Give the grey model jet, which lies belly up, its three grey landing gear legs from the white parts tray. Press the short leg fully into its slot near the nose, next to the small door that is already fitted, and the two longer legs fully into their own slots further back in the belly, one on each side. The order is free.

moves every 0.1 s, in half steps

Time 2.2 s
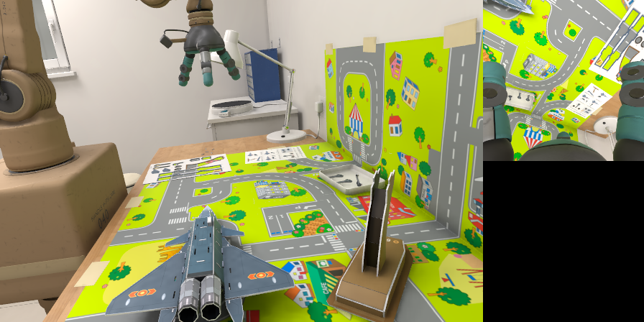C518 R479511456500600500492500600133t500420620i570540620m430540620e380418446

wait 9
R502500499
R510506497500504500500t500504500i497498500m503498500
R520512495501510497500t500507500i494496500m506496500
R541524491502520496500t500510500i491495500m509495500
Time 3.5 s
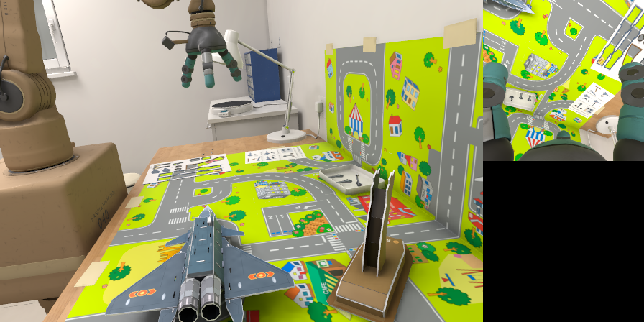C518 R481512456501600500495500600132t500423620i566538620m434538620e382418446

R559534487503528494500t500511499i491495499m509495499
R580546482505536493500t500511499i491495499m509495499
R589550482506540490500t500511499i491495499m509495499
R592552480507542492500t500511500i491495500m509495500
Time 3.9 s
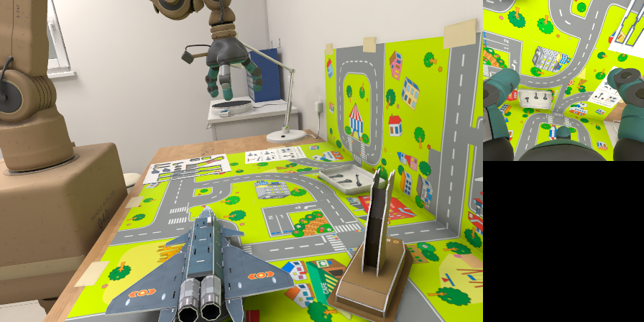C518 R496521453506600503519496598107t500436619i556532620m445532620e397422446

R592554480507544492500t500511500i490494500m510494500
R592554480507544492500t500512500i489494500m510494500
R592554480508544491500t500512499i490494500m510494500
R591552478508542491500t500512496i490494497m510494497
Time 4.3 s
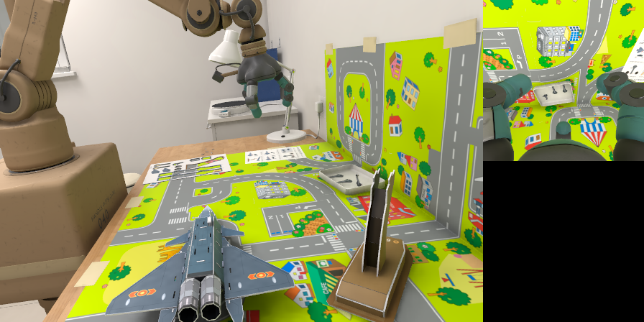C518 R515532449512599505548490587081t500450619i545526620m455526620e414431445

R592554480508542491500t500512494i490494495m510494495
R592554480509542492500t500511492i490494493m510494493
R592554480509544492500t500511493i490494492m510494492
R592552480511544491500t500511496i490494494m510494494
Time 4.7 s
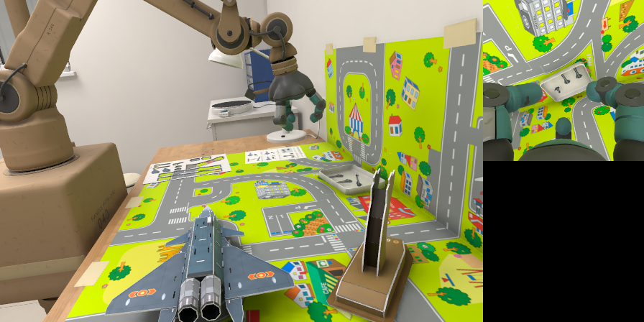C518 R534544444519598507571481568054t500464611i533519613m467519613e430443443

R592552480511542491500t500511498i490494496m510494496
R591552478511542491500t500511499i491495498m510495498
R589552479511542491500t500511499i491495499m509495499
R582548483511538491500t500505500i490494503m510494503
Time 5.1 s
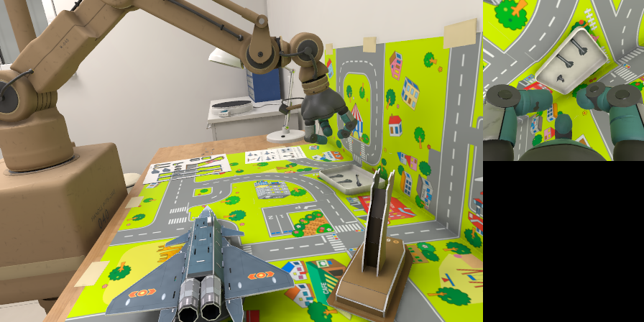C518 R553555440527596507587473542030t500477610i523513610m477513610e442458441

R570540486510532494500t500505500i496497500m504497500
R551528489509522495500i494497502m506497502
R533516493505514497500t500504498i495497495m505497495
R514506497502508496500t500501500i497498501m503498501
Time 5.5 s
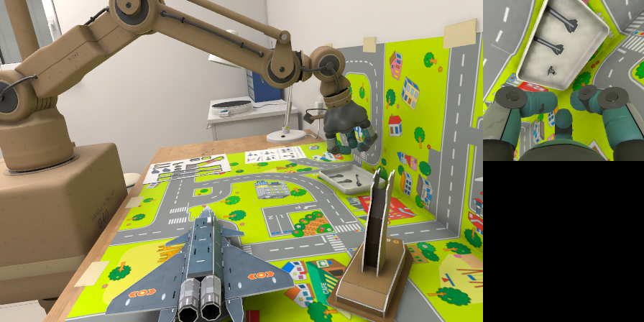C518 R565561437531595508592468524017t500481609i517510611m483510611e449471439

hold
Ri500500503
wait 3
R500498500
hold
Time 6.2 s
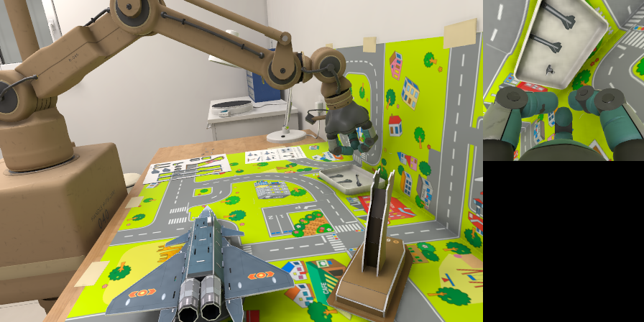C518 R565562437532594508592467523015t500482610i515509613m485509612e449471439

R500498500
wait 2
R500504500
R500516500e500518500
R498534501e500534500
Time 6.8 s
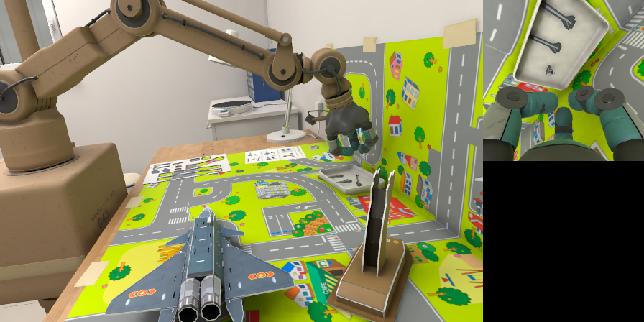C518 R565563437532594508592467523015t500482610i515509613m485509612e449472439

R498544501e500546500
R500540500e500544500
R499530498e500534500
hold
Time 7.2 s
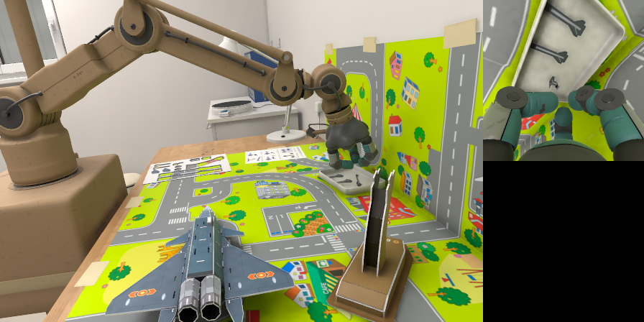C518 R565571437532594508592467523015t500482610i515509613m485509612e449481439

hold
R500498500
hold
hold
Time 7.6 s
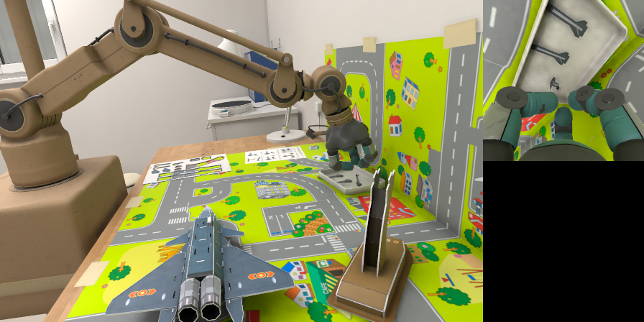C518 R565572437532594508592467523015t500482610i515509613m485509612e449481439

R500506500
R501514502
R503524501498498501500
R504528500
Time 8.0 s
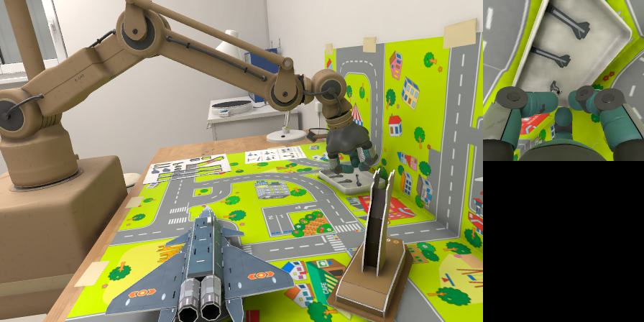C518 R566574437532595508592467523015t500482610i515509613m485509612e450483439

R504528500
R504524502
R501518502
R503512501
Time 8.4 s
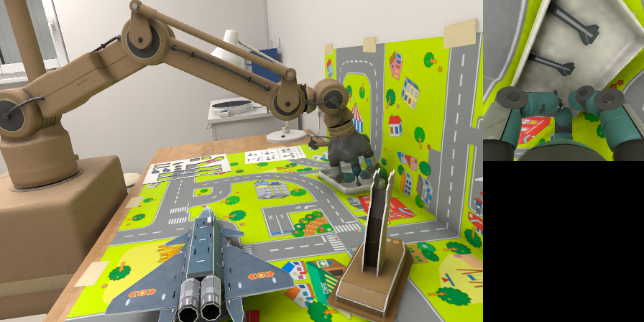C518 R567580438531595508592468524015t500482610i515509613m485509612e451487439

R502506499
hold
hold
Rt500503500i497498498m503498499
Rt500505500i496498498m504498499
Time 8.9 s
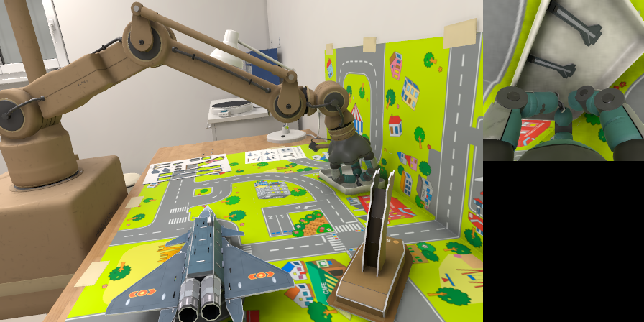C518 R567580438531595508592468524014t500482610i515509613m485508612e451488439

Rt500505500
Rt500505500i497498498m503498498
Rt500505500i497498499m504498498
Rt500505499i497498499m504498498
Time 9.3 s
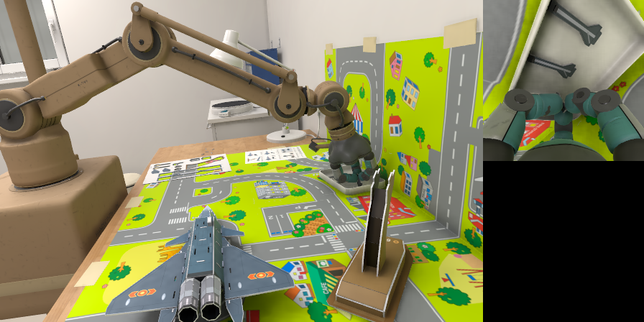C518 R567580438531595508592468524005t500488610i511507611m489506611e451488439

Rt500501499i499500500m501500499
Rt500501497i497499497m503499497
Rt500502496i496497495m504498495
hold
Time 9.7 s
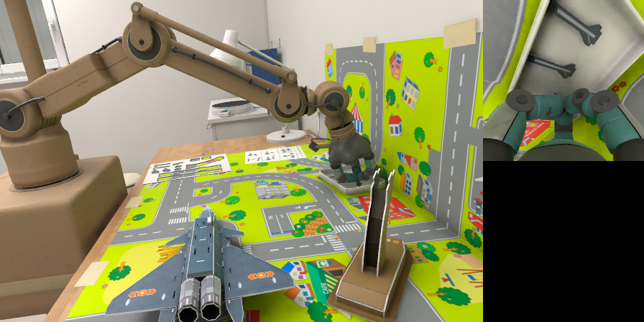C518 R567580438531595508592468524003t500489609i511506610m490506610e451488439

Rt500503499
Rm504498497
hold
hold
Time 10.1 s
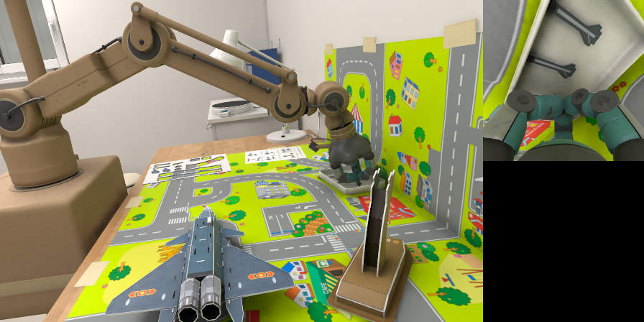C518 R567580438531595508592468524002t500490609i510506610m490506610e451488439

hold
R498494501t500504496i494497495m507496494
R497488499t500506494i492496492m509495491
R496480500
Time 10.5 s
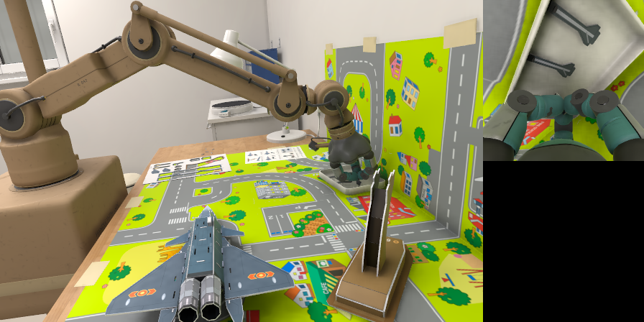C518 R567579438531595508592468524001t500490609i510506609m490506610e451487439

R495476498
R495472498i493496494
R495470498
R496474498
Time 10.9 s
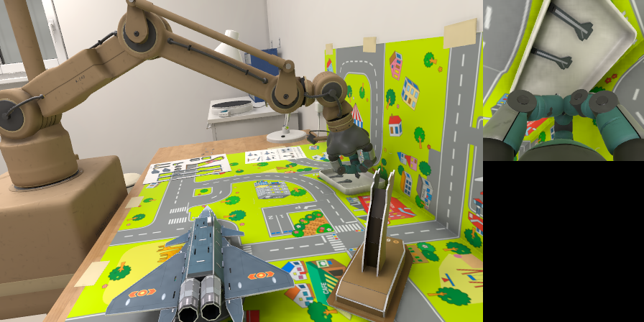C518 R566574437531595508592468524001t500490609i509505609m490506610e449483439

R497480499
hold
R498494501
hold
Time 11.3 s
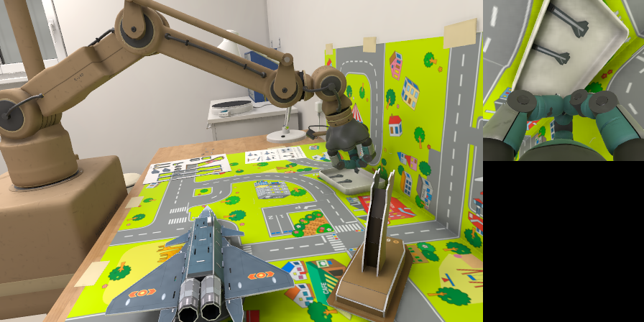C518 R565572437531595508592468524001t500490609i509505609m490506610e449481439

hold
hold
R490494494
R479488487501500497500
R458476475500502496500
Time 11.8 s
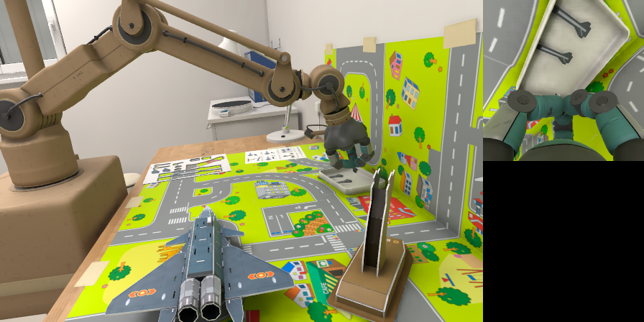C518 R563571436532594508591467524001t500490609i509505609m490506610e447479439

R439466466497502495500
R423458457496502493500
R411458449498500492500
R407464445498502492500
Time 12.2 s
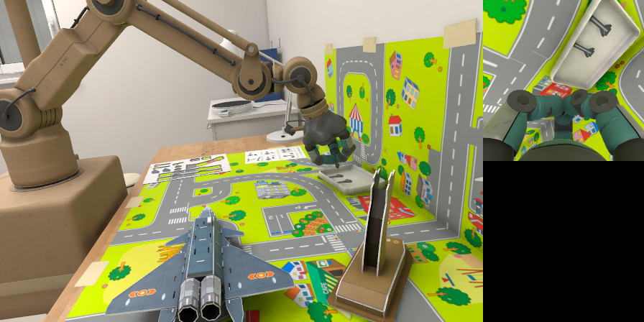C518 R549563428537593506590463524001t500490609i509505609m490506610e437462436

R404474444496502493500
R401484443493502492500
R400492442493502492500
R400498442494502494500
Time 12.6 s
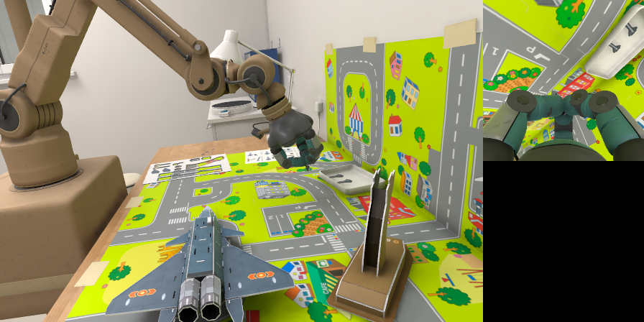C518 R529559416543590502588458524001t500490609i509505609m490506610e424449432

R400500442494502494500
R400500442493504492500i493497493m509495490
R399500443492504493500
R400500442493504495500
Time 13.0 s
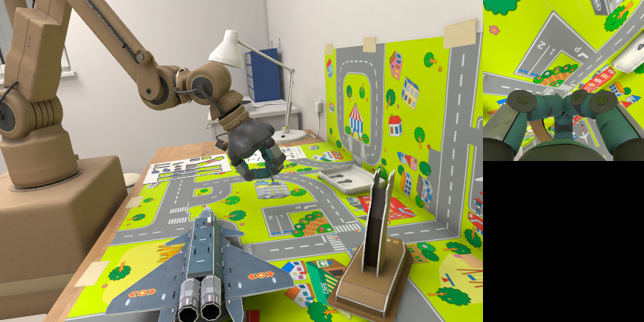C518 R508559404548588497586454524001t500490609i509505609m490506610e413442429

R400500442493504495500
R400502442493504495500i493497494
R404506444491502496500
R414516450494502497500
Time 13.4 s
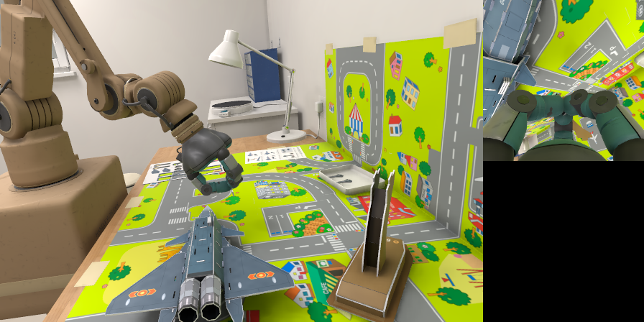C518 R487560393551585491584452525001t500490609i509505609m490506610e404438425

R429524460495502498500
R449530471
R469530481i493497493
R484524488i493497493
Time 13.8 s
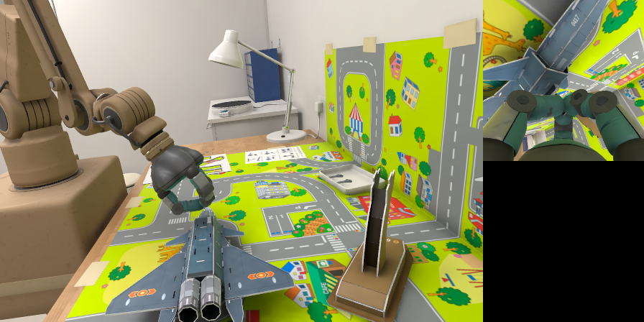C518 R476566386552585489584452525001t500490609i509505609m490506610e405440420

R494516494i493498493
Rt499505495i493498494m509494489
Rt499505495i493498494
Rt499505495i494498494
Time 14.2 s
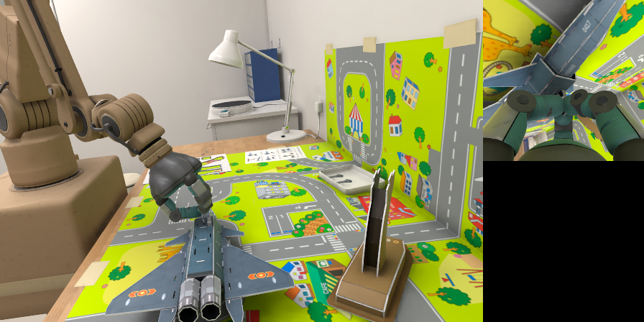C518 R475568386552585489584452525001t500490609i509505609m490506610e406441418

Rt499505495i493498494
Rt499505495i493498494
R501502502500502500500i493498495
R499502503t499505496i494498495
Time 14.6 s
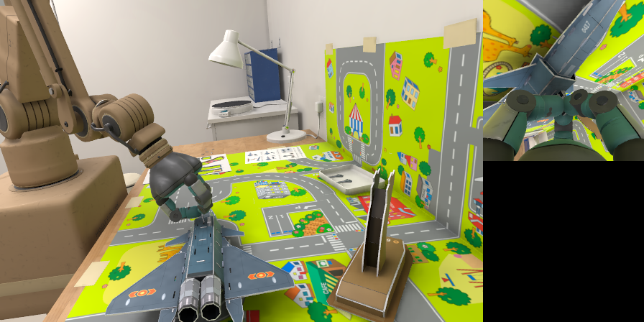C518 R475568386552585489584452524001t500490608i509505609m490506610e406441418

R499504503498502501500t499505496i493498495
Rt499505496i493498494
R500504500t499505496i493498494
Rt499505496i493498494
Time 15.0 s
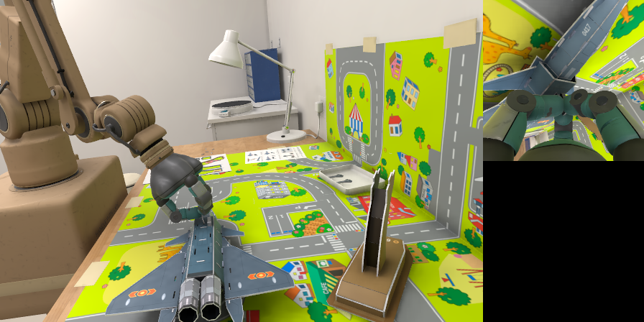C518 R475569386551585488585453524001t500490608i509505609m490506610e407441418

R499502498t499505495i493498494
R497502499t499505495i493498494
Ri493498494
R497502499t499505496i493498495
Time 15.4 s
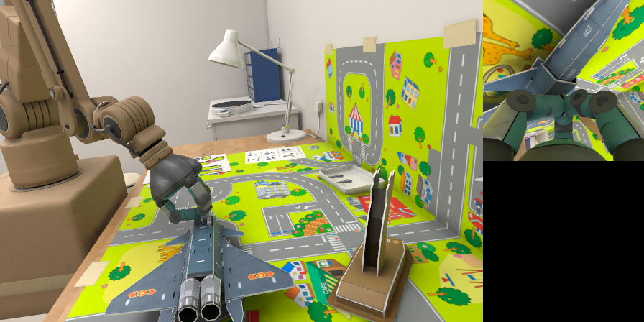C518 R475569386551585488585453524001t500490608i509505609m490506610e407442418

R498502501t499505496i493498494
R499502503t499505496i493498494
R501500502502506499500t499505496i493498494
R501500502502510499500t499505496i493498494
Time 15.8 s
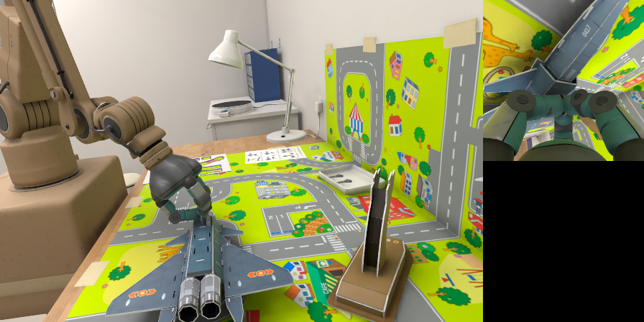C518 R475569386551585487585452522001t500490608i509505609m490506610e407442418

R501500502499512498500t499505496i493498494
R501500502499512498500t499505496i493498494
R500500500500504500500t499505496i493498494
R499502498500494500500t499505496i493498494m509494489
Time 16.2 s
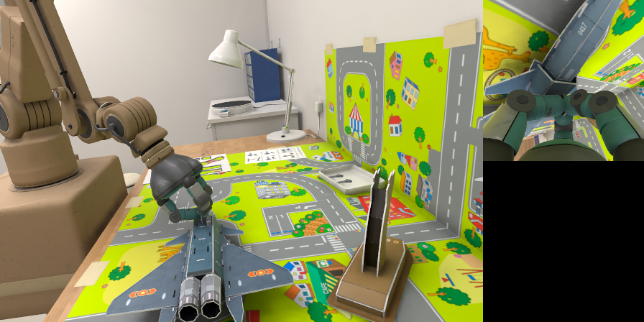C518 R475569386551585484586452518001t500490608i509505609m490506610e408442419

Rt499505496i493498494m509494489
Rt499505496i493498494m509494489
Rt499505496i493498494m509494489
Rt499505496i493498494m509494489
Rt499505496i493498494m509494489
Rt499505496i493498494m509494489
R502502499501500502500t499505496i493498494m509494489
R500502500504498507500t499505496i493498494m509494489
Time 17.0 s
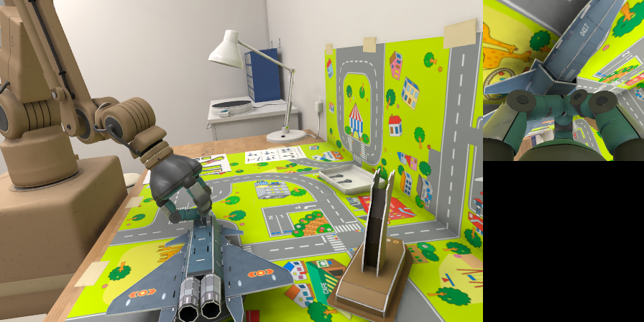C518 R475569386551585485586452520001t500490608i509505609m490506610e408442419

R500500500506498510500t499505496i493498494m509494489
R502500499508498514500t499505496i494498494m509494489
R502500499509500516500t499505496i494498494m509494489
R502500499508502514500t499505496i494498494m509494489
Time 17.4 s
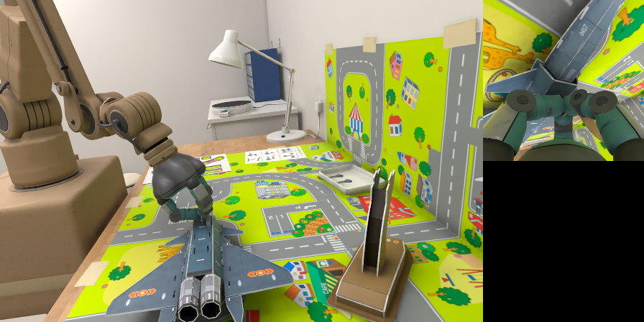C518 R475569386543590490589459518001t500490608i509505609m490506610e407441419

R502498499506502510500t499504497i495499496m507495492
Rt500501499i498500499m503498497
Rt500499500i500500501m499500500
hold
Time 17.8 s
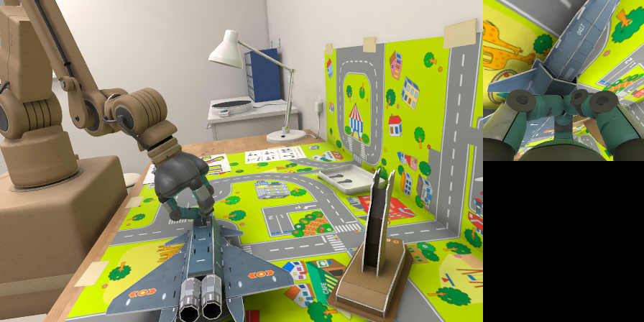C518 R475569386539592492591463516002t500489609i510506610m490506610e407441419

R500500500t500499500i501500500m499500500
Rt500499499
Rt500497499i502501500m498501501
Rt500495500i503502502m497502502
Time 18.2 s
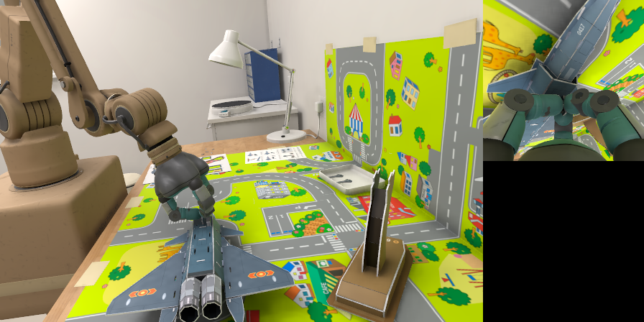C518 R475569386539592492591463516005t500487608i511506610m488507611e407441419

hold
hold
Rt500499501i502501501
R500494500
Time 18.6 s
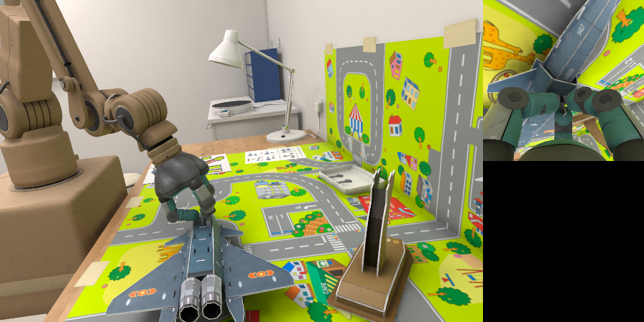C518 R475569386539592492591463516012t500483609i513508612m486508612e407441419

R501488502500498504500
R499480503501498513500
R501478502500498525500
R501478502499498539500
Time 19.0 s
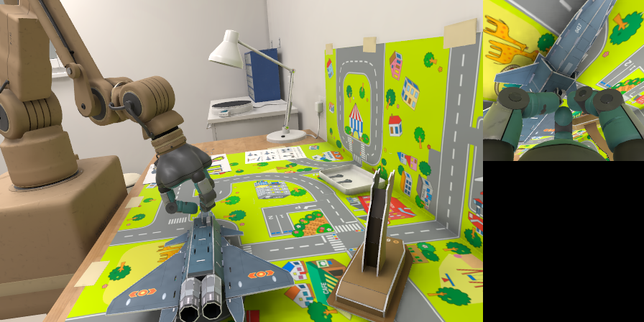C518 R475565386527596493595474518012t500483609i514508612m486508612e405439422

R503482501499498547500
R503486501498500540500
R503492501498502529500
R500496500497500515500
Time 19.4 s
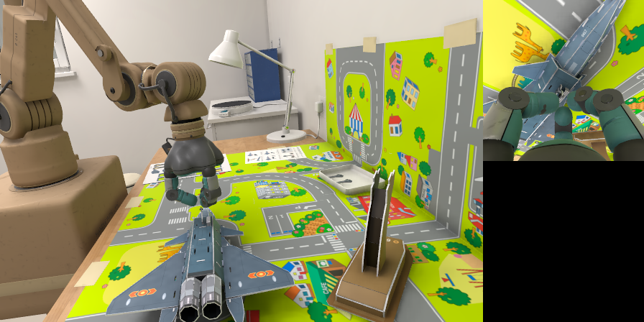C518 R476563387502600492598500517012t500483609i514508612m486508612e408440424

R500498500498500505500
hold
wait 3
R500502500
hold
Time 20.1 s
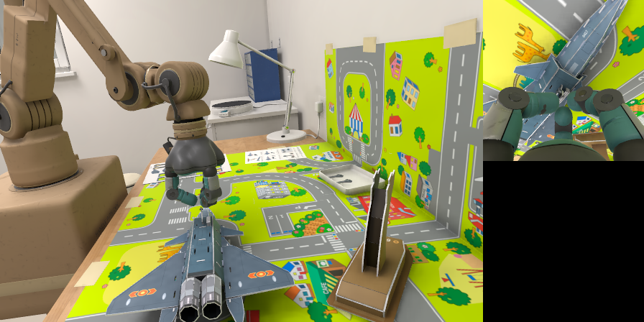C518 R476563387501600491598500518012t500483609i514508612m486508612e408441424

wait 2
R500500500t500501500i499499499m501499499
R500502500t500505500i496498498m504498498
hold
R500502500t500505500
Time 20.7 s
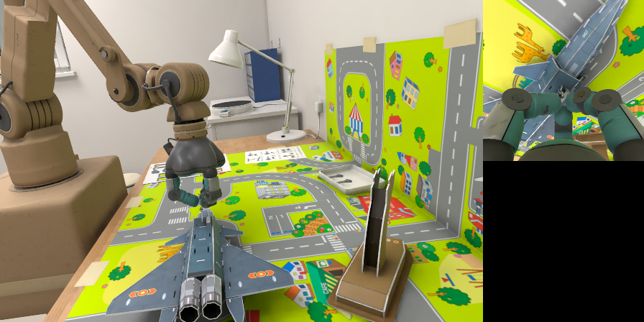C518 R476564387501600491598500518007t500486610i512507611m488507611e409441424

R500504500t500505499i497498498m503498498
R500506500t500504499i497498498m503498498
R500506500t500504498i497498498m503498498
R499506498t500503499i497498498m503498498
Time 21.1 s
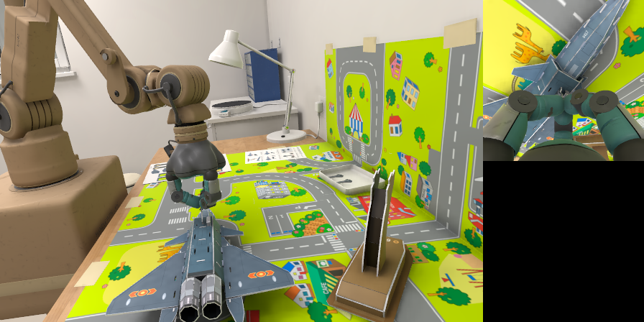C518 R476565387501600491598500518001t500490609i510506610m490506610e410441423

R499506498t500501500i498499499m502499499
R500506500t500502498i497498497m503498497
R500506500
R500508500t500502498
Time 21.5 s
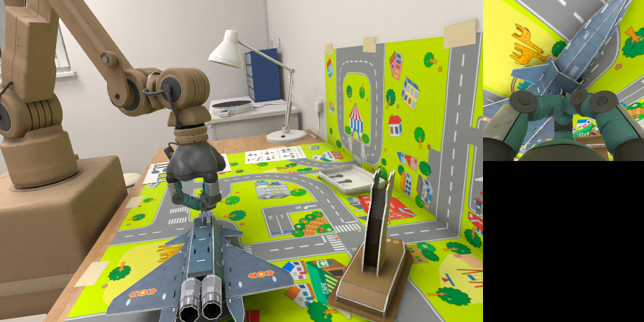C518 R476566386501600491598500518000t500491609i509505610m490506610e410442423

R499510498t500507494i490495490m509495490
R502510499t500511488i485491480m515491480
R501512497t500513485i482490474m518490474
R502512499i483490476m517490476
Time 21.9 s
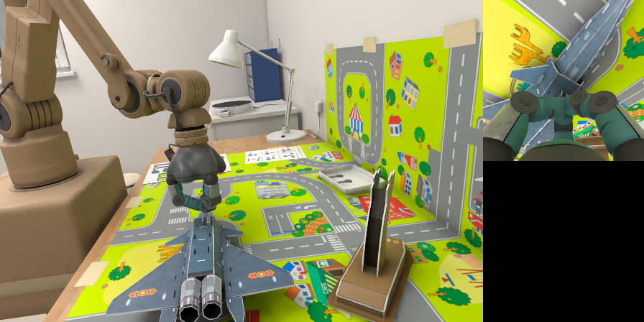C518 R476567386501600491598500518000t500493607i509505609m491505609e411442422

R501514497i483490475m517490475
R501518497
hold
R501516497
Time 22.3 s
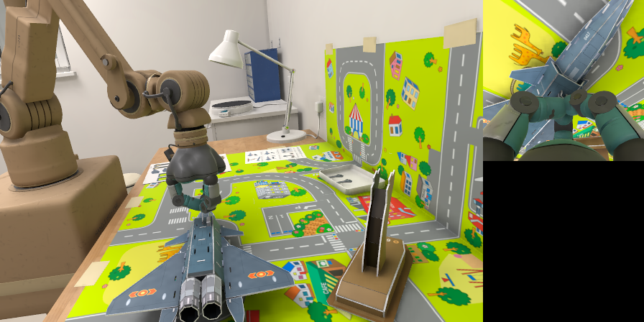C518 R475567386501600491598500518000t500493607i509505610m491505609e411442422

R502512499
R502506499
R500500500
R500496500t500509490i486492482m514492482
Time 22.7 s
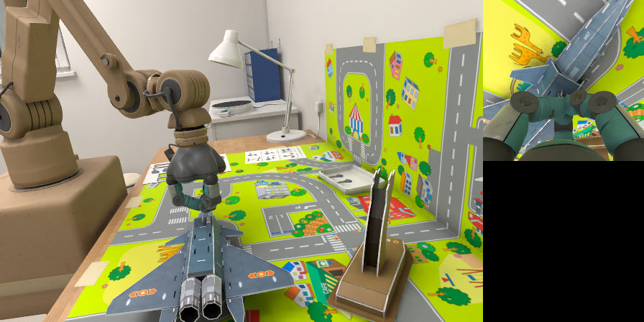C518 R476566386501600491598500518000t500493607i509505610m491505610e411442423

R500496500t500503496i495497494m505497494
Rt500499500i501500500m499500500
hold
hold
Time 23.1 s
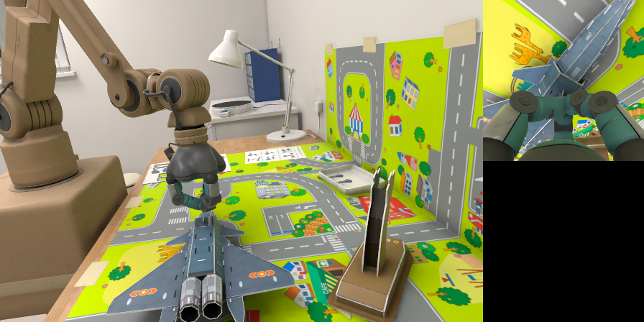C518 R476566386501600491598500518000t500492607i509505610m491505610e411442423

Rt500495501i502501501m497501501
Rt500492502i504503502m495503503
Rt500491502i505503502m495503501
Rm497502502
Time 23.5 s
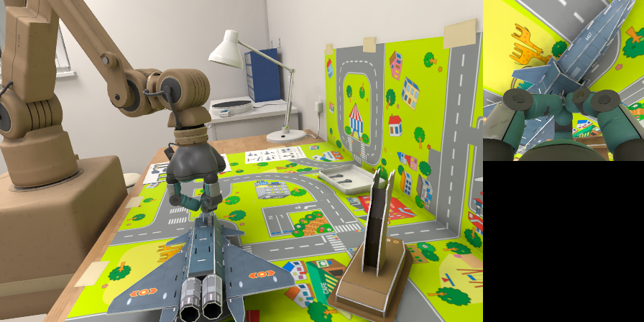C518 R476566386501600491598500518009t500485609i512507612m487508612e411442423

Ri502501501
R500498500
R500494500
R500490500
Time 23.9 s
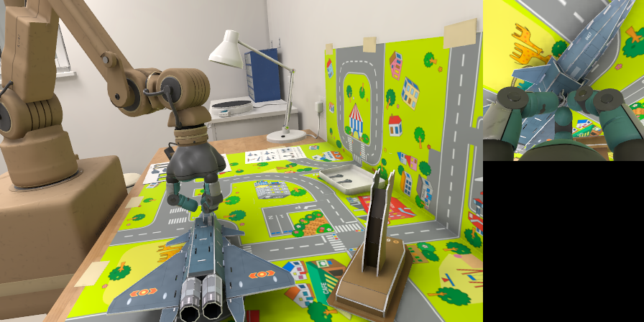C518 R476566386501600491598500518014t500482610i514508613m485509613e410442423

R499484503
R499480503
R499480503
R498482501
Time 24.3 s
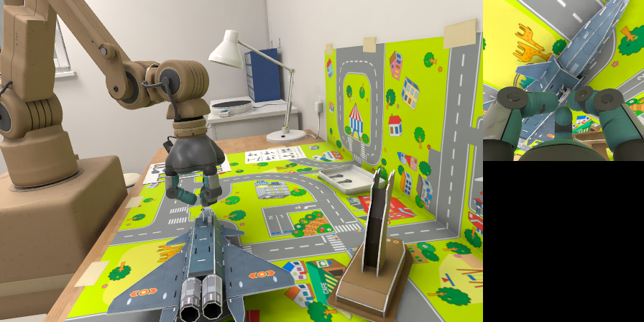C518 R476562387501600491598500518014t500482610i514508613m485509613e408440424

hold
R500496500
hold
hold
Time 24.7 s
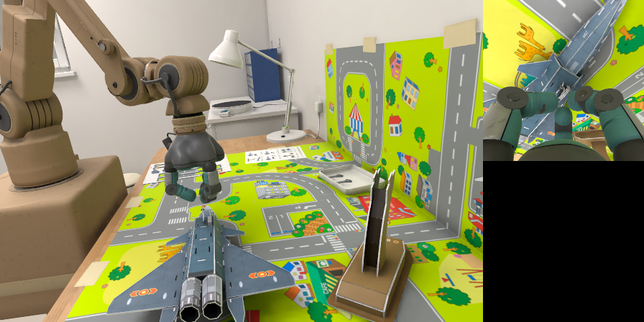C518 R476561387501600491598500518014t500482610i514508613m485509613e407440425

hold
R504492502500504500500t500498500i502501498m498501498
R511486507500512500500t500497500i504502497m497502497
R527482519501528497500
R546484532502546495500
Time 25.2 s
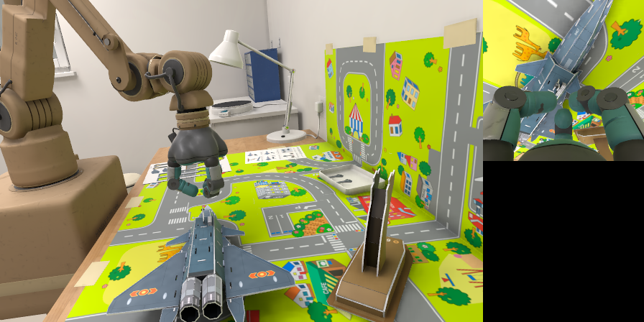C518 R478559389501600491600500508018t500480610i517510610m484510610e407439426

R565488546504566491500
R579494554505580488500
R586498559505588488500
R590498562506592487500
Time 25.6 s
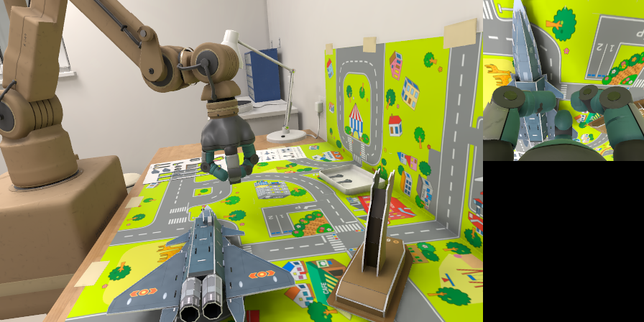C518 R493557399503600492590494457021t500479610i518510610m482510610e413442429

R588500563507594489500
R587500561509594488500
R590500562510592490500
R590500562510592490500
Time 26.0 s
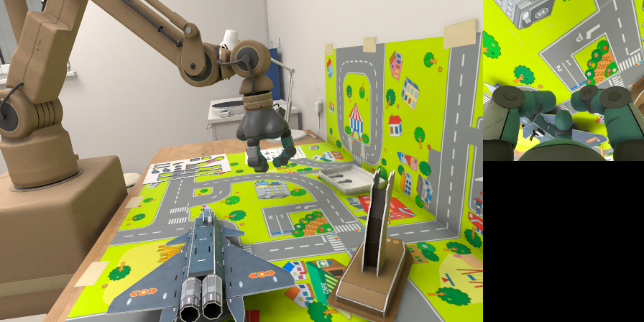C518 R512557411506600495544492410021t500479610i518510610m482510610e422447433

R590506562511592491500
R587512561513592490500
R590520562514592492500
R590526562514592492500
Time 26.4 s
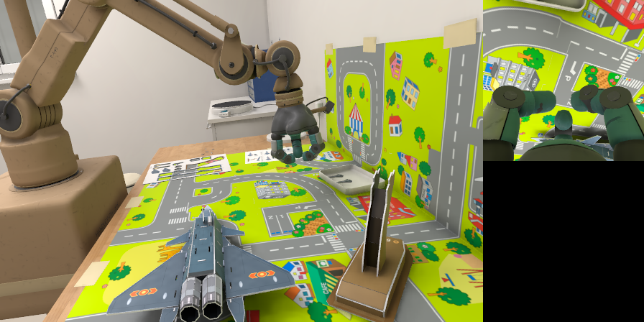C518 R530559424509600498480500402021t500479610i518510610m482510610e432457437

R589534560515592494500
R587538561516594496500
R587540561516592496500
R585540557514586497500
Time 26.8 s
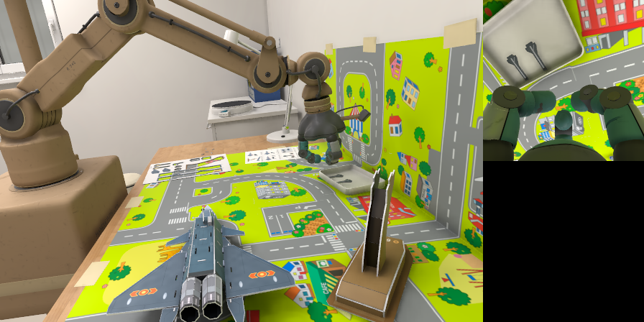C518 R548566436512599501424509435021t500479610i518510610m482510610e444472441

R572542549512572498500
R555542536511558499500
R533540522508536498500
R518534511504518500500
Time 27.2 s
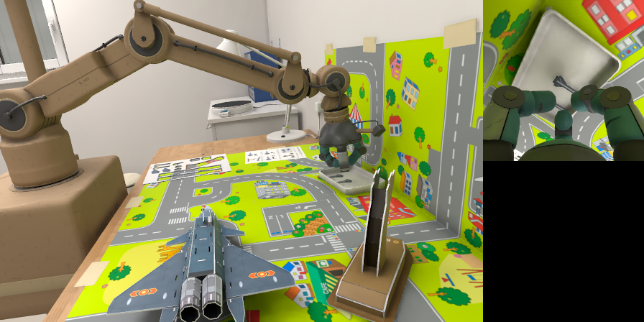C518 R560575444513599503405513472021t500479610i518510610m482510610e451487444

R505526504
R501516502500502500500
R500506500
hold
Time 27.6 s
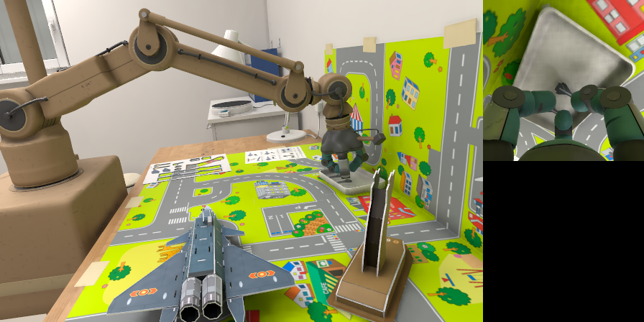C518 R561579445513599503404513475021t500479610i518510610m482510610e452491444

R499500498
hold
hold
R500506500
R500514500
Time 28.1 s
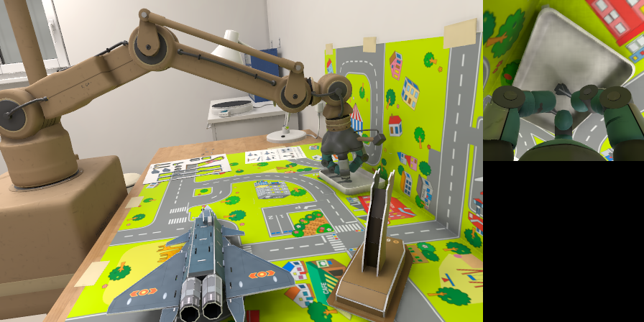C518 R561579445513599503404513475021t500479610i518510610m482510610e452491444

R500520500
R499522498
R499518498
R499510498
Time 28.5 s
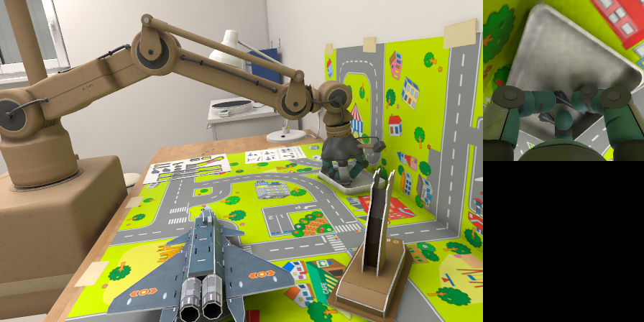C518 R561584445513599503404513475021t500479610i518510610m482510610e453493444

R498504501
hold
Rt500504500i496498503m504498502
Rt500505500i495497502m505497502
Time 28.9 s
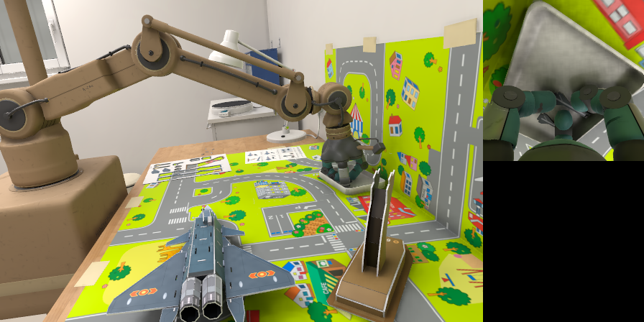C518 R561584445513599503404513475020t500480610i518510610m483510610e453494444

Rt500505500i495497501
Rt500505500i496497500m504498500
Rt500505500i497498499m503498499
Rt500505500m503498499
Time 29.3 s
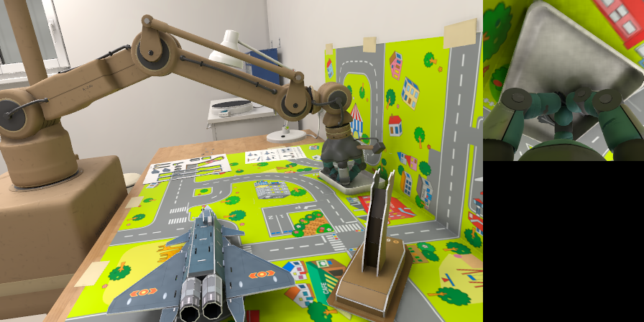C518 R561584445513599503404513475008t500486610i513507611m488507611e453494444

Rt500505499i497498498m503498498
Rt500504499m503498498
Rt500504498i500500501m504498497
Rt500500499i499499499m502499498
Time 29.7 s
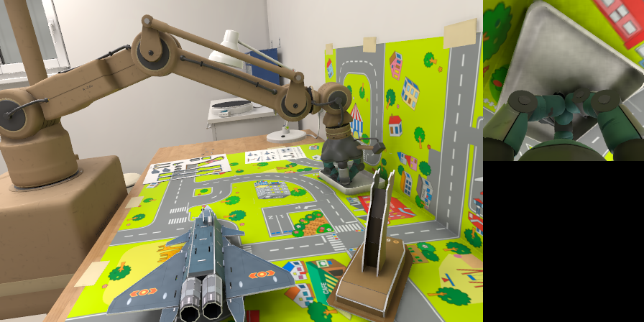C518 R561584445513599503404513475003t500491609i512507611m489506611e453494444

Rt500501499i497498497m504498497
Rt500501499
R500498500i496498497m504498496
R500492500
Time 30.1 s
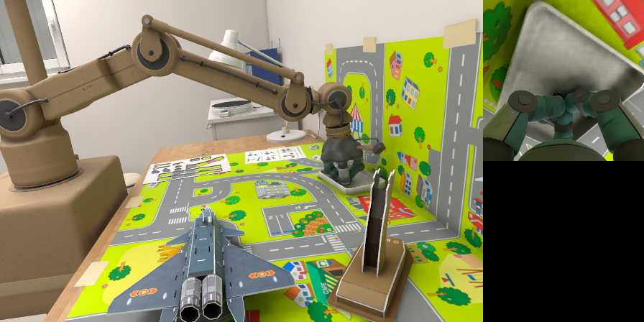C518 R561584445513599503404513475002t500491608i511507611m490506611e453494444

R500484500
R500478500
R500474500
R500470500
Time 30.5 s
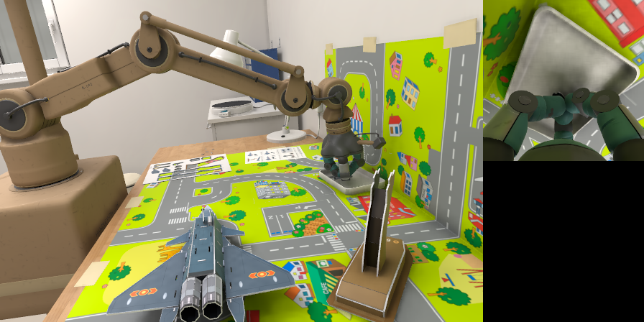C518 R561580445513599503404513475002t500491608i511506611m489506611e453491444

R497476499
R497488499
R500496500
hold
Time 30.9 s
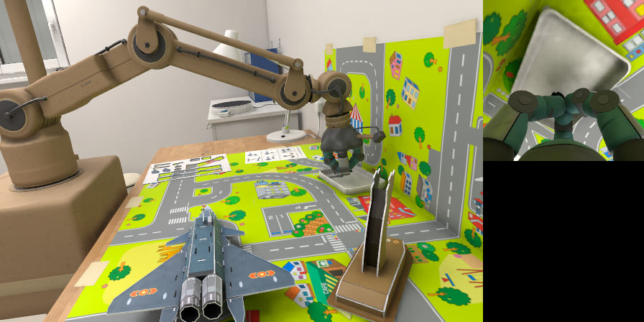C518 R561577445513599503404513475002t500491608i511506611m489506611e452489444

hold
R497500486
R493500467501500497500
R488500438
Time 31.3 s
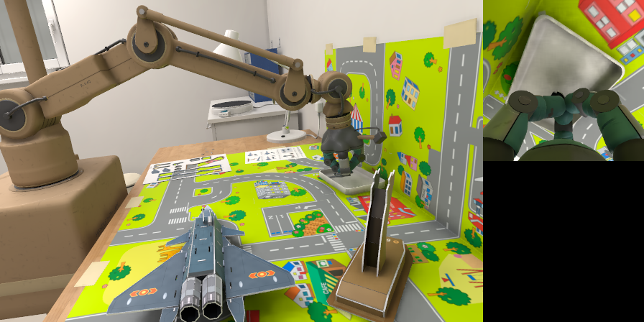C518 R561578442514599503404514475002t500491608i511506611m489506611e452489443

R485500421501500497500
R486502423501500497500
R488506438501500497500
R494510465
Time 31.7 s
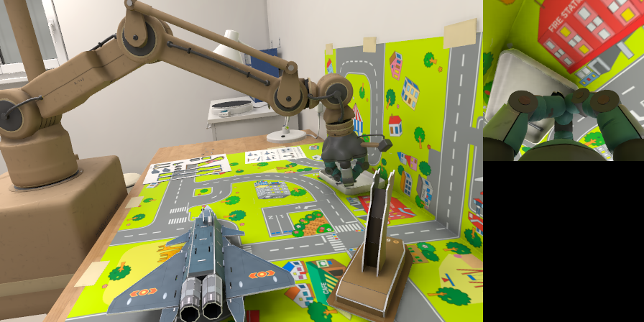C518 R558578427516599504404516475002t500491608i511506611m489506611e450486436

R497512483
R499508498
R498504501
R500502500
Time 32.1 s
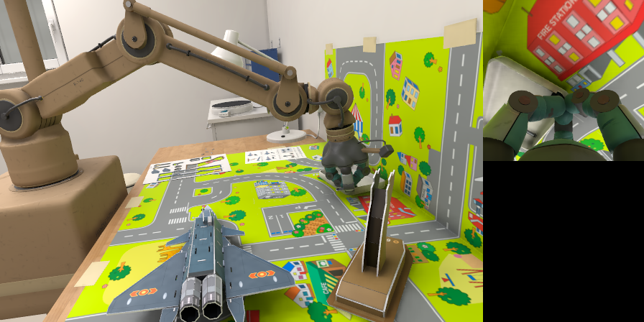C518 R557580425516599504404516476002t500491608i511506611m489506611e450487435

hold
Rt500498500i499499498m501499497
Rt500493501i503502499m497502499
Rt500489502i506503499m494504499
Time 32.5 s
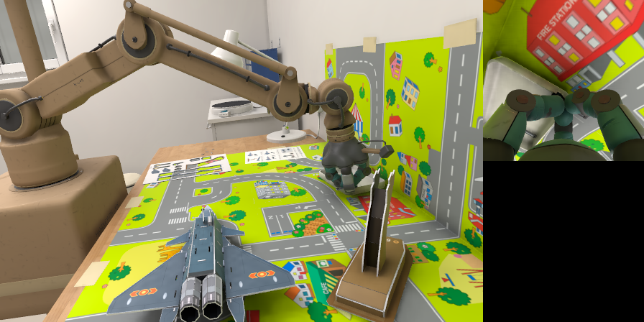C518 R557580425516599504404516476005t500488608i512507610m488507610e451487435

Rt500489502i507504500m493504500
Rt500491501i505503500m494504500
Rt500496500
Rt500499500m497502501
Rt500501500
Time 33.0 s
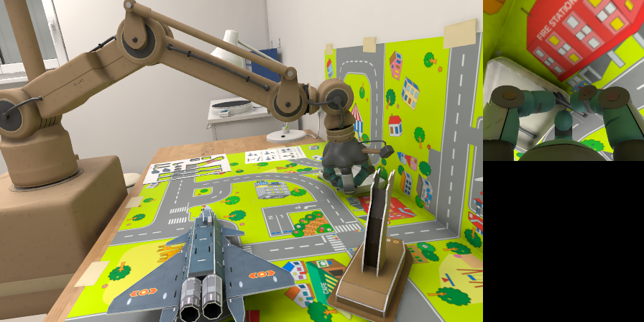C518 R558580425516599504404516476021t500478610i517510610m482510609e451487435

R498494501
R498488501501500497500t500501500
R496482500506498485500m500500501
R491482496510496473500m501499500
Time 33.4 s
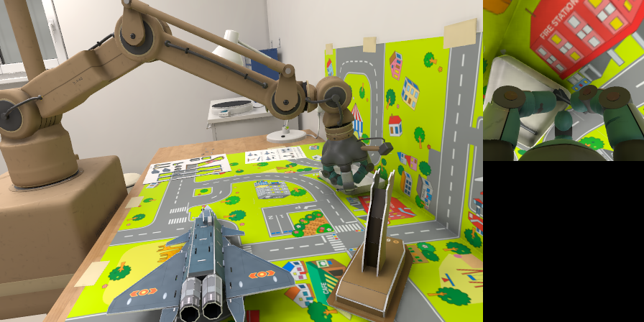C518 R557579426519598505405520475021t500479610i518510610m481511610e449484434

R483488494517496456500
R478494494519496444500
R475498493517500437500
R477498492514504439500
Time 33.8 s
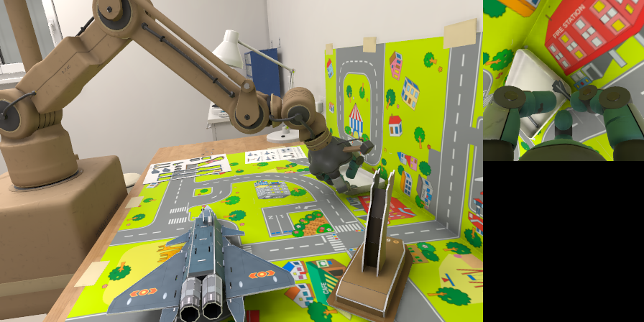C518 R554577424552584516419555477020t500480610i518510610m482510610e443472431

R481500495510506453500
R489500497507506468500
R495500498
hold
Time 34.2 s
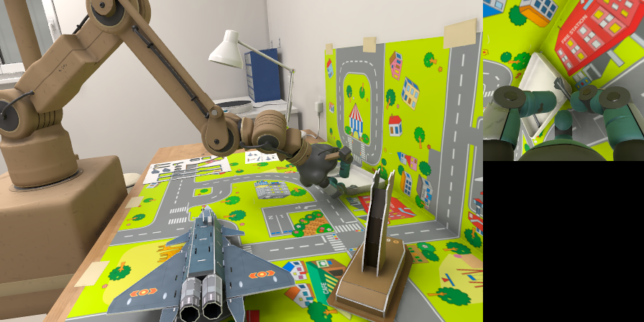C518 R551577424572567518435574484020t500480610i518510610m482510610e442471429

R498500501500500500500
hold
hold
R500506500
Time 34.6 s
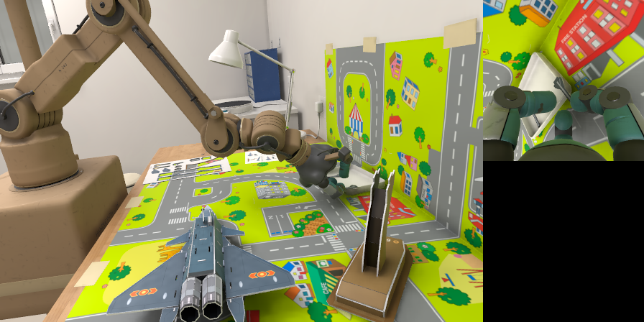C518 R551577424572567518435574484020t500480610i518510610m482510610e442471429

R500512500500502500500
R500518500500504500500
R500520500500504500500
R500516500
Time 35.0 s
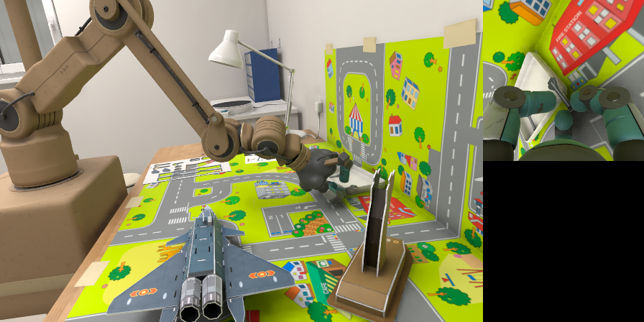C518 R551580424572567517435574485020t500480610i518510610m482510610e443473429

R500512500
hold
hold
Rt500502500i498499503m503499503
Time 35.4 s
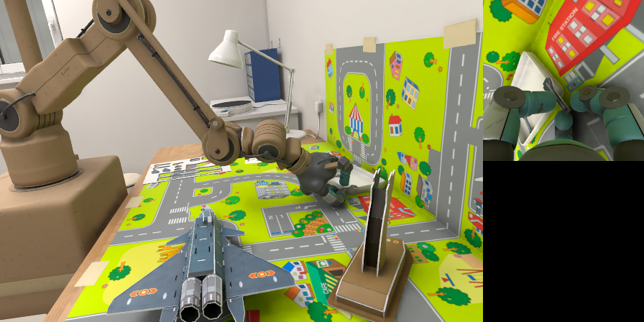C518 R551582424573567517435574485020t500480610i518510610m482510610e444474429

Rt500505500i495497502m505497502
Rt500505500m505497501
Rt500505500i495497499m505497499
R500500500t500505500
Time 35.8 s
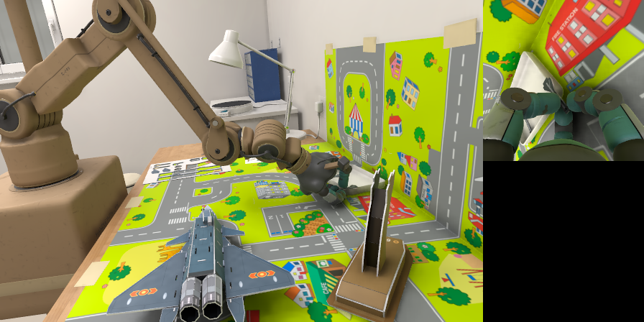C518 R551582424572567517435574485009t500485610i513508612m487507612e444474429

Rt500505500i497498498m504498498
Rt500505499i497498498m504498498
Rt500501499i499499499m502499499
Rt500501497i496498496m504498496
Rt500501497i495497495m505497495
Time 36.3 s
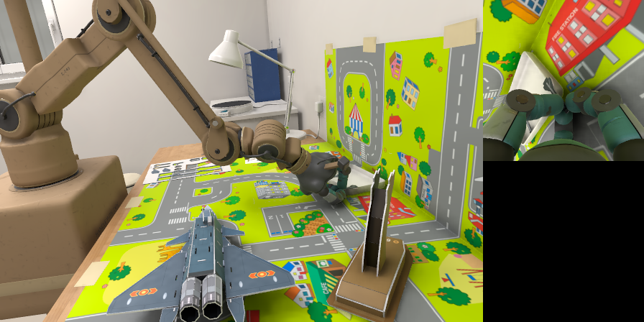C518 R551582424573567517435574485005t500488609i512507611m488507612e444474429

R500498500
R500494500i496498497m504498496
R500486500t500501500
R500476500
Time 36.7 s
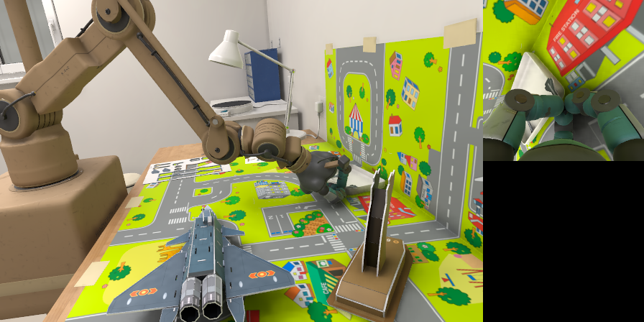C518 R551581424573567517435574485004t500489608i511507610m489506610e443473429

R500466500
R500458500m503499498
R500454500
R497462499
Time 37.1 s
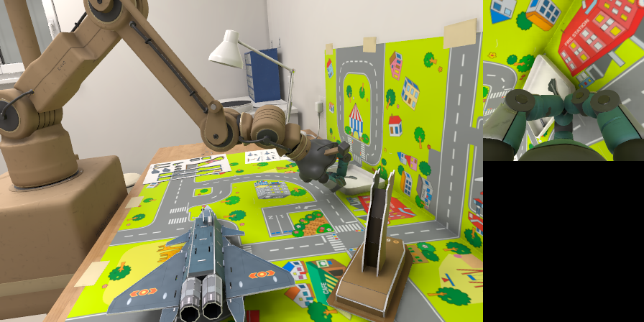C518 R551573424572567517435574485003t500489608i511506610m490506610e440468430

R499474498
R500486500
hold
hold
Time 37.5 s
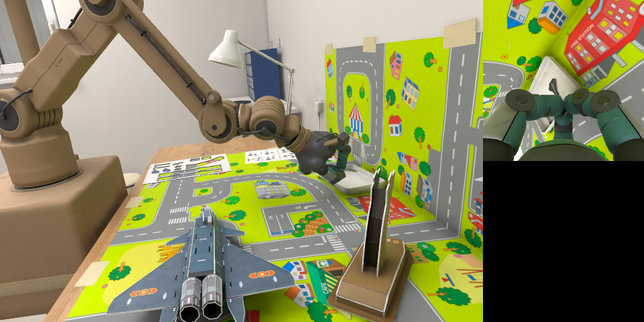C518 R551569424572567517435574485003t500489608i511506610m490506610e438465430

hold
R492492493498500504500t500504496i493496493m507496493
R482484485495500507500t500508492i487493486m512493486
R470470471492500514500t500510489i485492481m515492481
R458458462489498520500t500509491
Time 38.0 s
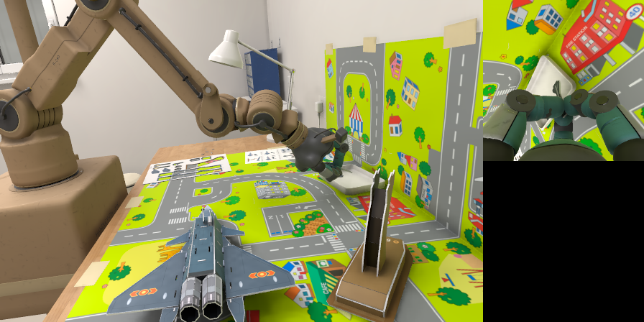C518 R548566421569571514431570483000t500490607i509505609m492505608e435462429

R445444451484500525500t500510491i486492482
R438438443485500529500m514493483
R433442439484502532500
R431450435482502533500
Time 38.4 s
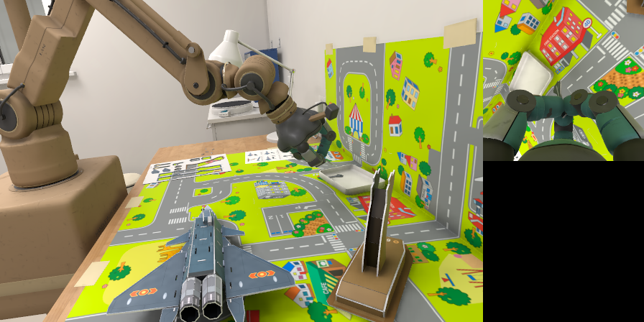C518 R536555410553584506419553476000t500490607i509505609m492505608e424450429

R428464433483504535500
R426476430484506537500
R425488428486508536500
R422496427487508537500
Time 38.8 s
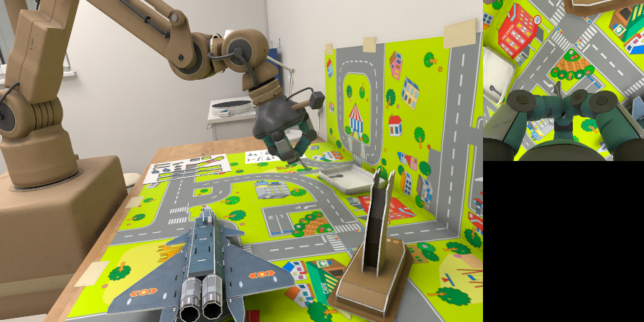C518 R520550396531595495408529475000t500490608i509505609m492505608e417445427

R418500425487508537500
R421500425488510539500
R418500425488512539500
R421500425488512539500
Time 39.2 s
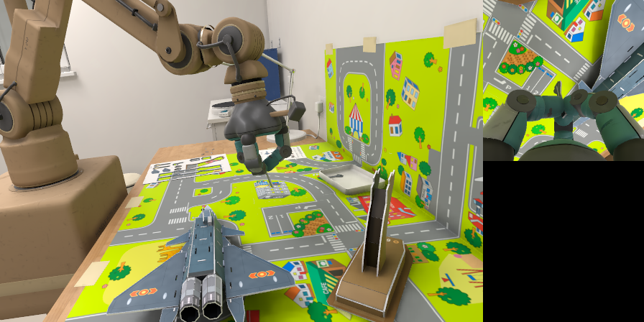C518 R504549381505599486402502480000t500490608i509505609m492505608e416445424

R420502424490514540500
R421502425490516540500t500511489m513493484
R421502425492516539500
R422504427493516536500
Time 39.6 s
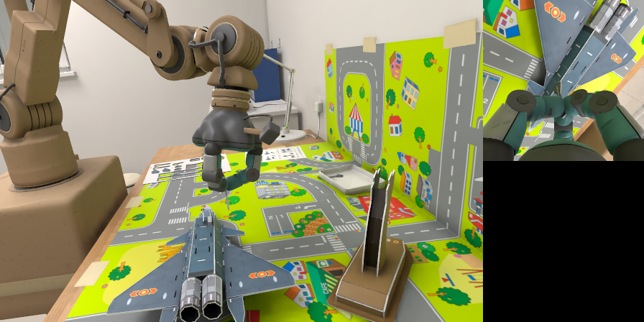C518 R487549365477595481404475490000t500490608i509505609m492505608e417448418

R428516433494516531500
R436530440496514525500
R448546453496508518500
R461556464
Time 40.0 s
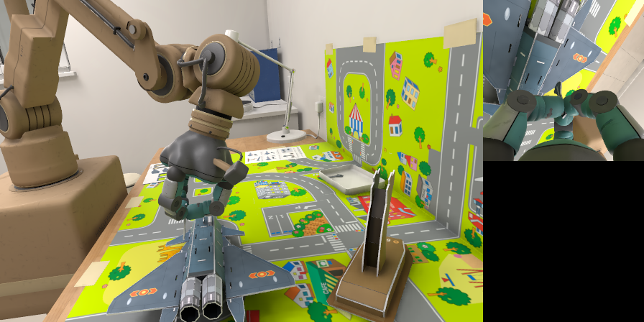C518 R474555353459589481409458500000t500490607i509505609m492505608e420453411

R476552477
R484544484
R492530491500502500500
R498518497
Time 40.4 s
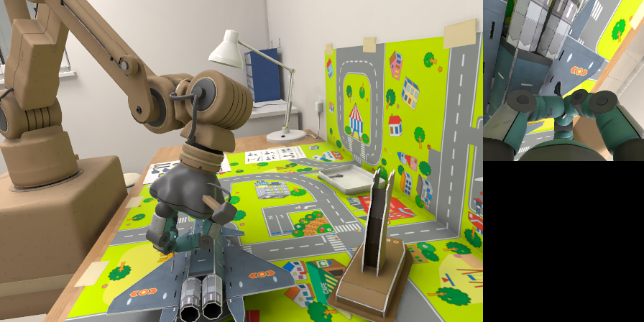C518 R470564349458589481410457501000t500490607i509505609m492505608e422457407

R500506500
Ri486491481m513493485
hold
hold
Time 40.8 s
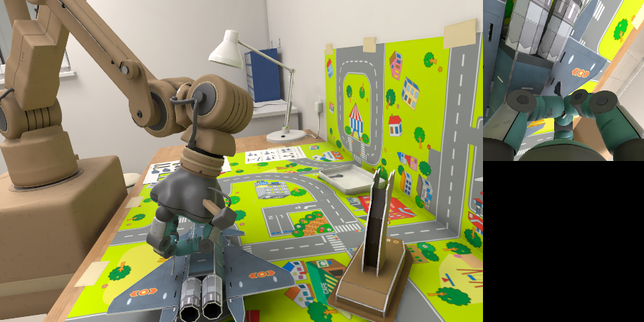C518 R470565349458589481410457501000t500490608i509505609m492505608e422458407

R500502500499504489500
R498504501496508481500
R497504499498506485500
R499504498
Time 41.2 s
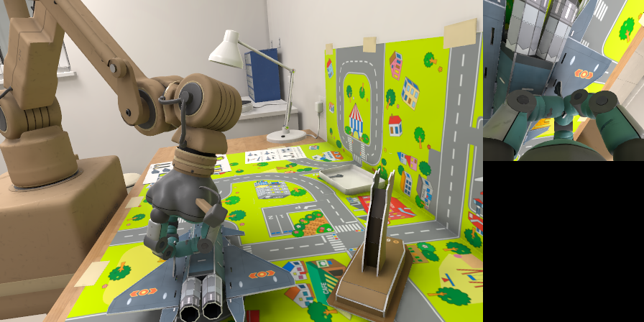C518 R470566349465592482406465505000t500490608i509505609m492505608e420456407

R500504500
R500504500
hold
R500502500
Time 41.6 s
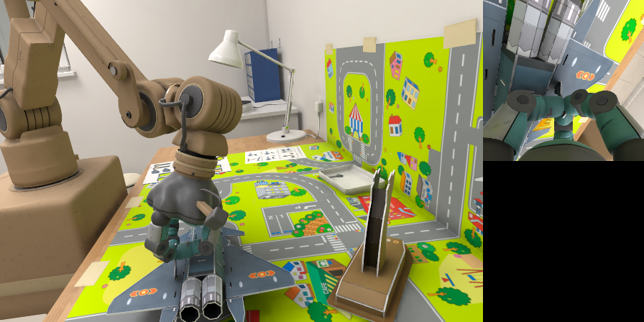C518 R470566349465592482406465505000t500490608i509505609m492505608e420456407

R500502500
hold
R503502501
Ri485491480
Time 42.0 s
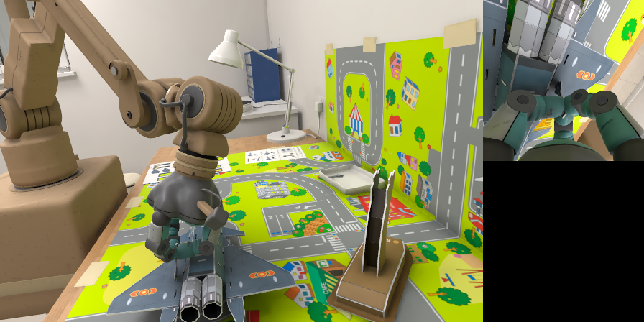C518 R470566350465592482406465505000t500490608i509505609m492505608e420456407

R501504502
hold
R499504503500496500500
R499504503500490500500
R501504502500486500500
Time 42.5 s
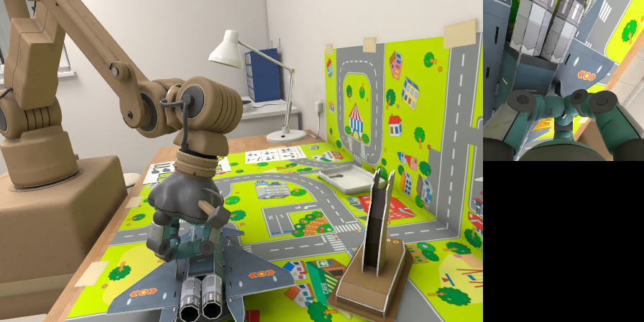C518 R470567350465592480406465502000t500490608i509505609m492505608e421456407

R500502500500488500500t501511488m512494485
R499502498500496500500
R499502498500504500500
R499502498500506500500
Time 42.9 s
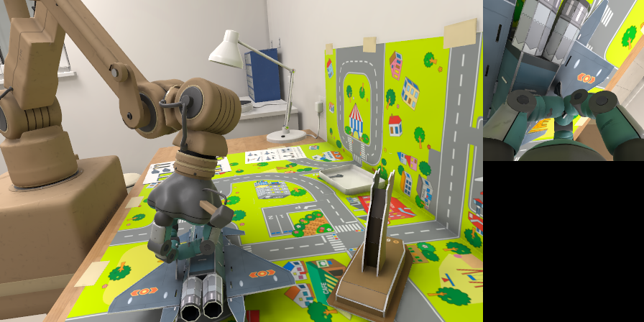C518 R470567350466592479406465498000t500490607i509505609m492505608e420456407

hold
hold
R499502498503500494500t501511488i485490478m513493485
R496502498509500488500t501512487i484490477m513493484
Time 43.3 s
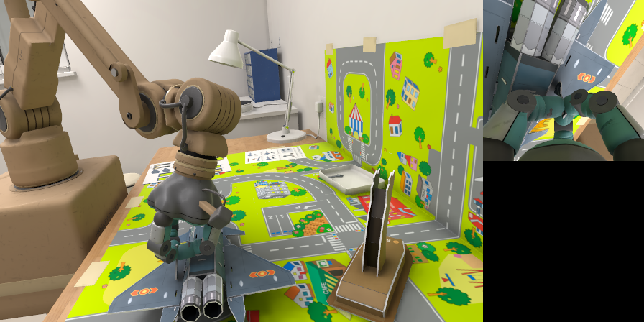C518 R470567350467592480406466499000t500490607i509505609m492505608e420455407

R494502497512500484500t501512487i484490476m513493484
R495502496510500485500t501512487i484490476m513493484
R495502496509500488500t501512487i484490476m513493484
R496502498508500491500
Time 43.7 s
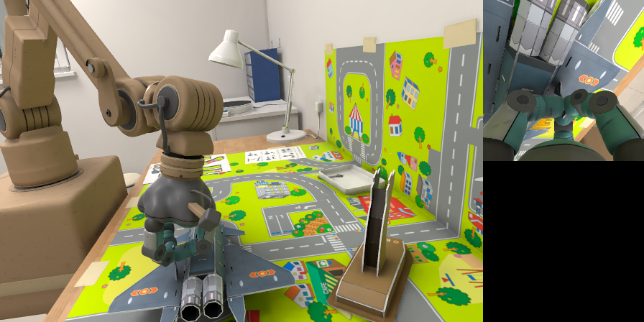C518 R469567349476596487403476497000t500490607i509505609m492505608e416453406

R497504499506500494500
R497506499
R499510498
R501512497
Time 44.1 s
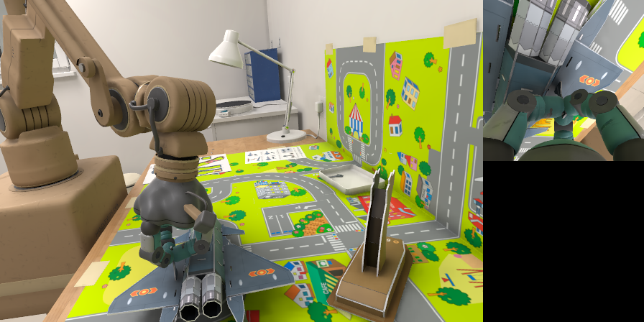C518 R469567349479597489402478497000t500490607i509505609m492505608e416453405

R501512497
R499514498
R499516498
R501518497i484491478m515491479
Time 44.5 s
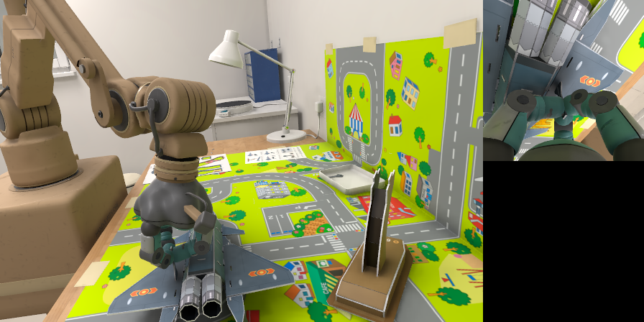C518 R469568349479597489402479497000t500491607i509505609m492505608e416453405

hold
hold
R499514498
R499508498
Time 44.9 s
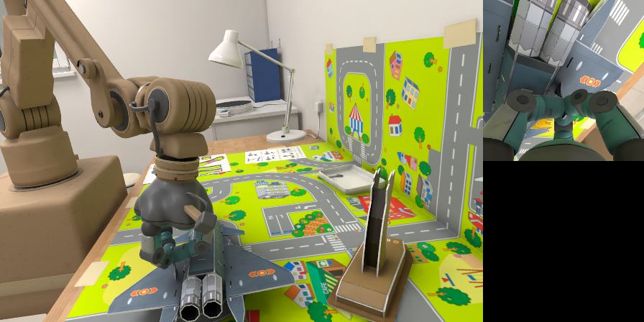C518 R469568349479597489402479497000t500491607i509505609m492505608e416453405

R499502498
R500498500
R500498500
hold
hold
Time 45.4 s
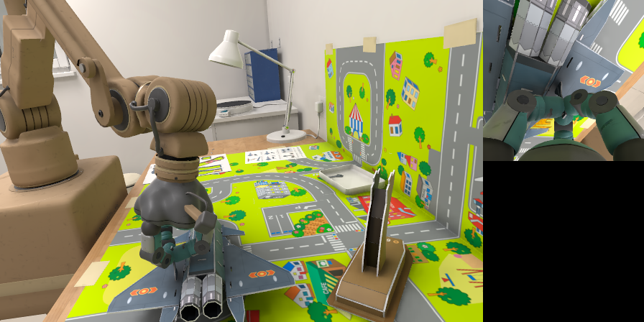C518 R469567349479597489402478497000t500491607i509505609m492505609e416453405

Rt500506494i491495490m509495490
Rt500500499i499500500m501500500
Rt500499500i500500501m500500501
Rm499500500
Rt500500499i501500500
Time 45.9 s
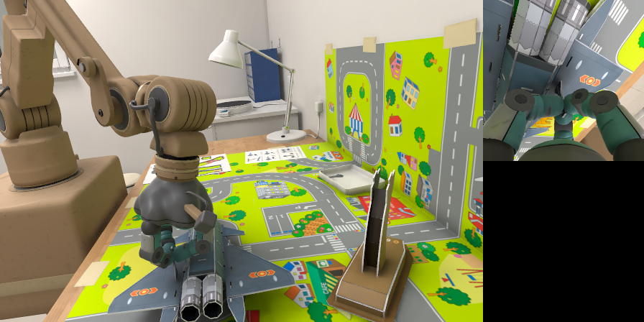C518 R469567349479597490402478497002t500488608i510506611m491505610e416453405

Rt500499499m499500500
Rt500495499i504502501m497502502
Rt500491500i507504500m492505501
Rt500491501m492505501
Rt500496502i504502500m495503501
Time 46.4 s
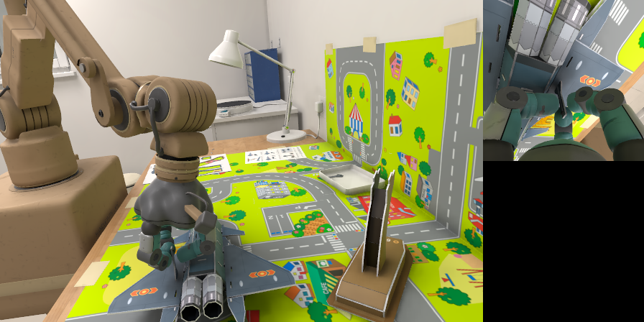C518 R469567349479597490402478497014t500481607i515509610m486508610e416453405

R500496500
R498488501
R499476503
R499464503
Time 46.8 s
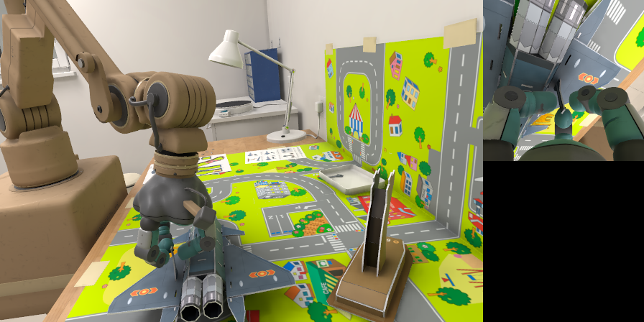C518 R469565349479597490402478497018t500480609i516509611m483510611e415452406

R499462503
R499470503
R499482503
hold
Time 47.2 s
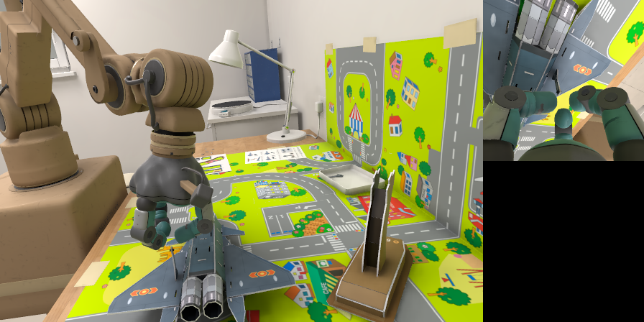C518 R469559350479597490402478497018t500480609i516509611m483510611e412449408

hold
hold
R500488500t500496500i504502499m496502498
R504478502500496500500t500493500i507504499m493504498
R513468515502486499500t500490500i509505499m491505498
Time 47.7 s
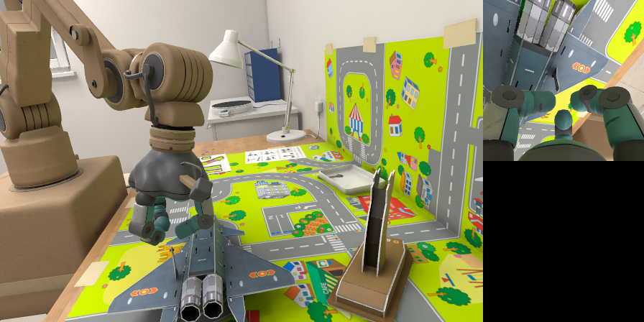C518 R469557350479597489402478496023t500477609i519511610m481511610e411448409

R524466530503474498500t500489501i511506500m489506500
R539470549505458497500t500488503i511506503m489506503
R553478564507442496500t500488506i512507506m488507506
R567490577509432495500t500488508i512507508m488507508
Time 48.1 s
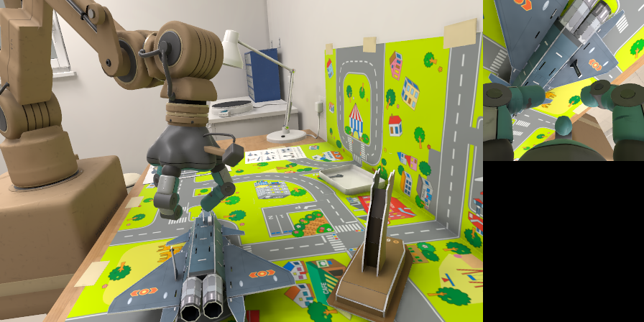C518 R476551359484598488407481468049t500464612i530517612m470517612e410444415

R571496584510426497500t500490507i509505507m491505507
R572500586508426498500t500494504
R572500586507424496500
R572500586506424494500
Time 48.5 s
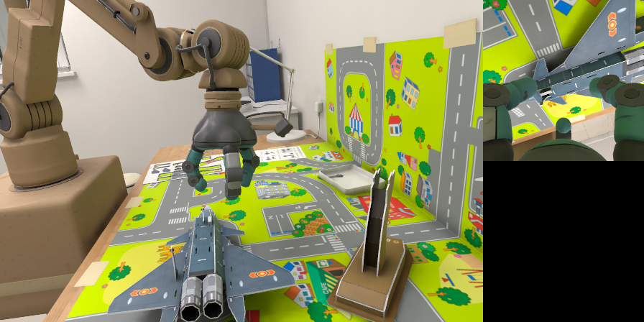C518 R491551376493599487436485425069t500455619i539522619m461522618e414444422

R573500585506424494500
R572500583504426495500
R571500584502426496500
R571500584502426496500
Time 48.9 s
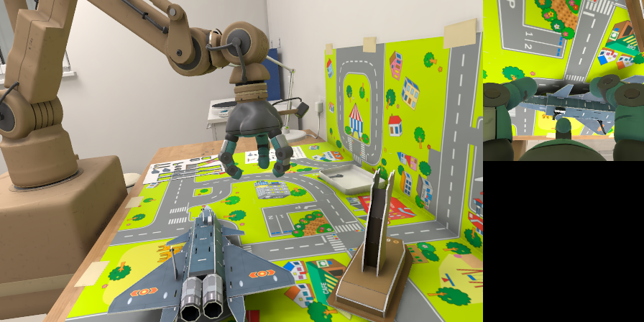C518 R506551393502599488484488402069t500455619i539523619m461522619e418445428

R572500586502424495500
R572500583502424495500
R571502584499426494500
R571506584499426494500
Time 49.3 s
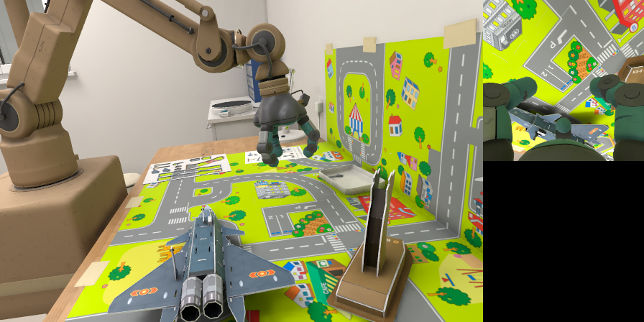C518 R521551411511599491536488407069t500455619i539523619m461522619e423449433

R572510586498426492500
R570516582498426492500
R571520581498428492500
R571522581495428491500
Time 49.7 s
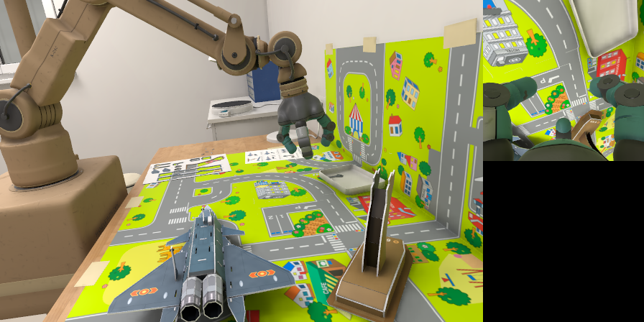C518 R536554428518598497577484438069t500455619i539523619m461522619e431455438

R570524582494428490500
R569524585494428490500
R570524582493430488500
R569524581492430486500
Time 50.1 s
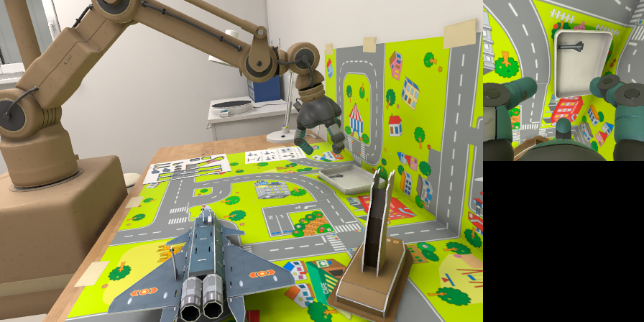C518 R551559445525597504596476484069t500455619i539523619m461522619e439465444

R567524577492432486500
R556532567493442488500
R546538552495456491500
R528542533496472493500
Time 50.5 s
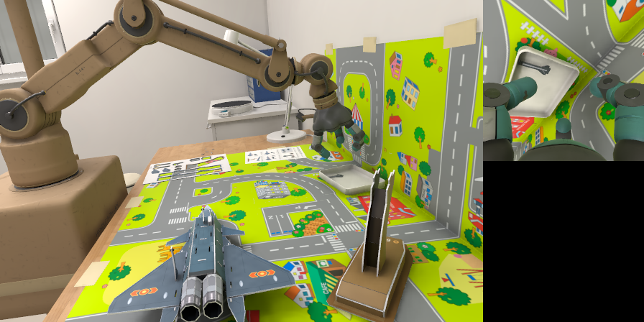C518 R563566459529595510592469525069t500455619i539523619m461522619e446476449

R514542517497484495500
R506534506
R501522502
R499510498
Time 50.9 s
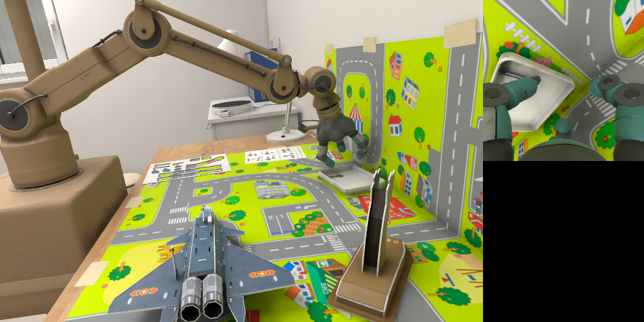C518 R565573462531595511589467532069t500455619i539523619m461522619e449482450

hold
R499500498
hold
hold
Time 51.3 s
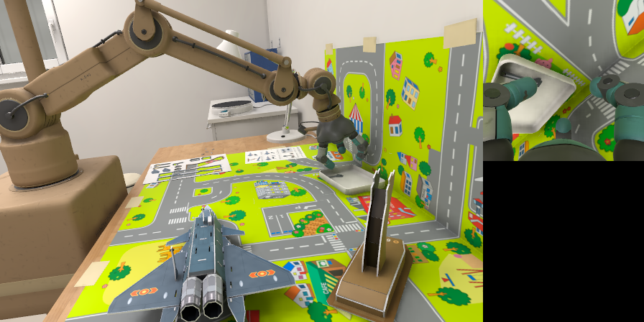C518 R565573461531595511589467532069t500455619i539523619m461522619e449482450

R500504500
R500512500
R500522500
R500524500
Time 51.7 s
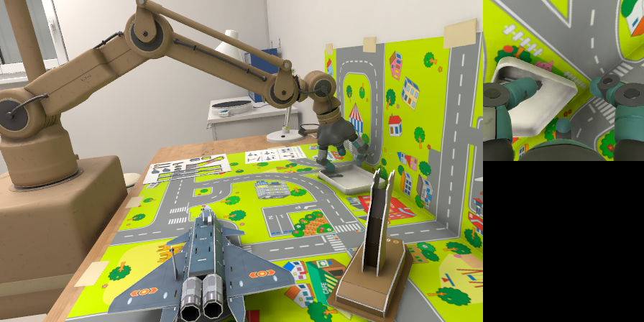C518 R565576461531595511589467531069t500455619i539523619m461522619e450484450

R501518497
R503510494
R508504486
R513500479
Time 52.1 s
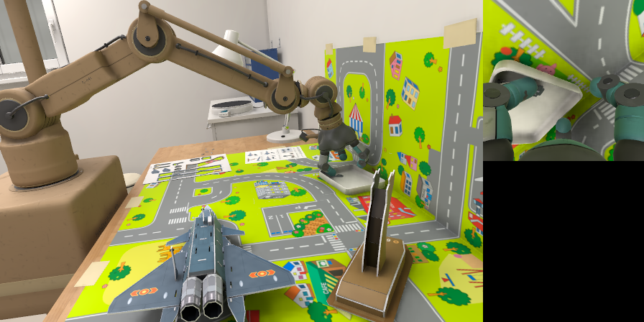C518 R566579460531595511589467531069t500455619i539523619m461522619e451486449

R516500475
R516500475
R514500476
R512498477
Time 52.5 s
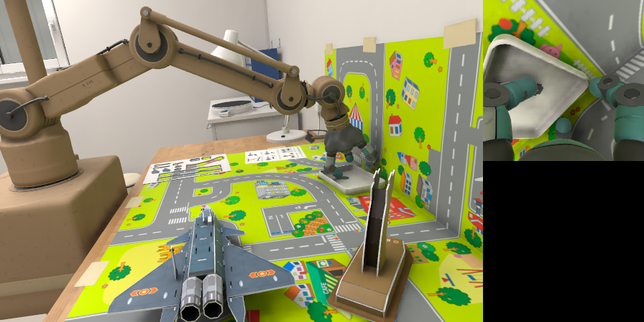C518 R569579455530595511589468531069t500455618i539523619m461522619e452490447

R508484486
R504472495
R498462501
R497464502
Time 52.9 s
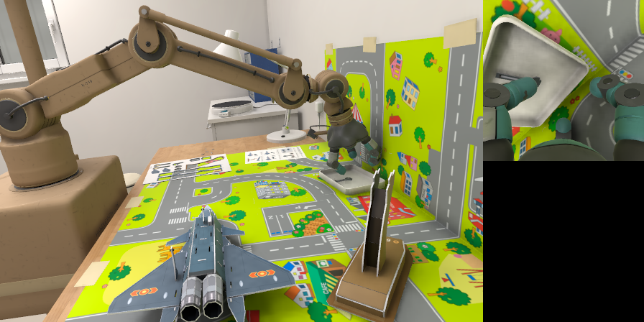C518 R570574453531595511589468531069t500455619i539523619m461522619e452488446

R499476503
hold
R500500500
hold
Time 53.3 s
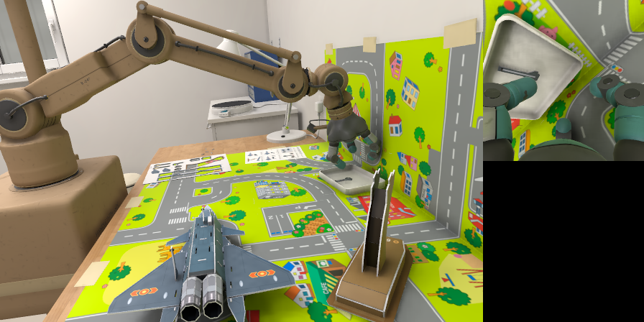C518 R570571454531595511589467531069t500455619i539523619m461522619e451486446

R497498499500502500500t500502499i499499499m501499499
R499498498504510502500t500505496i496498496m504497496
R497500499506520503500t500508493i493496493m507496493
R496500498511538507500t500510492i491495492m509495492
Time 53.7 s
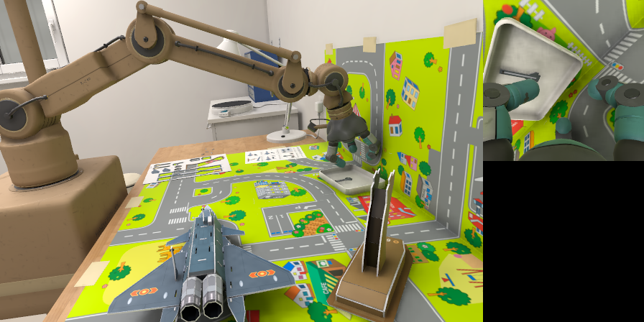C518 R570571453530595511592468524061t500459615i535520616m465520615e451486446

R495498498515556510500t500511494i490494494m510494494
R494500494520572511500t500511497i490494497m510494497
R493500495523582512500t500510499i491495499m509495499
R492500493524588514500i495497499m507496499
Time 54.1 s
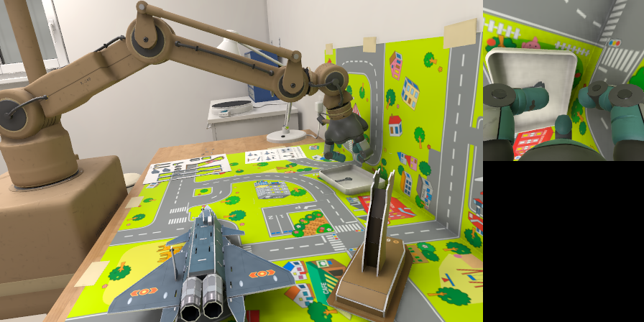C518 R568571452528596510594475476036t500472610i525514610m475514610e451486446

R493498495522588515500t500505500i495497499
R493500495521588513500t500505500i495497500m505497500
R492500493521588513500t500503498i496498497m504498497
R492500493521590513500t500501500i499499500m501499500
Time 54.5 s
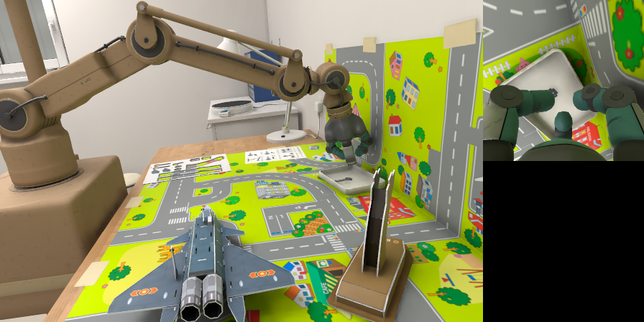C518 R567572451524597509562491422024t500478610i520511610m481511610e451487446

R492498493519590512500t500501499i499499499m501499499
R493500495517590513500t500504498i495497497m505497497
R491500496517590513500t500501501i499500501m500500501
R493500495516590512500t500501499i498499499m502499499
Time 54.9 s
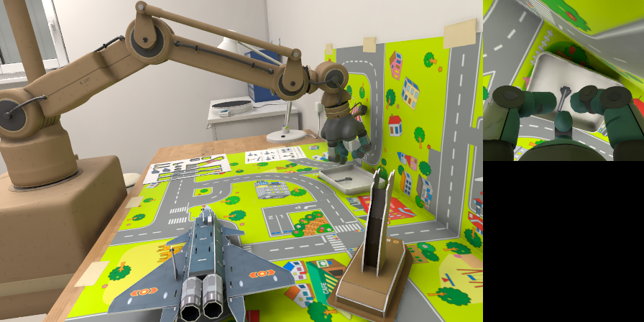C518 R564571452522597506506505400018t500480608i517510608m483510608e451486446

R503502485520596514500t500499502i501501502m499501502
R508504473523602519500t500499501
R512506468525606525500
R502504503501500506500
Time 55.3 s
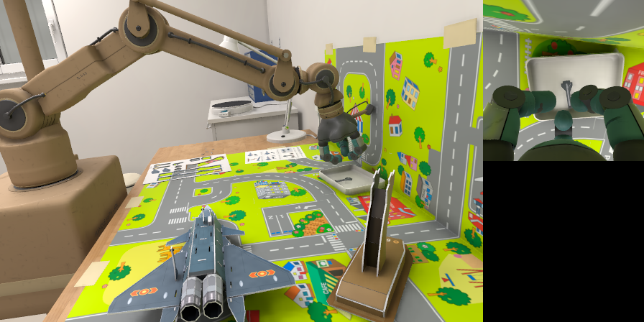C518 R563571450527596503469512406020t500479610i518510610m482510609e449481446

R499506510
R499504510
R497502511
hold
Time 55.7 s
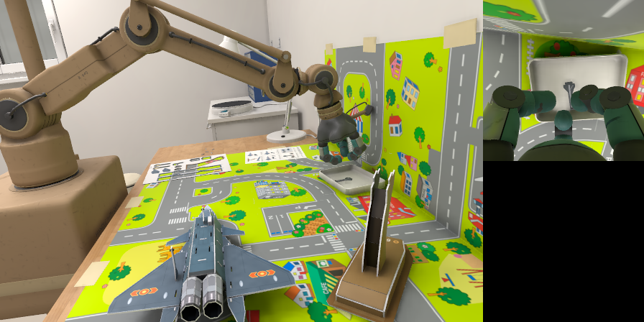C518 R563571451527596503470511405021t500479610i518510610m482510610e448480447

R501502502503502505500
R500506500504512507500
R500512496508526509500
R501520490512544514500
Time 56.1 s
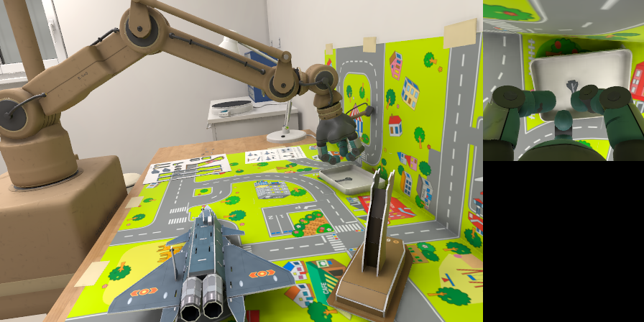C518 R562572452526597504462514409021t500479610i518510610m482510610e449481447

R502528487514558517500
R504532486515564519500
R503502501501500502500
hold
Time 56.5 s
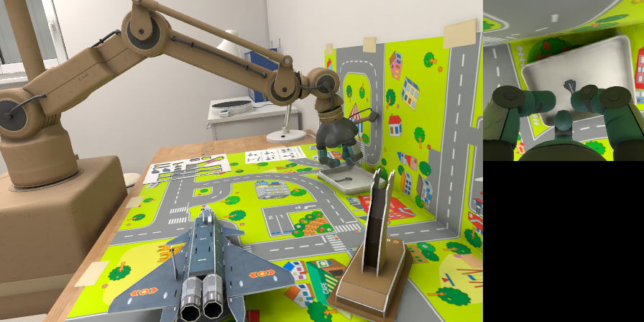C518 R562574451526596504447517417021t500479610i518510610m482510610e449482447

hold
R500500500
R500500500500500504500
hold
R497500499500504504500
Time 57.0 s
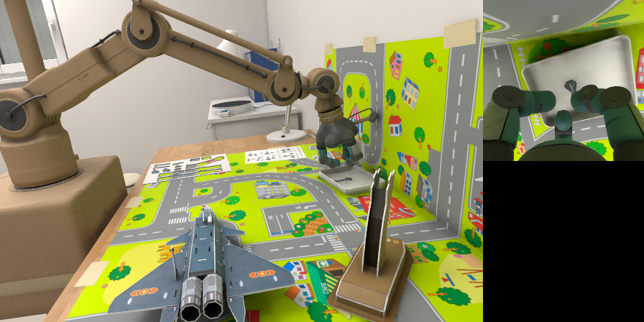C518 R562574451525597504447517417021t500479610i518510610m482510610e449482447

R494500497503510505500
R490500494505522509500
R488498491508534509500
R491500492510546513500
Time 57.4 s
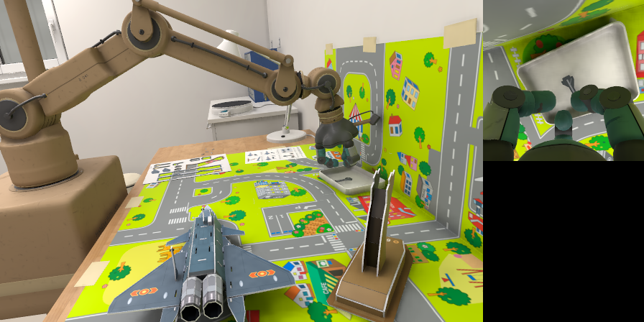C518 R561574450521598503435517426021t500479610i518510610m482510610e449482446

R495502491512554514500
R502508492510554513500
R508510493509550511500
R509514495506538510500
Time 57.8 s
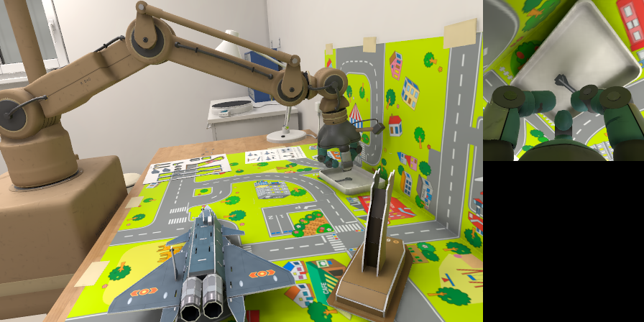C518 R561576448514599504411514456021t500479610i518510610m482510610e451488445

R507516496504526507500
R505514497
R504510500500504500500
hold
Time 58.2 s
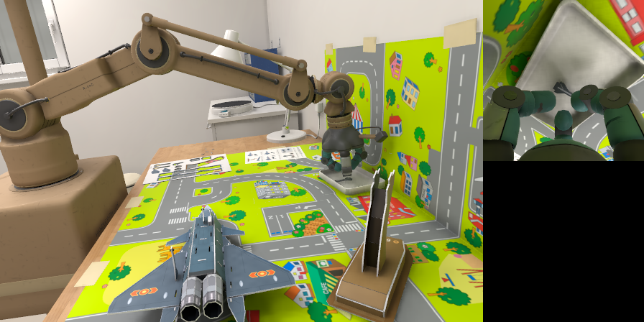C518 R562579448511599505406512468021t500479610i518510610m482510610e453493445

R500502500
R498500501500500500500
hold
hold
R499504498
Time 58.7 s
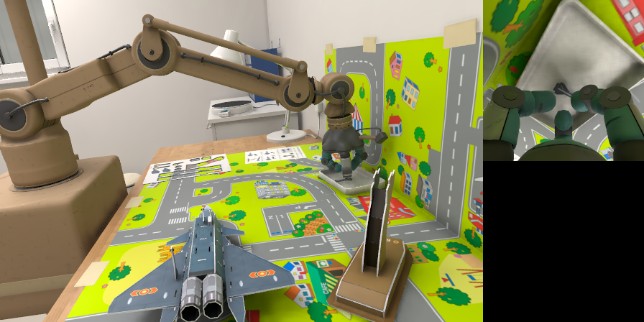C518 R562579448511599505406512468021t500479610i518510610m482510610e453493445

R499512498
R500518500
R500522500501500497500
R500518500
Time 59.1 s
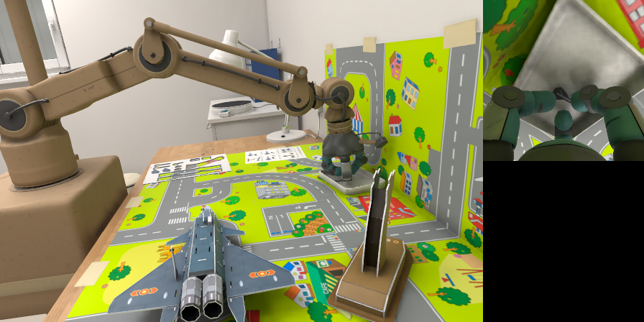C518 R562582448512599505406512468021t500479610i518510610m482510610e454495445

R500512500
R500506500
hold
Rt500501500i498499501m501499502
Rt500505500i495497502m505497502
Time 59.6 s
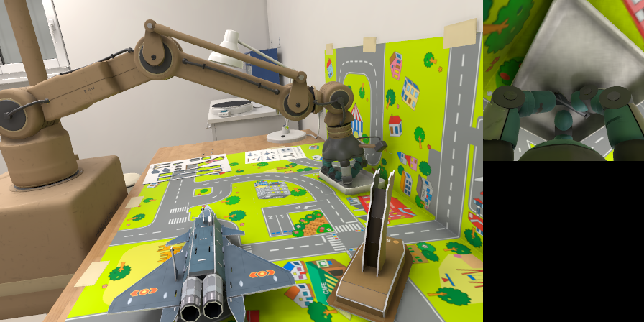C518 R562584448512599505406513468021t500479610i518510610m482510610e454496445

hold
Rt500505500i495497501
Rt500505500i496498500m504498500
Rt500505500i497499499m503499499
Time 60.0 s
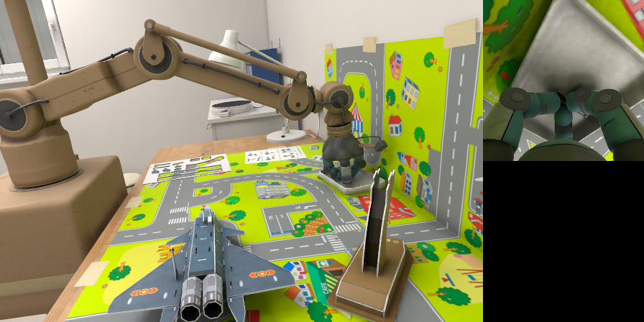C518 R562584448512599505406513468009t500485610i513507612m487508612e454496445

Rt500505499i496498498m503498498
Rt500505499i496498498m504498498
Rt500504499
Rt500501500i499500499m501500499
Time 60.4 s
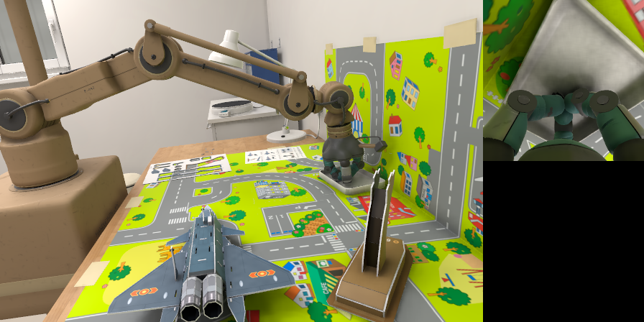C518 R562584448512599505406513468002t500490609i511506611m489506611e454496445

Rt500500499i497498497m502499497
Rt500501498i496498496m504498496
hold
R498496501
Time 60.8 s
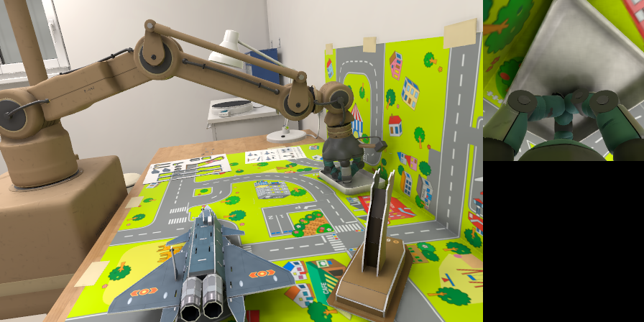C518 R562584448512599505406513468002t500491608i510506611m489506611e454496445

R500490500
R500482500
R500476500i496498496
R498472501
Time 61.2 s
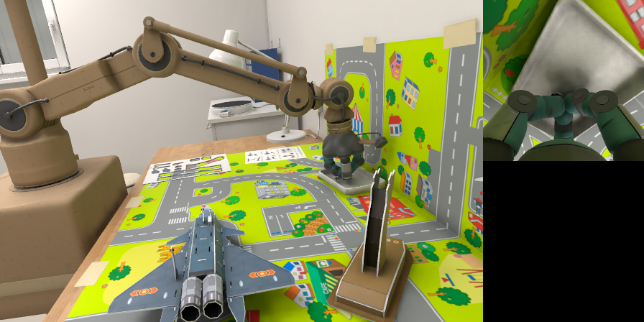C518 R562581448512599505406513468002t500491608i510506611m489506611e453494445

R500472500
R500478500
hold
hold
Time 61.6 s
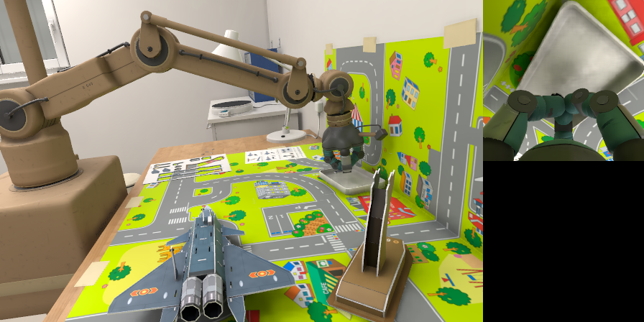C518 R562577448512599505406513468002t500491608i510506611m489506611e453491445

hold
R496500484500502500500
R491500464498506501500
R487500432499514503500
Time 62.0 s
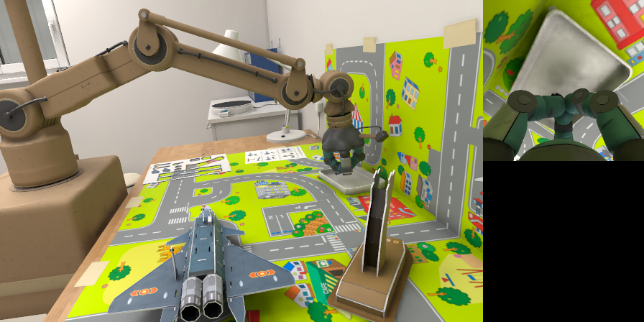C518 R561577443512599504405512470002t500491608i510506611m489506611e452491444

R483500413501518502500
R482502411501518502500
R484506427498514501500
R490510455498510501500
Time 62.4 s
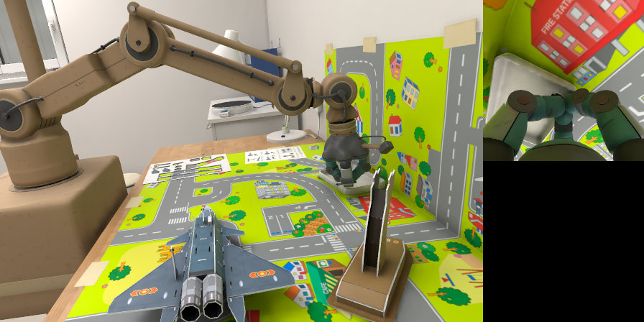C518 R558578427511599503402512481002t500491608i510506611m489506611e451488436

R494512478
R499510494
R499506498
R500502500
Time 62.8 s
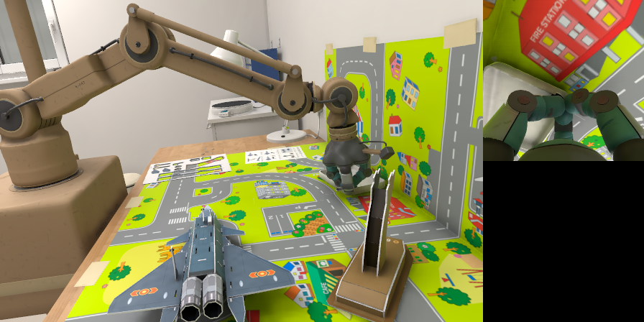C518 R557580425511599503402511483002t500491608i510506611m489506611e451489435

hold
Rt500498500i499499497m501499497
Rt500493501i503502498m497502498
Rt500490501i506504499m494504499
Rt500490502i507504500m494504500
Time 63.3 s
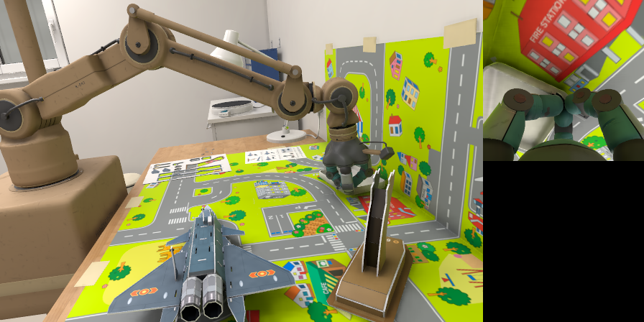C518 R557580425511599502402511483008t500486608i513507609m487507609e451489435

Rt500491502i506504501
Rt500495501i503502501
R498494501t500498500
R498488501502500496500
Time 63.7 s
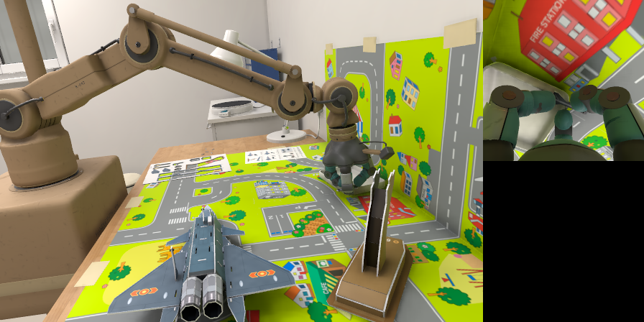C518 R557580425511599502402511483021t500478610i518510610m483510610e451489435

R495482498507496484500t500501500
R491482496511492471500
R483486494515490453500t500501500
R478494494518490439500t500501500
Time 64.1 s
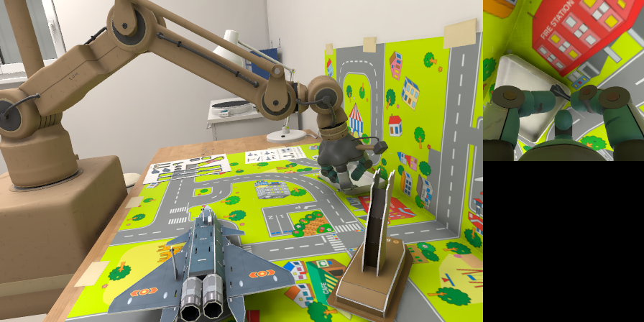C518 R556577425530595510407531480020t500479609i518510610m482510610e446478433

R475498493517494433500
R476498495512500436500
R482498496506502450500
R486498496505504468500
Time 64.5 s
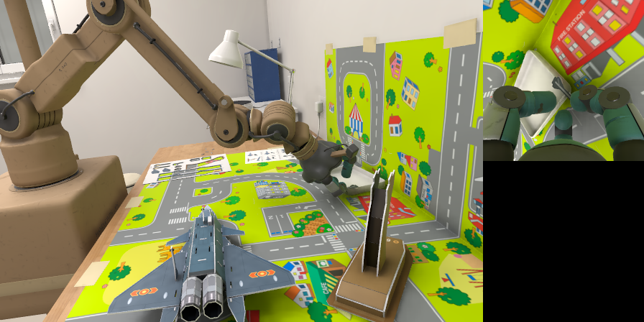C518 R552577424566573518430569482020t500480609i518510610m482510610e441470429

R494500497503502485500
hold
hold
R503508501500498500500
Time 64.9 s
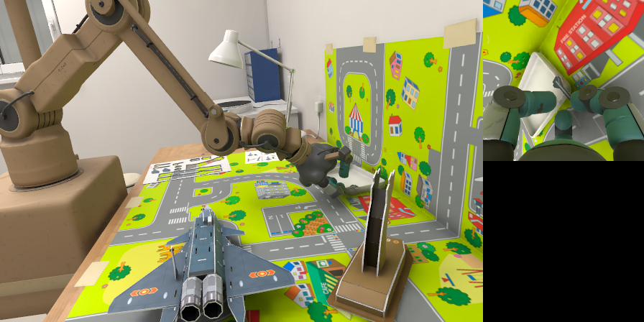C518 R551577424571568518434574484020t500480609i518510610m482510610e441470429

R503514501
R502520499500496500500
R502520499
R502518499
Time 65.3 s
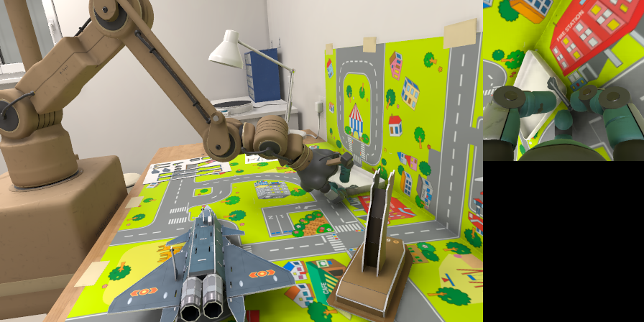C518 R551580423571568520435574482020t500480609i518510610m482510610e443473428

R500512500
hold
R500500500
Rt500502500i497498502m503498502
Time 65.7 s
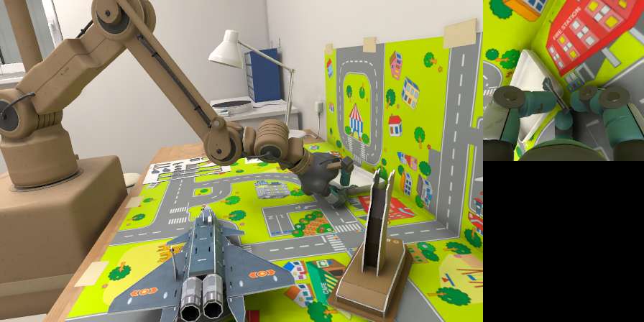C518 R551582423571568520435574482020t500480609i518510610m482510610e444475428

Rt500505500i495497501m505497501
Rm505497501
Rt500505500i496497499
Rt500505500i497498499m503498499
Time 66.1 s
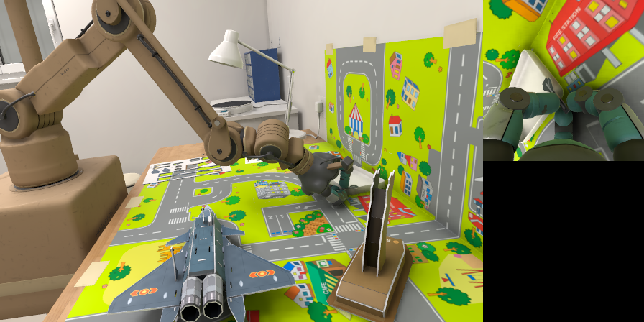C518 R552582423571568520435574482010t500484610i513508611m487508612e444475428

Rt500505500m503498498
Rt500505500i497498499m503498499
Rt500500499i499499499m501499499
Rt500501498i496498497m503498498
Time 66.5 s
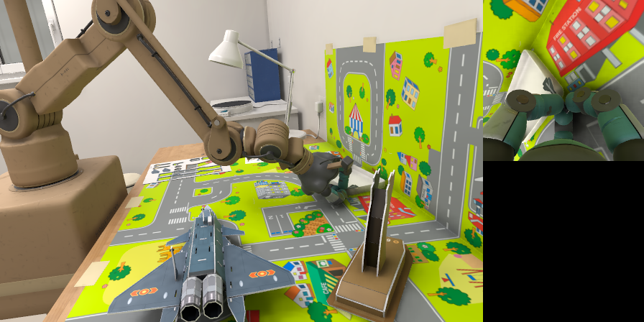C518 R551582423571568520435574482006t500488610i512507612m488507612e444475428

Rt500501497i495497495m505497495
Rm504498496
R500494500t500503499m505498496
R500486500t500502499
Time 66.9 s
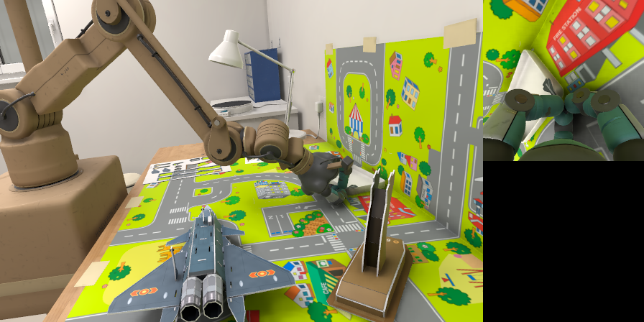C518 R552582423571568520435574482004t500489608i511507611m489507611e444474428

R500474500
R500466500
R498458501
R498454501m503499497
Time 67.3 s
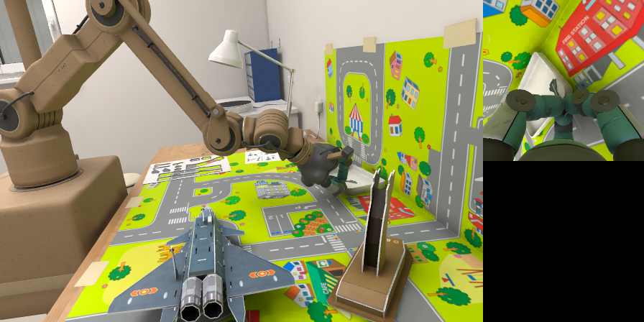C518 R552575423571568520435574482002t500489608i511506610m490506610e441470428

R500462500
R500474500
Rm503499498
R500494500
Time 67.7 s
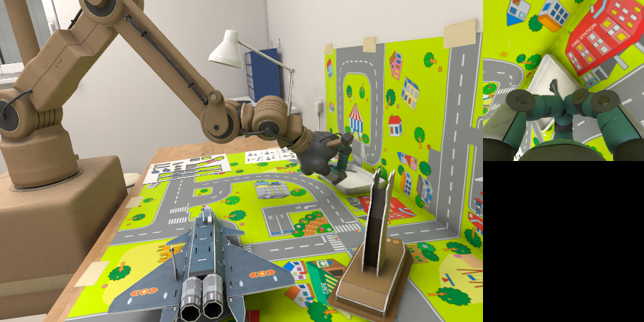C518 R551570424571568520435574482002t500489608i510506610m490506610e439466429

hold
hold
R493492492498500501500t500502499i495497496m505498496
R484484484496500505500t500506494i490494489m510495489
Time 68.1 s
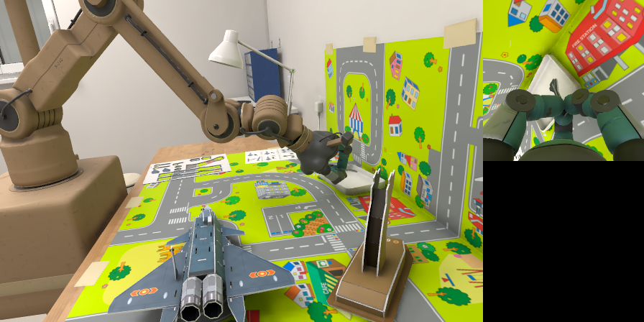C518 R551569423571568519435573482002t500489608i510506610m490506610e438465429

R474468471493500511500t500510490i485492482m515492482
R463454459491500517500t500510489i485492481m515492481
R454440448487500521500i487493484m514492483
R448434440484502525500t500510490i487493484
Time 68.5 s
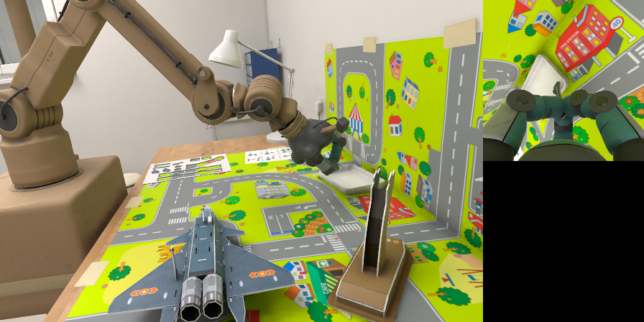C518 R544561415563576515427565477000t500490607i509505608m491505609e431457428

R444440433485502527500
R440452431485504527500
R437468425485504529500
R434480425485506529500
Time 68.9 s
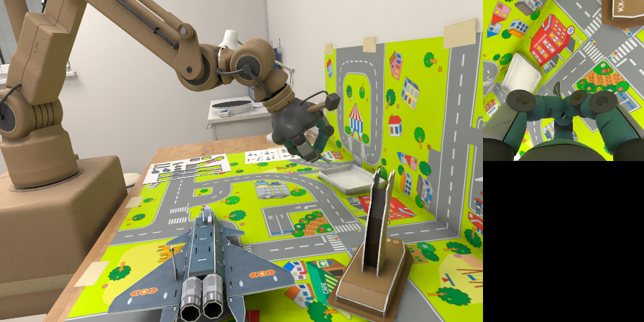C518 R532550401547588505416547473000t500490607i509505608m491505609e421448426

R432492421485506531500
R430498420486508533500
R429500416486510533500
R429500416487510535500
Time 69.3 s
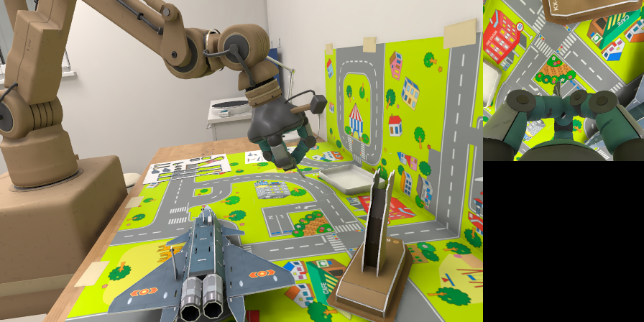C518 R517549385527596494406525475000t500490607i509505608m491505609e418447423

R430500418487510535500
R430502418487512535500
R431502419489514534500
R431504419491514533500
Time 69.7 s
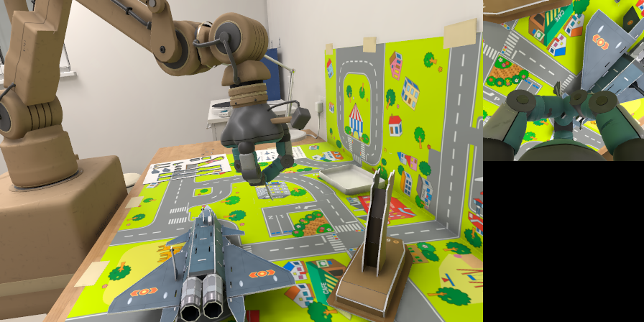C518 R503549368503599486402500482000t500490607i509505608m491505609e417448418

R436516428492512527500
R444530438494510522500
R456548451494506515500
R469556462498502508500
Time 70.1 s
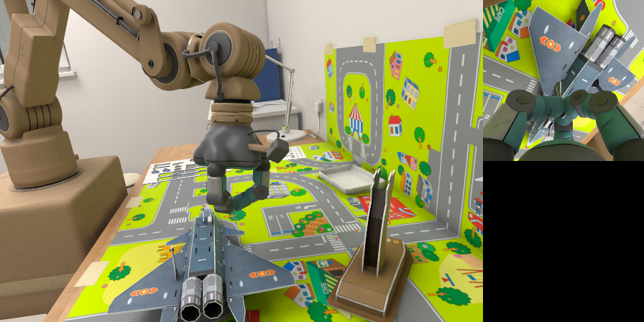C518 R491555355486597482402484489000t500490607i509505608m491505609e419452413

R479554475
R487544485
R494530494
R499516498
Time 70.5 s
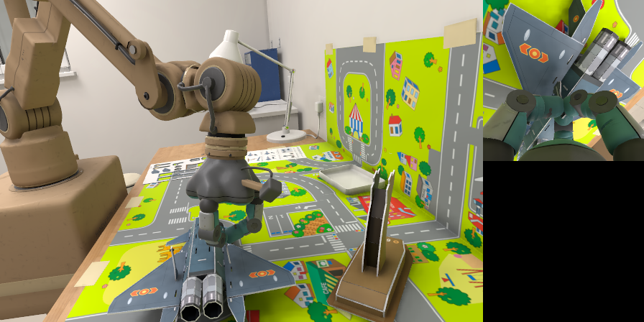C518 R488564351485597482402483489000t500490607i509505608m491505609e422456409

R500506500
hold
hold
hold
R499502498499498494500
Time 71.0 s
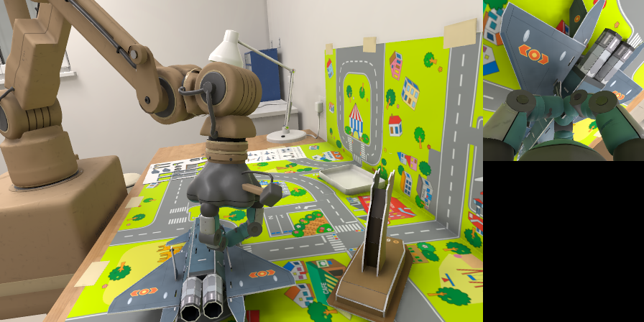C518 R488565351485597482402483489000t500490607i509505608m491505609e422456409

R497504499499496489500
R497504499499496489500
hold
R500502500
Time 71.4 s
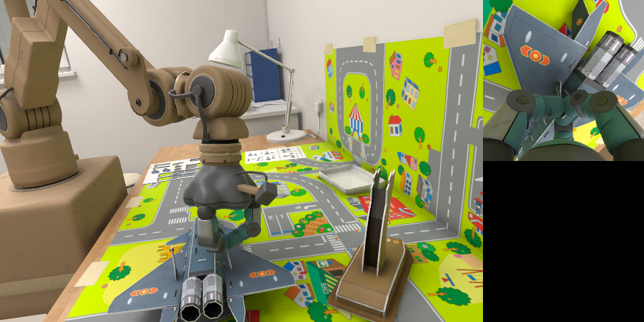C518 R488566351491598481402489487000t500490607i509505608m491505609e421455409

R500504500
R500504500
hold
R497502499
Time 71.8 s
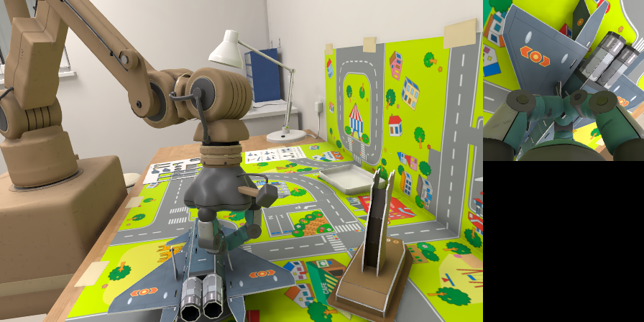C518 R488567351491598481402489487000t500490607i509505608m491505609e421455409

hold
R496502500
hold
hold
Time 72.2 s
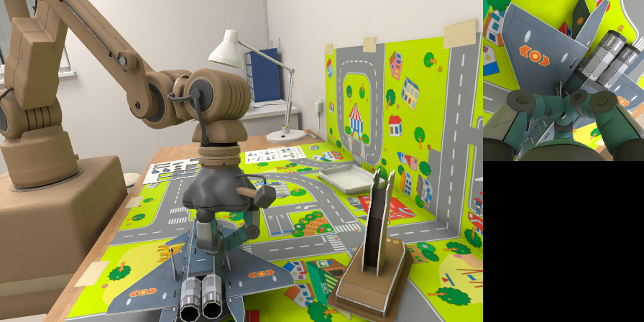C518 R487567351491598481402489487000t500490607i509505608m491505609e421455408

R499500503
R499500503500504500500
R499500503500510500500t500510489i488492485m513492483
R500500500500514500500
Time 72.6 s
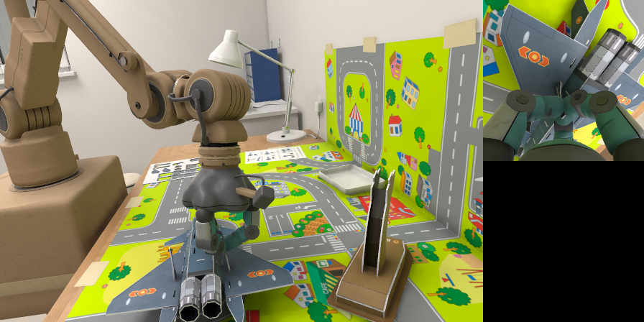C518 R487567352491598481401488490000t500490607i509505608m491505609e421455409

R500502500500512500500
R500502500500502500500
R500502500500494500500
hold
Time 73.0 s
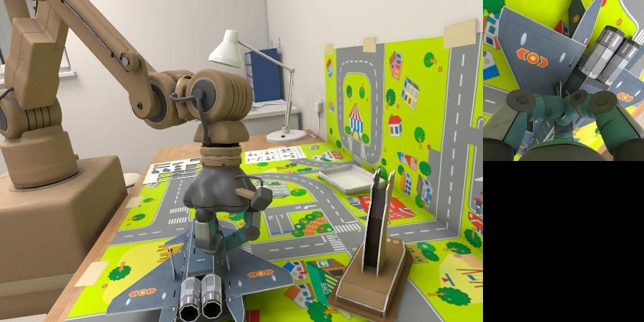C518 R487567352490598481401488493000t500490607i509505608m491505609e421456408

hold
hold
R501502497503498505500t500511488i487492483m514491481
R501502497506498510500i487491483m514491480
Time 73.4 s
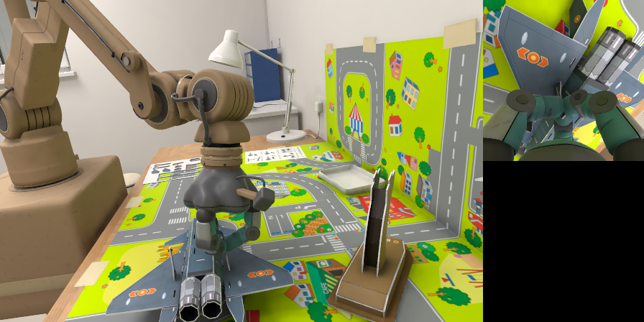C518 R487567351488598482401486491000t500490607i509505608m491505609e421456408

R502502496508498514500i487491483
R505500497508500514500t500511487i487491483
R505500497508500514500
R503502498506500510500
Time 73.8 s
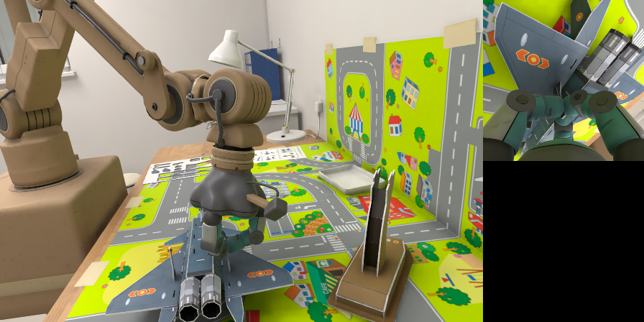C518 R488567351479597488403477490000t500490607i509505608m491505609e424460406

R502504499504500507500
R500506500
R499508498
R499510498
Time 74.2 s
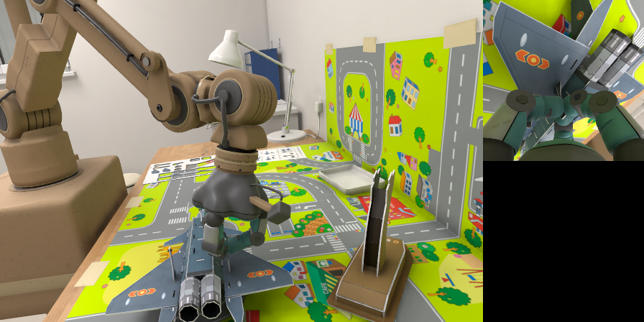C518 R488568351477597489404475490000t500490607i509505608m491505609e426462406

R499512498
R499514498
R499516498
R499518498t500511489i485492480m515491479
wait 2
R499512498
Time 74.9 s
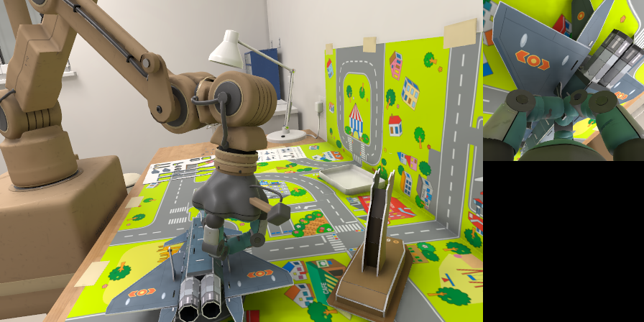C518 R488568351477597489404476490000t500490606i509505608m491505609e426462406

R499506498
R499502498
R499498498
R500496500
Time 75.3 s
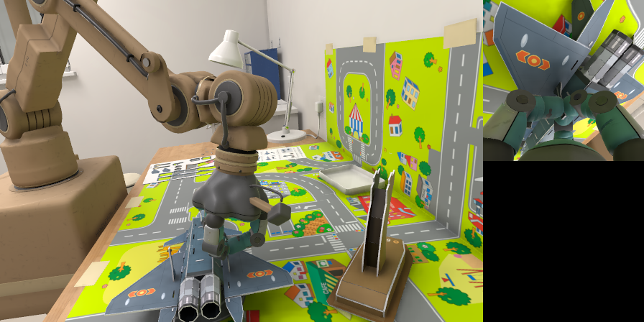C518 R488568351477597489404476490000t500490607i509505608m491505609e426462406

hold
R498498501
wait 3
R500500500t500510490i487492483m514492482
Rt500507493i490494488m511494487
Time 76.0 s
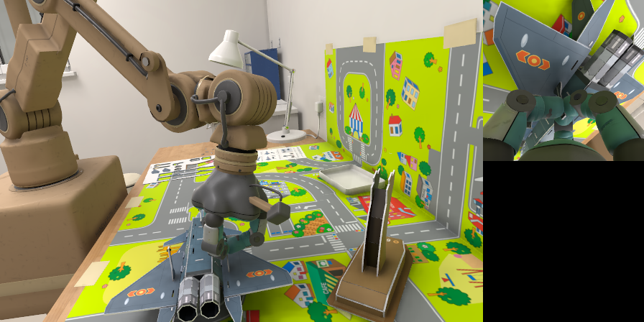C518 R488568351477597489404476490000t500490607i509505608m491505609e425461406

Rt500503498i496498496m504498496
R500500500t500499500i499500500m501500500
Ri501500500m499500500
Rt500499499
Rt500499499i501500500m499500500
Rt500497499i502501501m498501501
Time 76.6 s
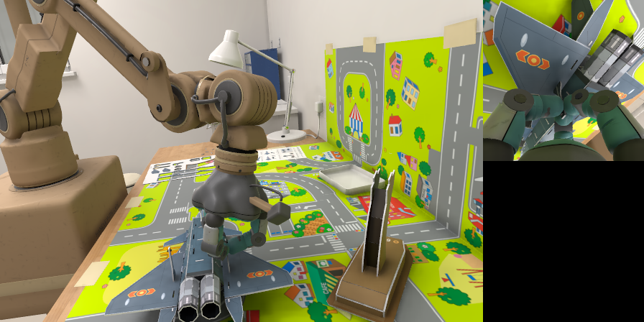C518 R488568351477597489404475490003t500488607i510506609m490506610e426462406

Rt500492500i506504501m493504501
Rt500491501i508504501m492504501
Rt500494502i505503501m495503501
Rt500499502
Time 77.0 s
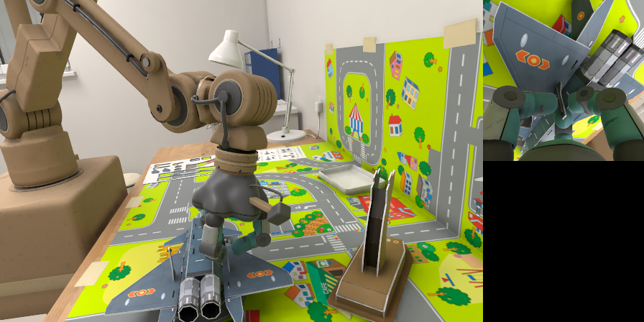C518 R488568351477597489404475490017t500480608i516509610m484509610e426462406

R498492501
R499482503t500501501
R499470503
R499462503
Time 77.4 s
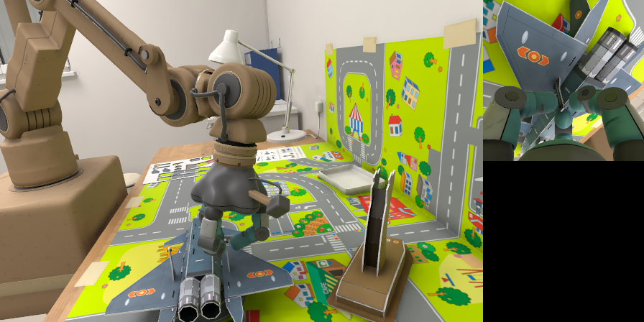C518 R488564351477597489404475490017t500481609i516509610m484509611e424460407

R499466503
R499476503
R501488502
hold
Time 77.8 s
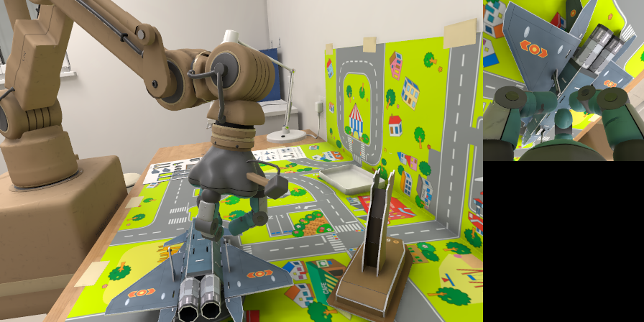C518 R488559351477597489404475490017t500481609i516509610m484509611e423457408

hold
hold
R493490504t500496500i504502499m496502498
R486476508t500493500i507504499m493504498
R477454516t500490500i509505499m491505499
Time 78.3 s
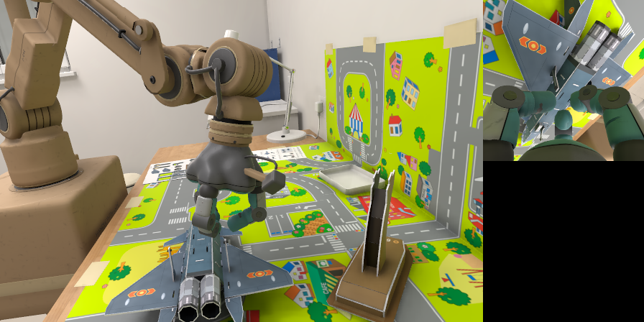C518 R487557352477597489404475490023t500478609i519511610m481511609e421456409

R469438522t500488500i511506500m489506500
R464428525t500488503i511506503m489506503
R464430525t500488506i511507506m489507506
R472448520t500489508i511507508m489506508
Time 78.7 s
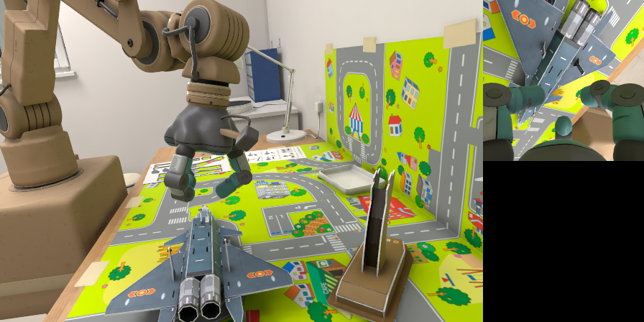C518 R480544357477597489404476490049t500464612i530517612m470517611e412446415

R482466513t500492506
R491484505
hold
hold
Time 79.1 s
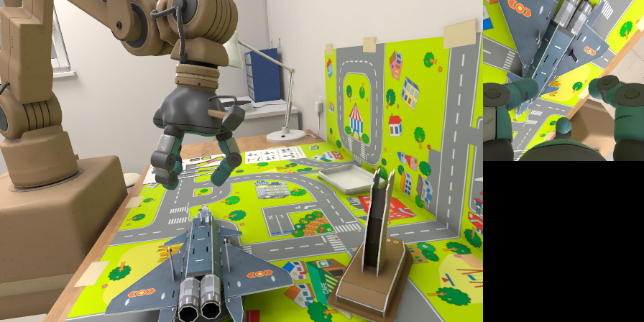C518 R478539359477597489404476490066t500457618i537522618m463521617e409443417

hold
hold
hold
hold
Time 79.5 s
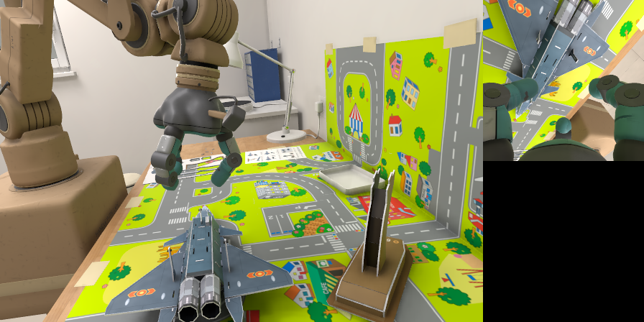C518 R478539359477597489404475490066t500456618i538522618m463522618e409443417

hold
hold
hold
hold
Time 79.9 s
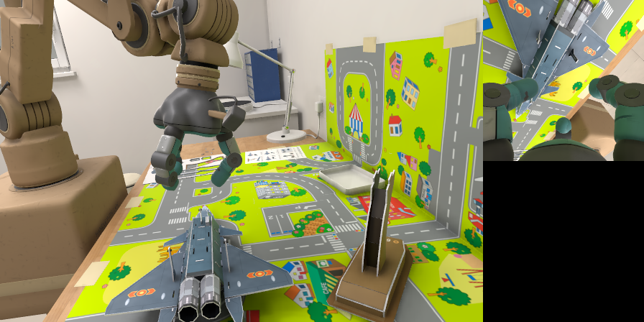C518 R478539359477597489404475490066t500456618i538522618m463522618e409443417

done
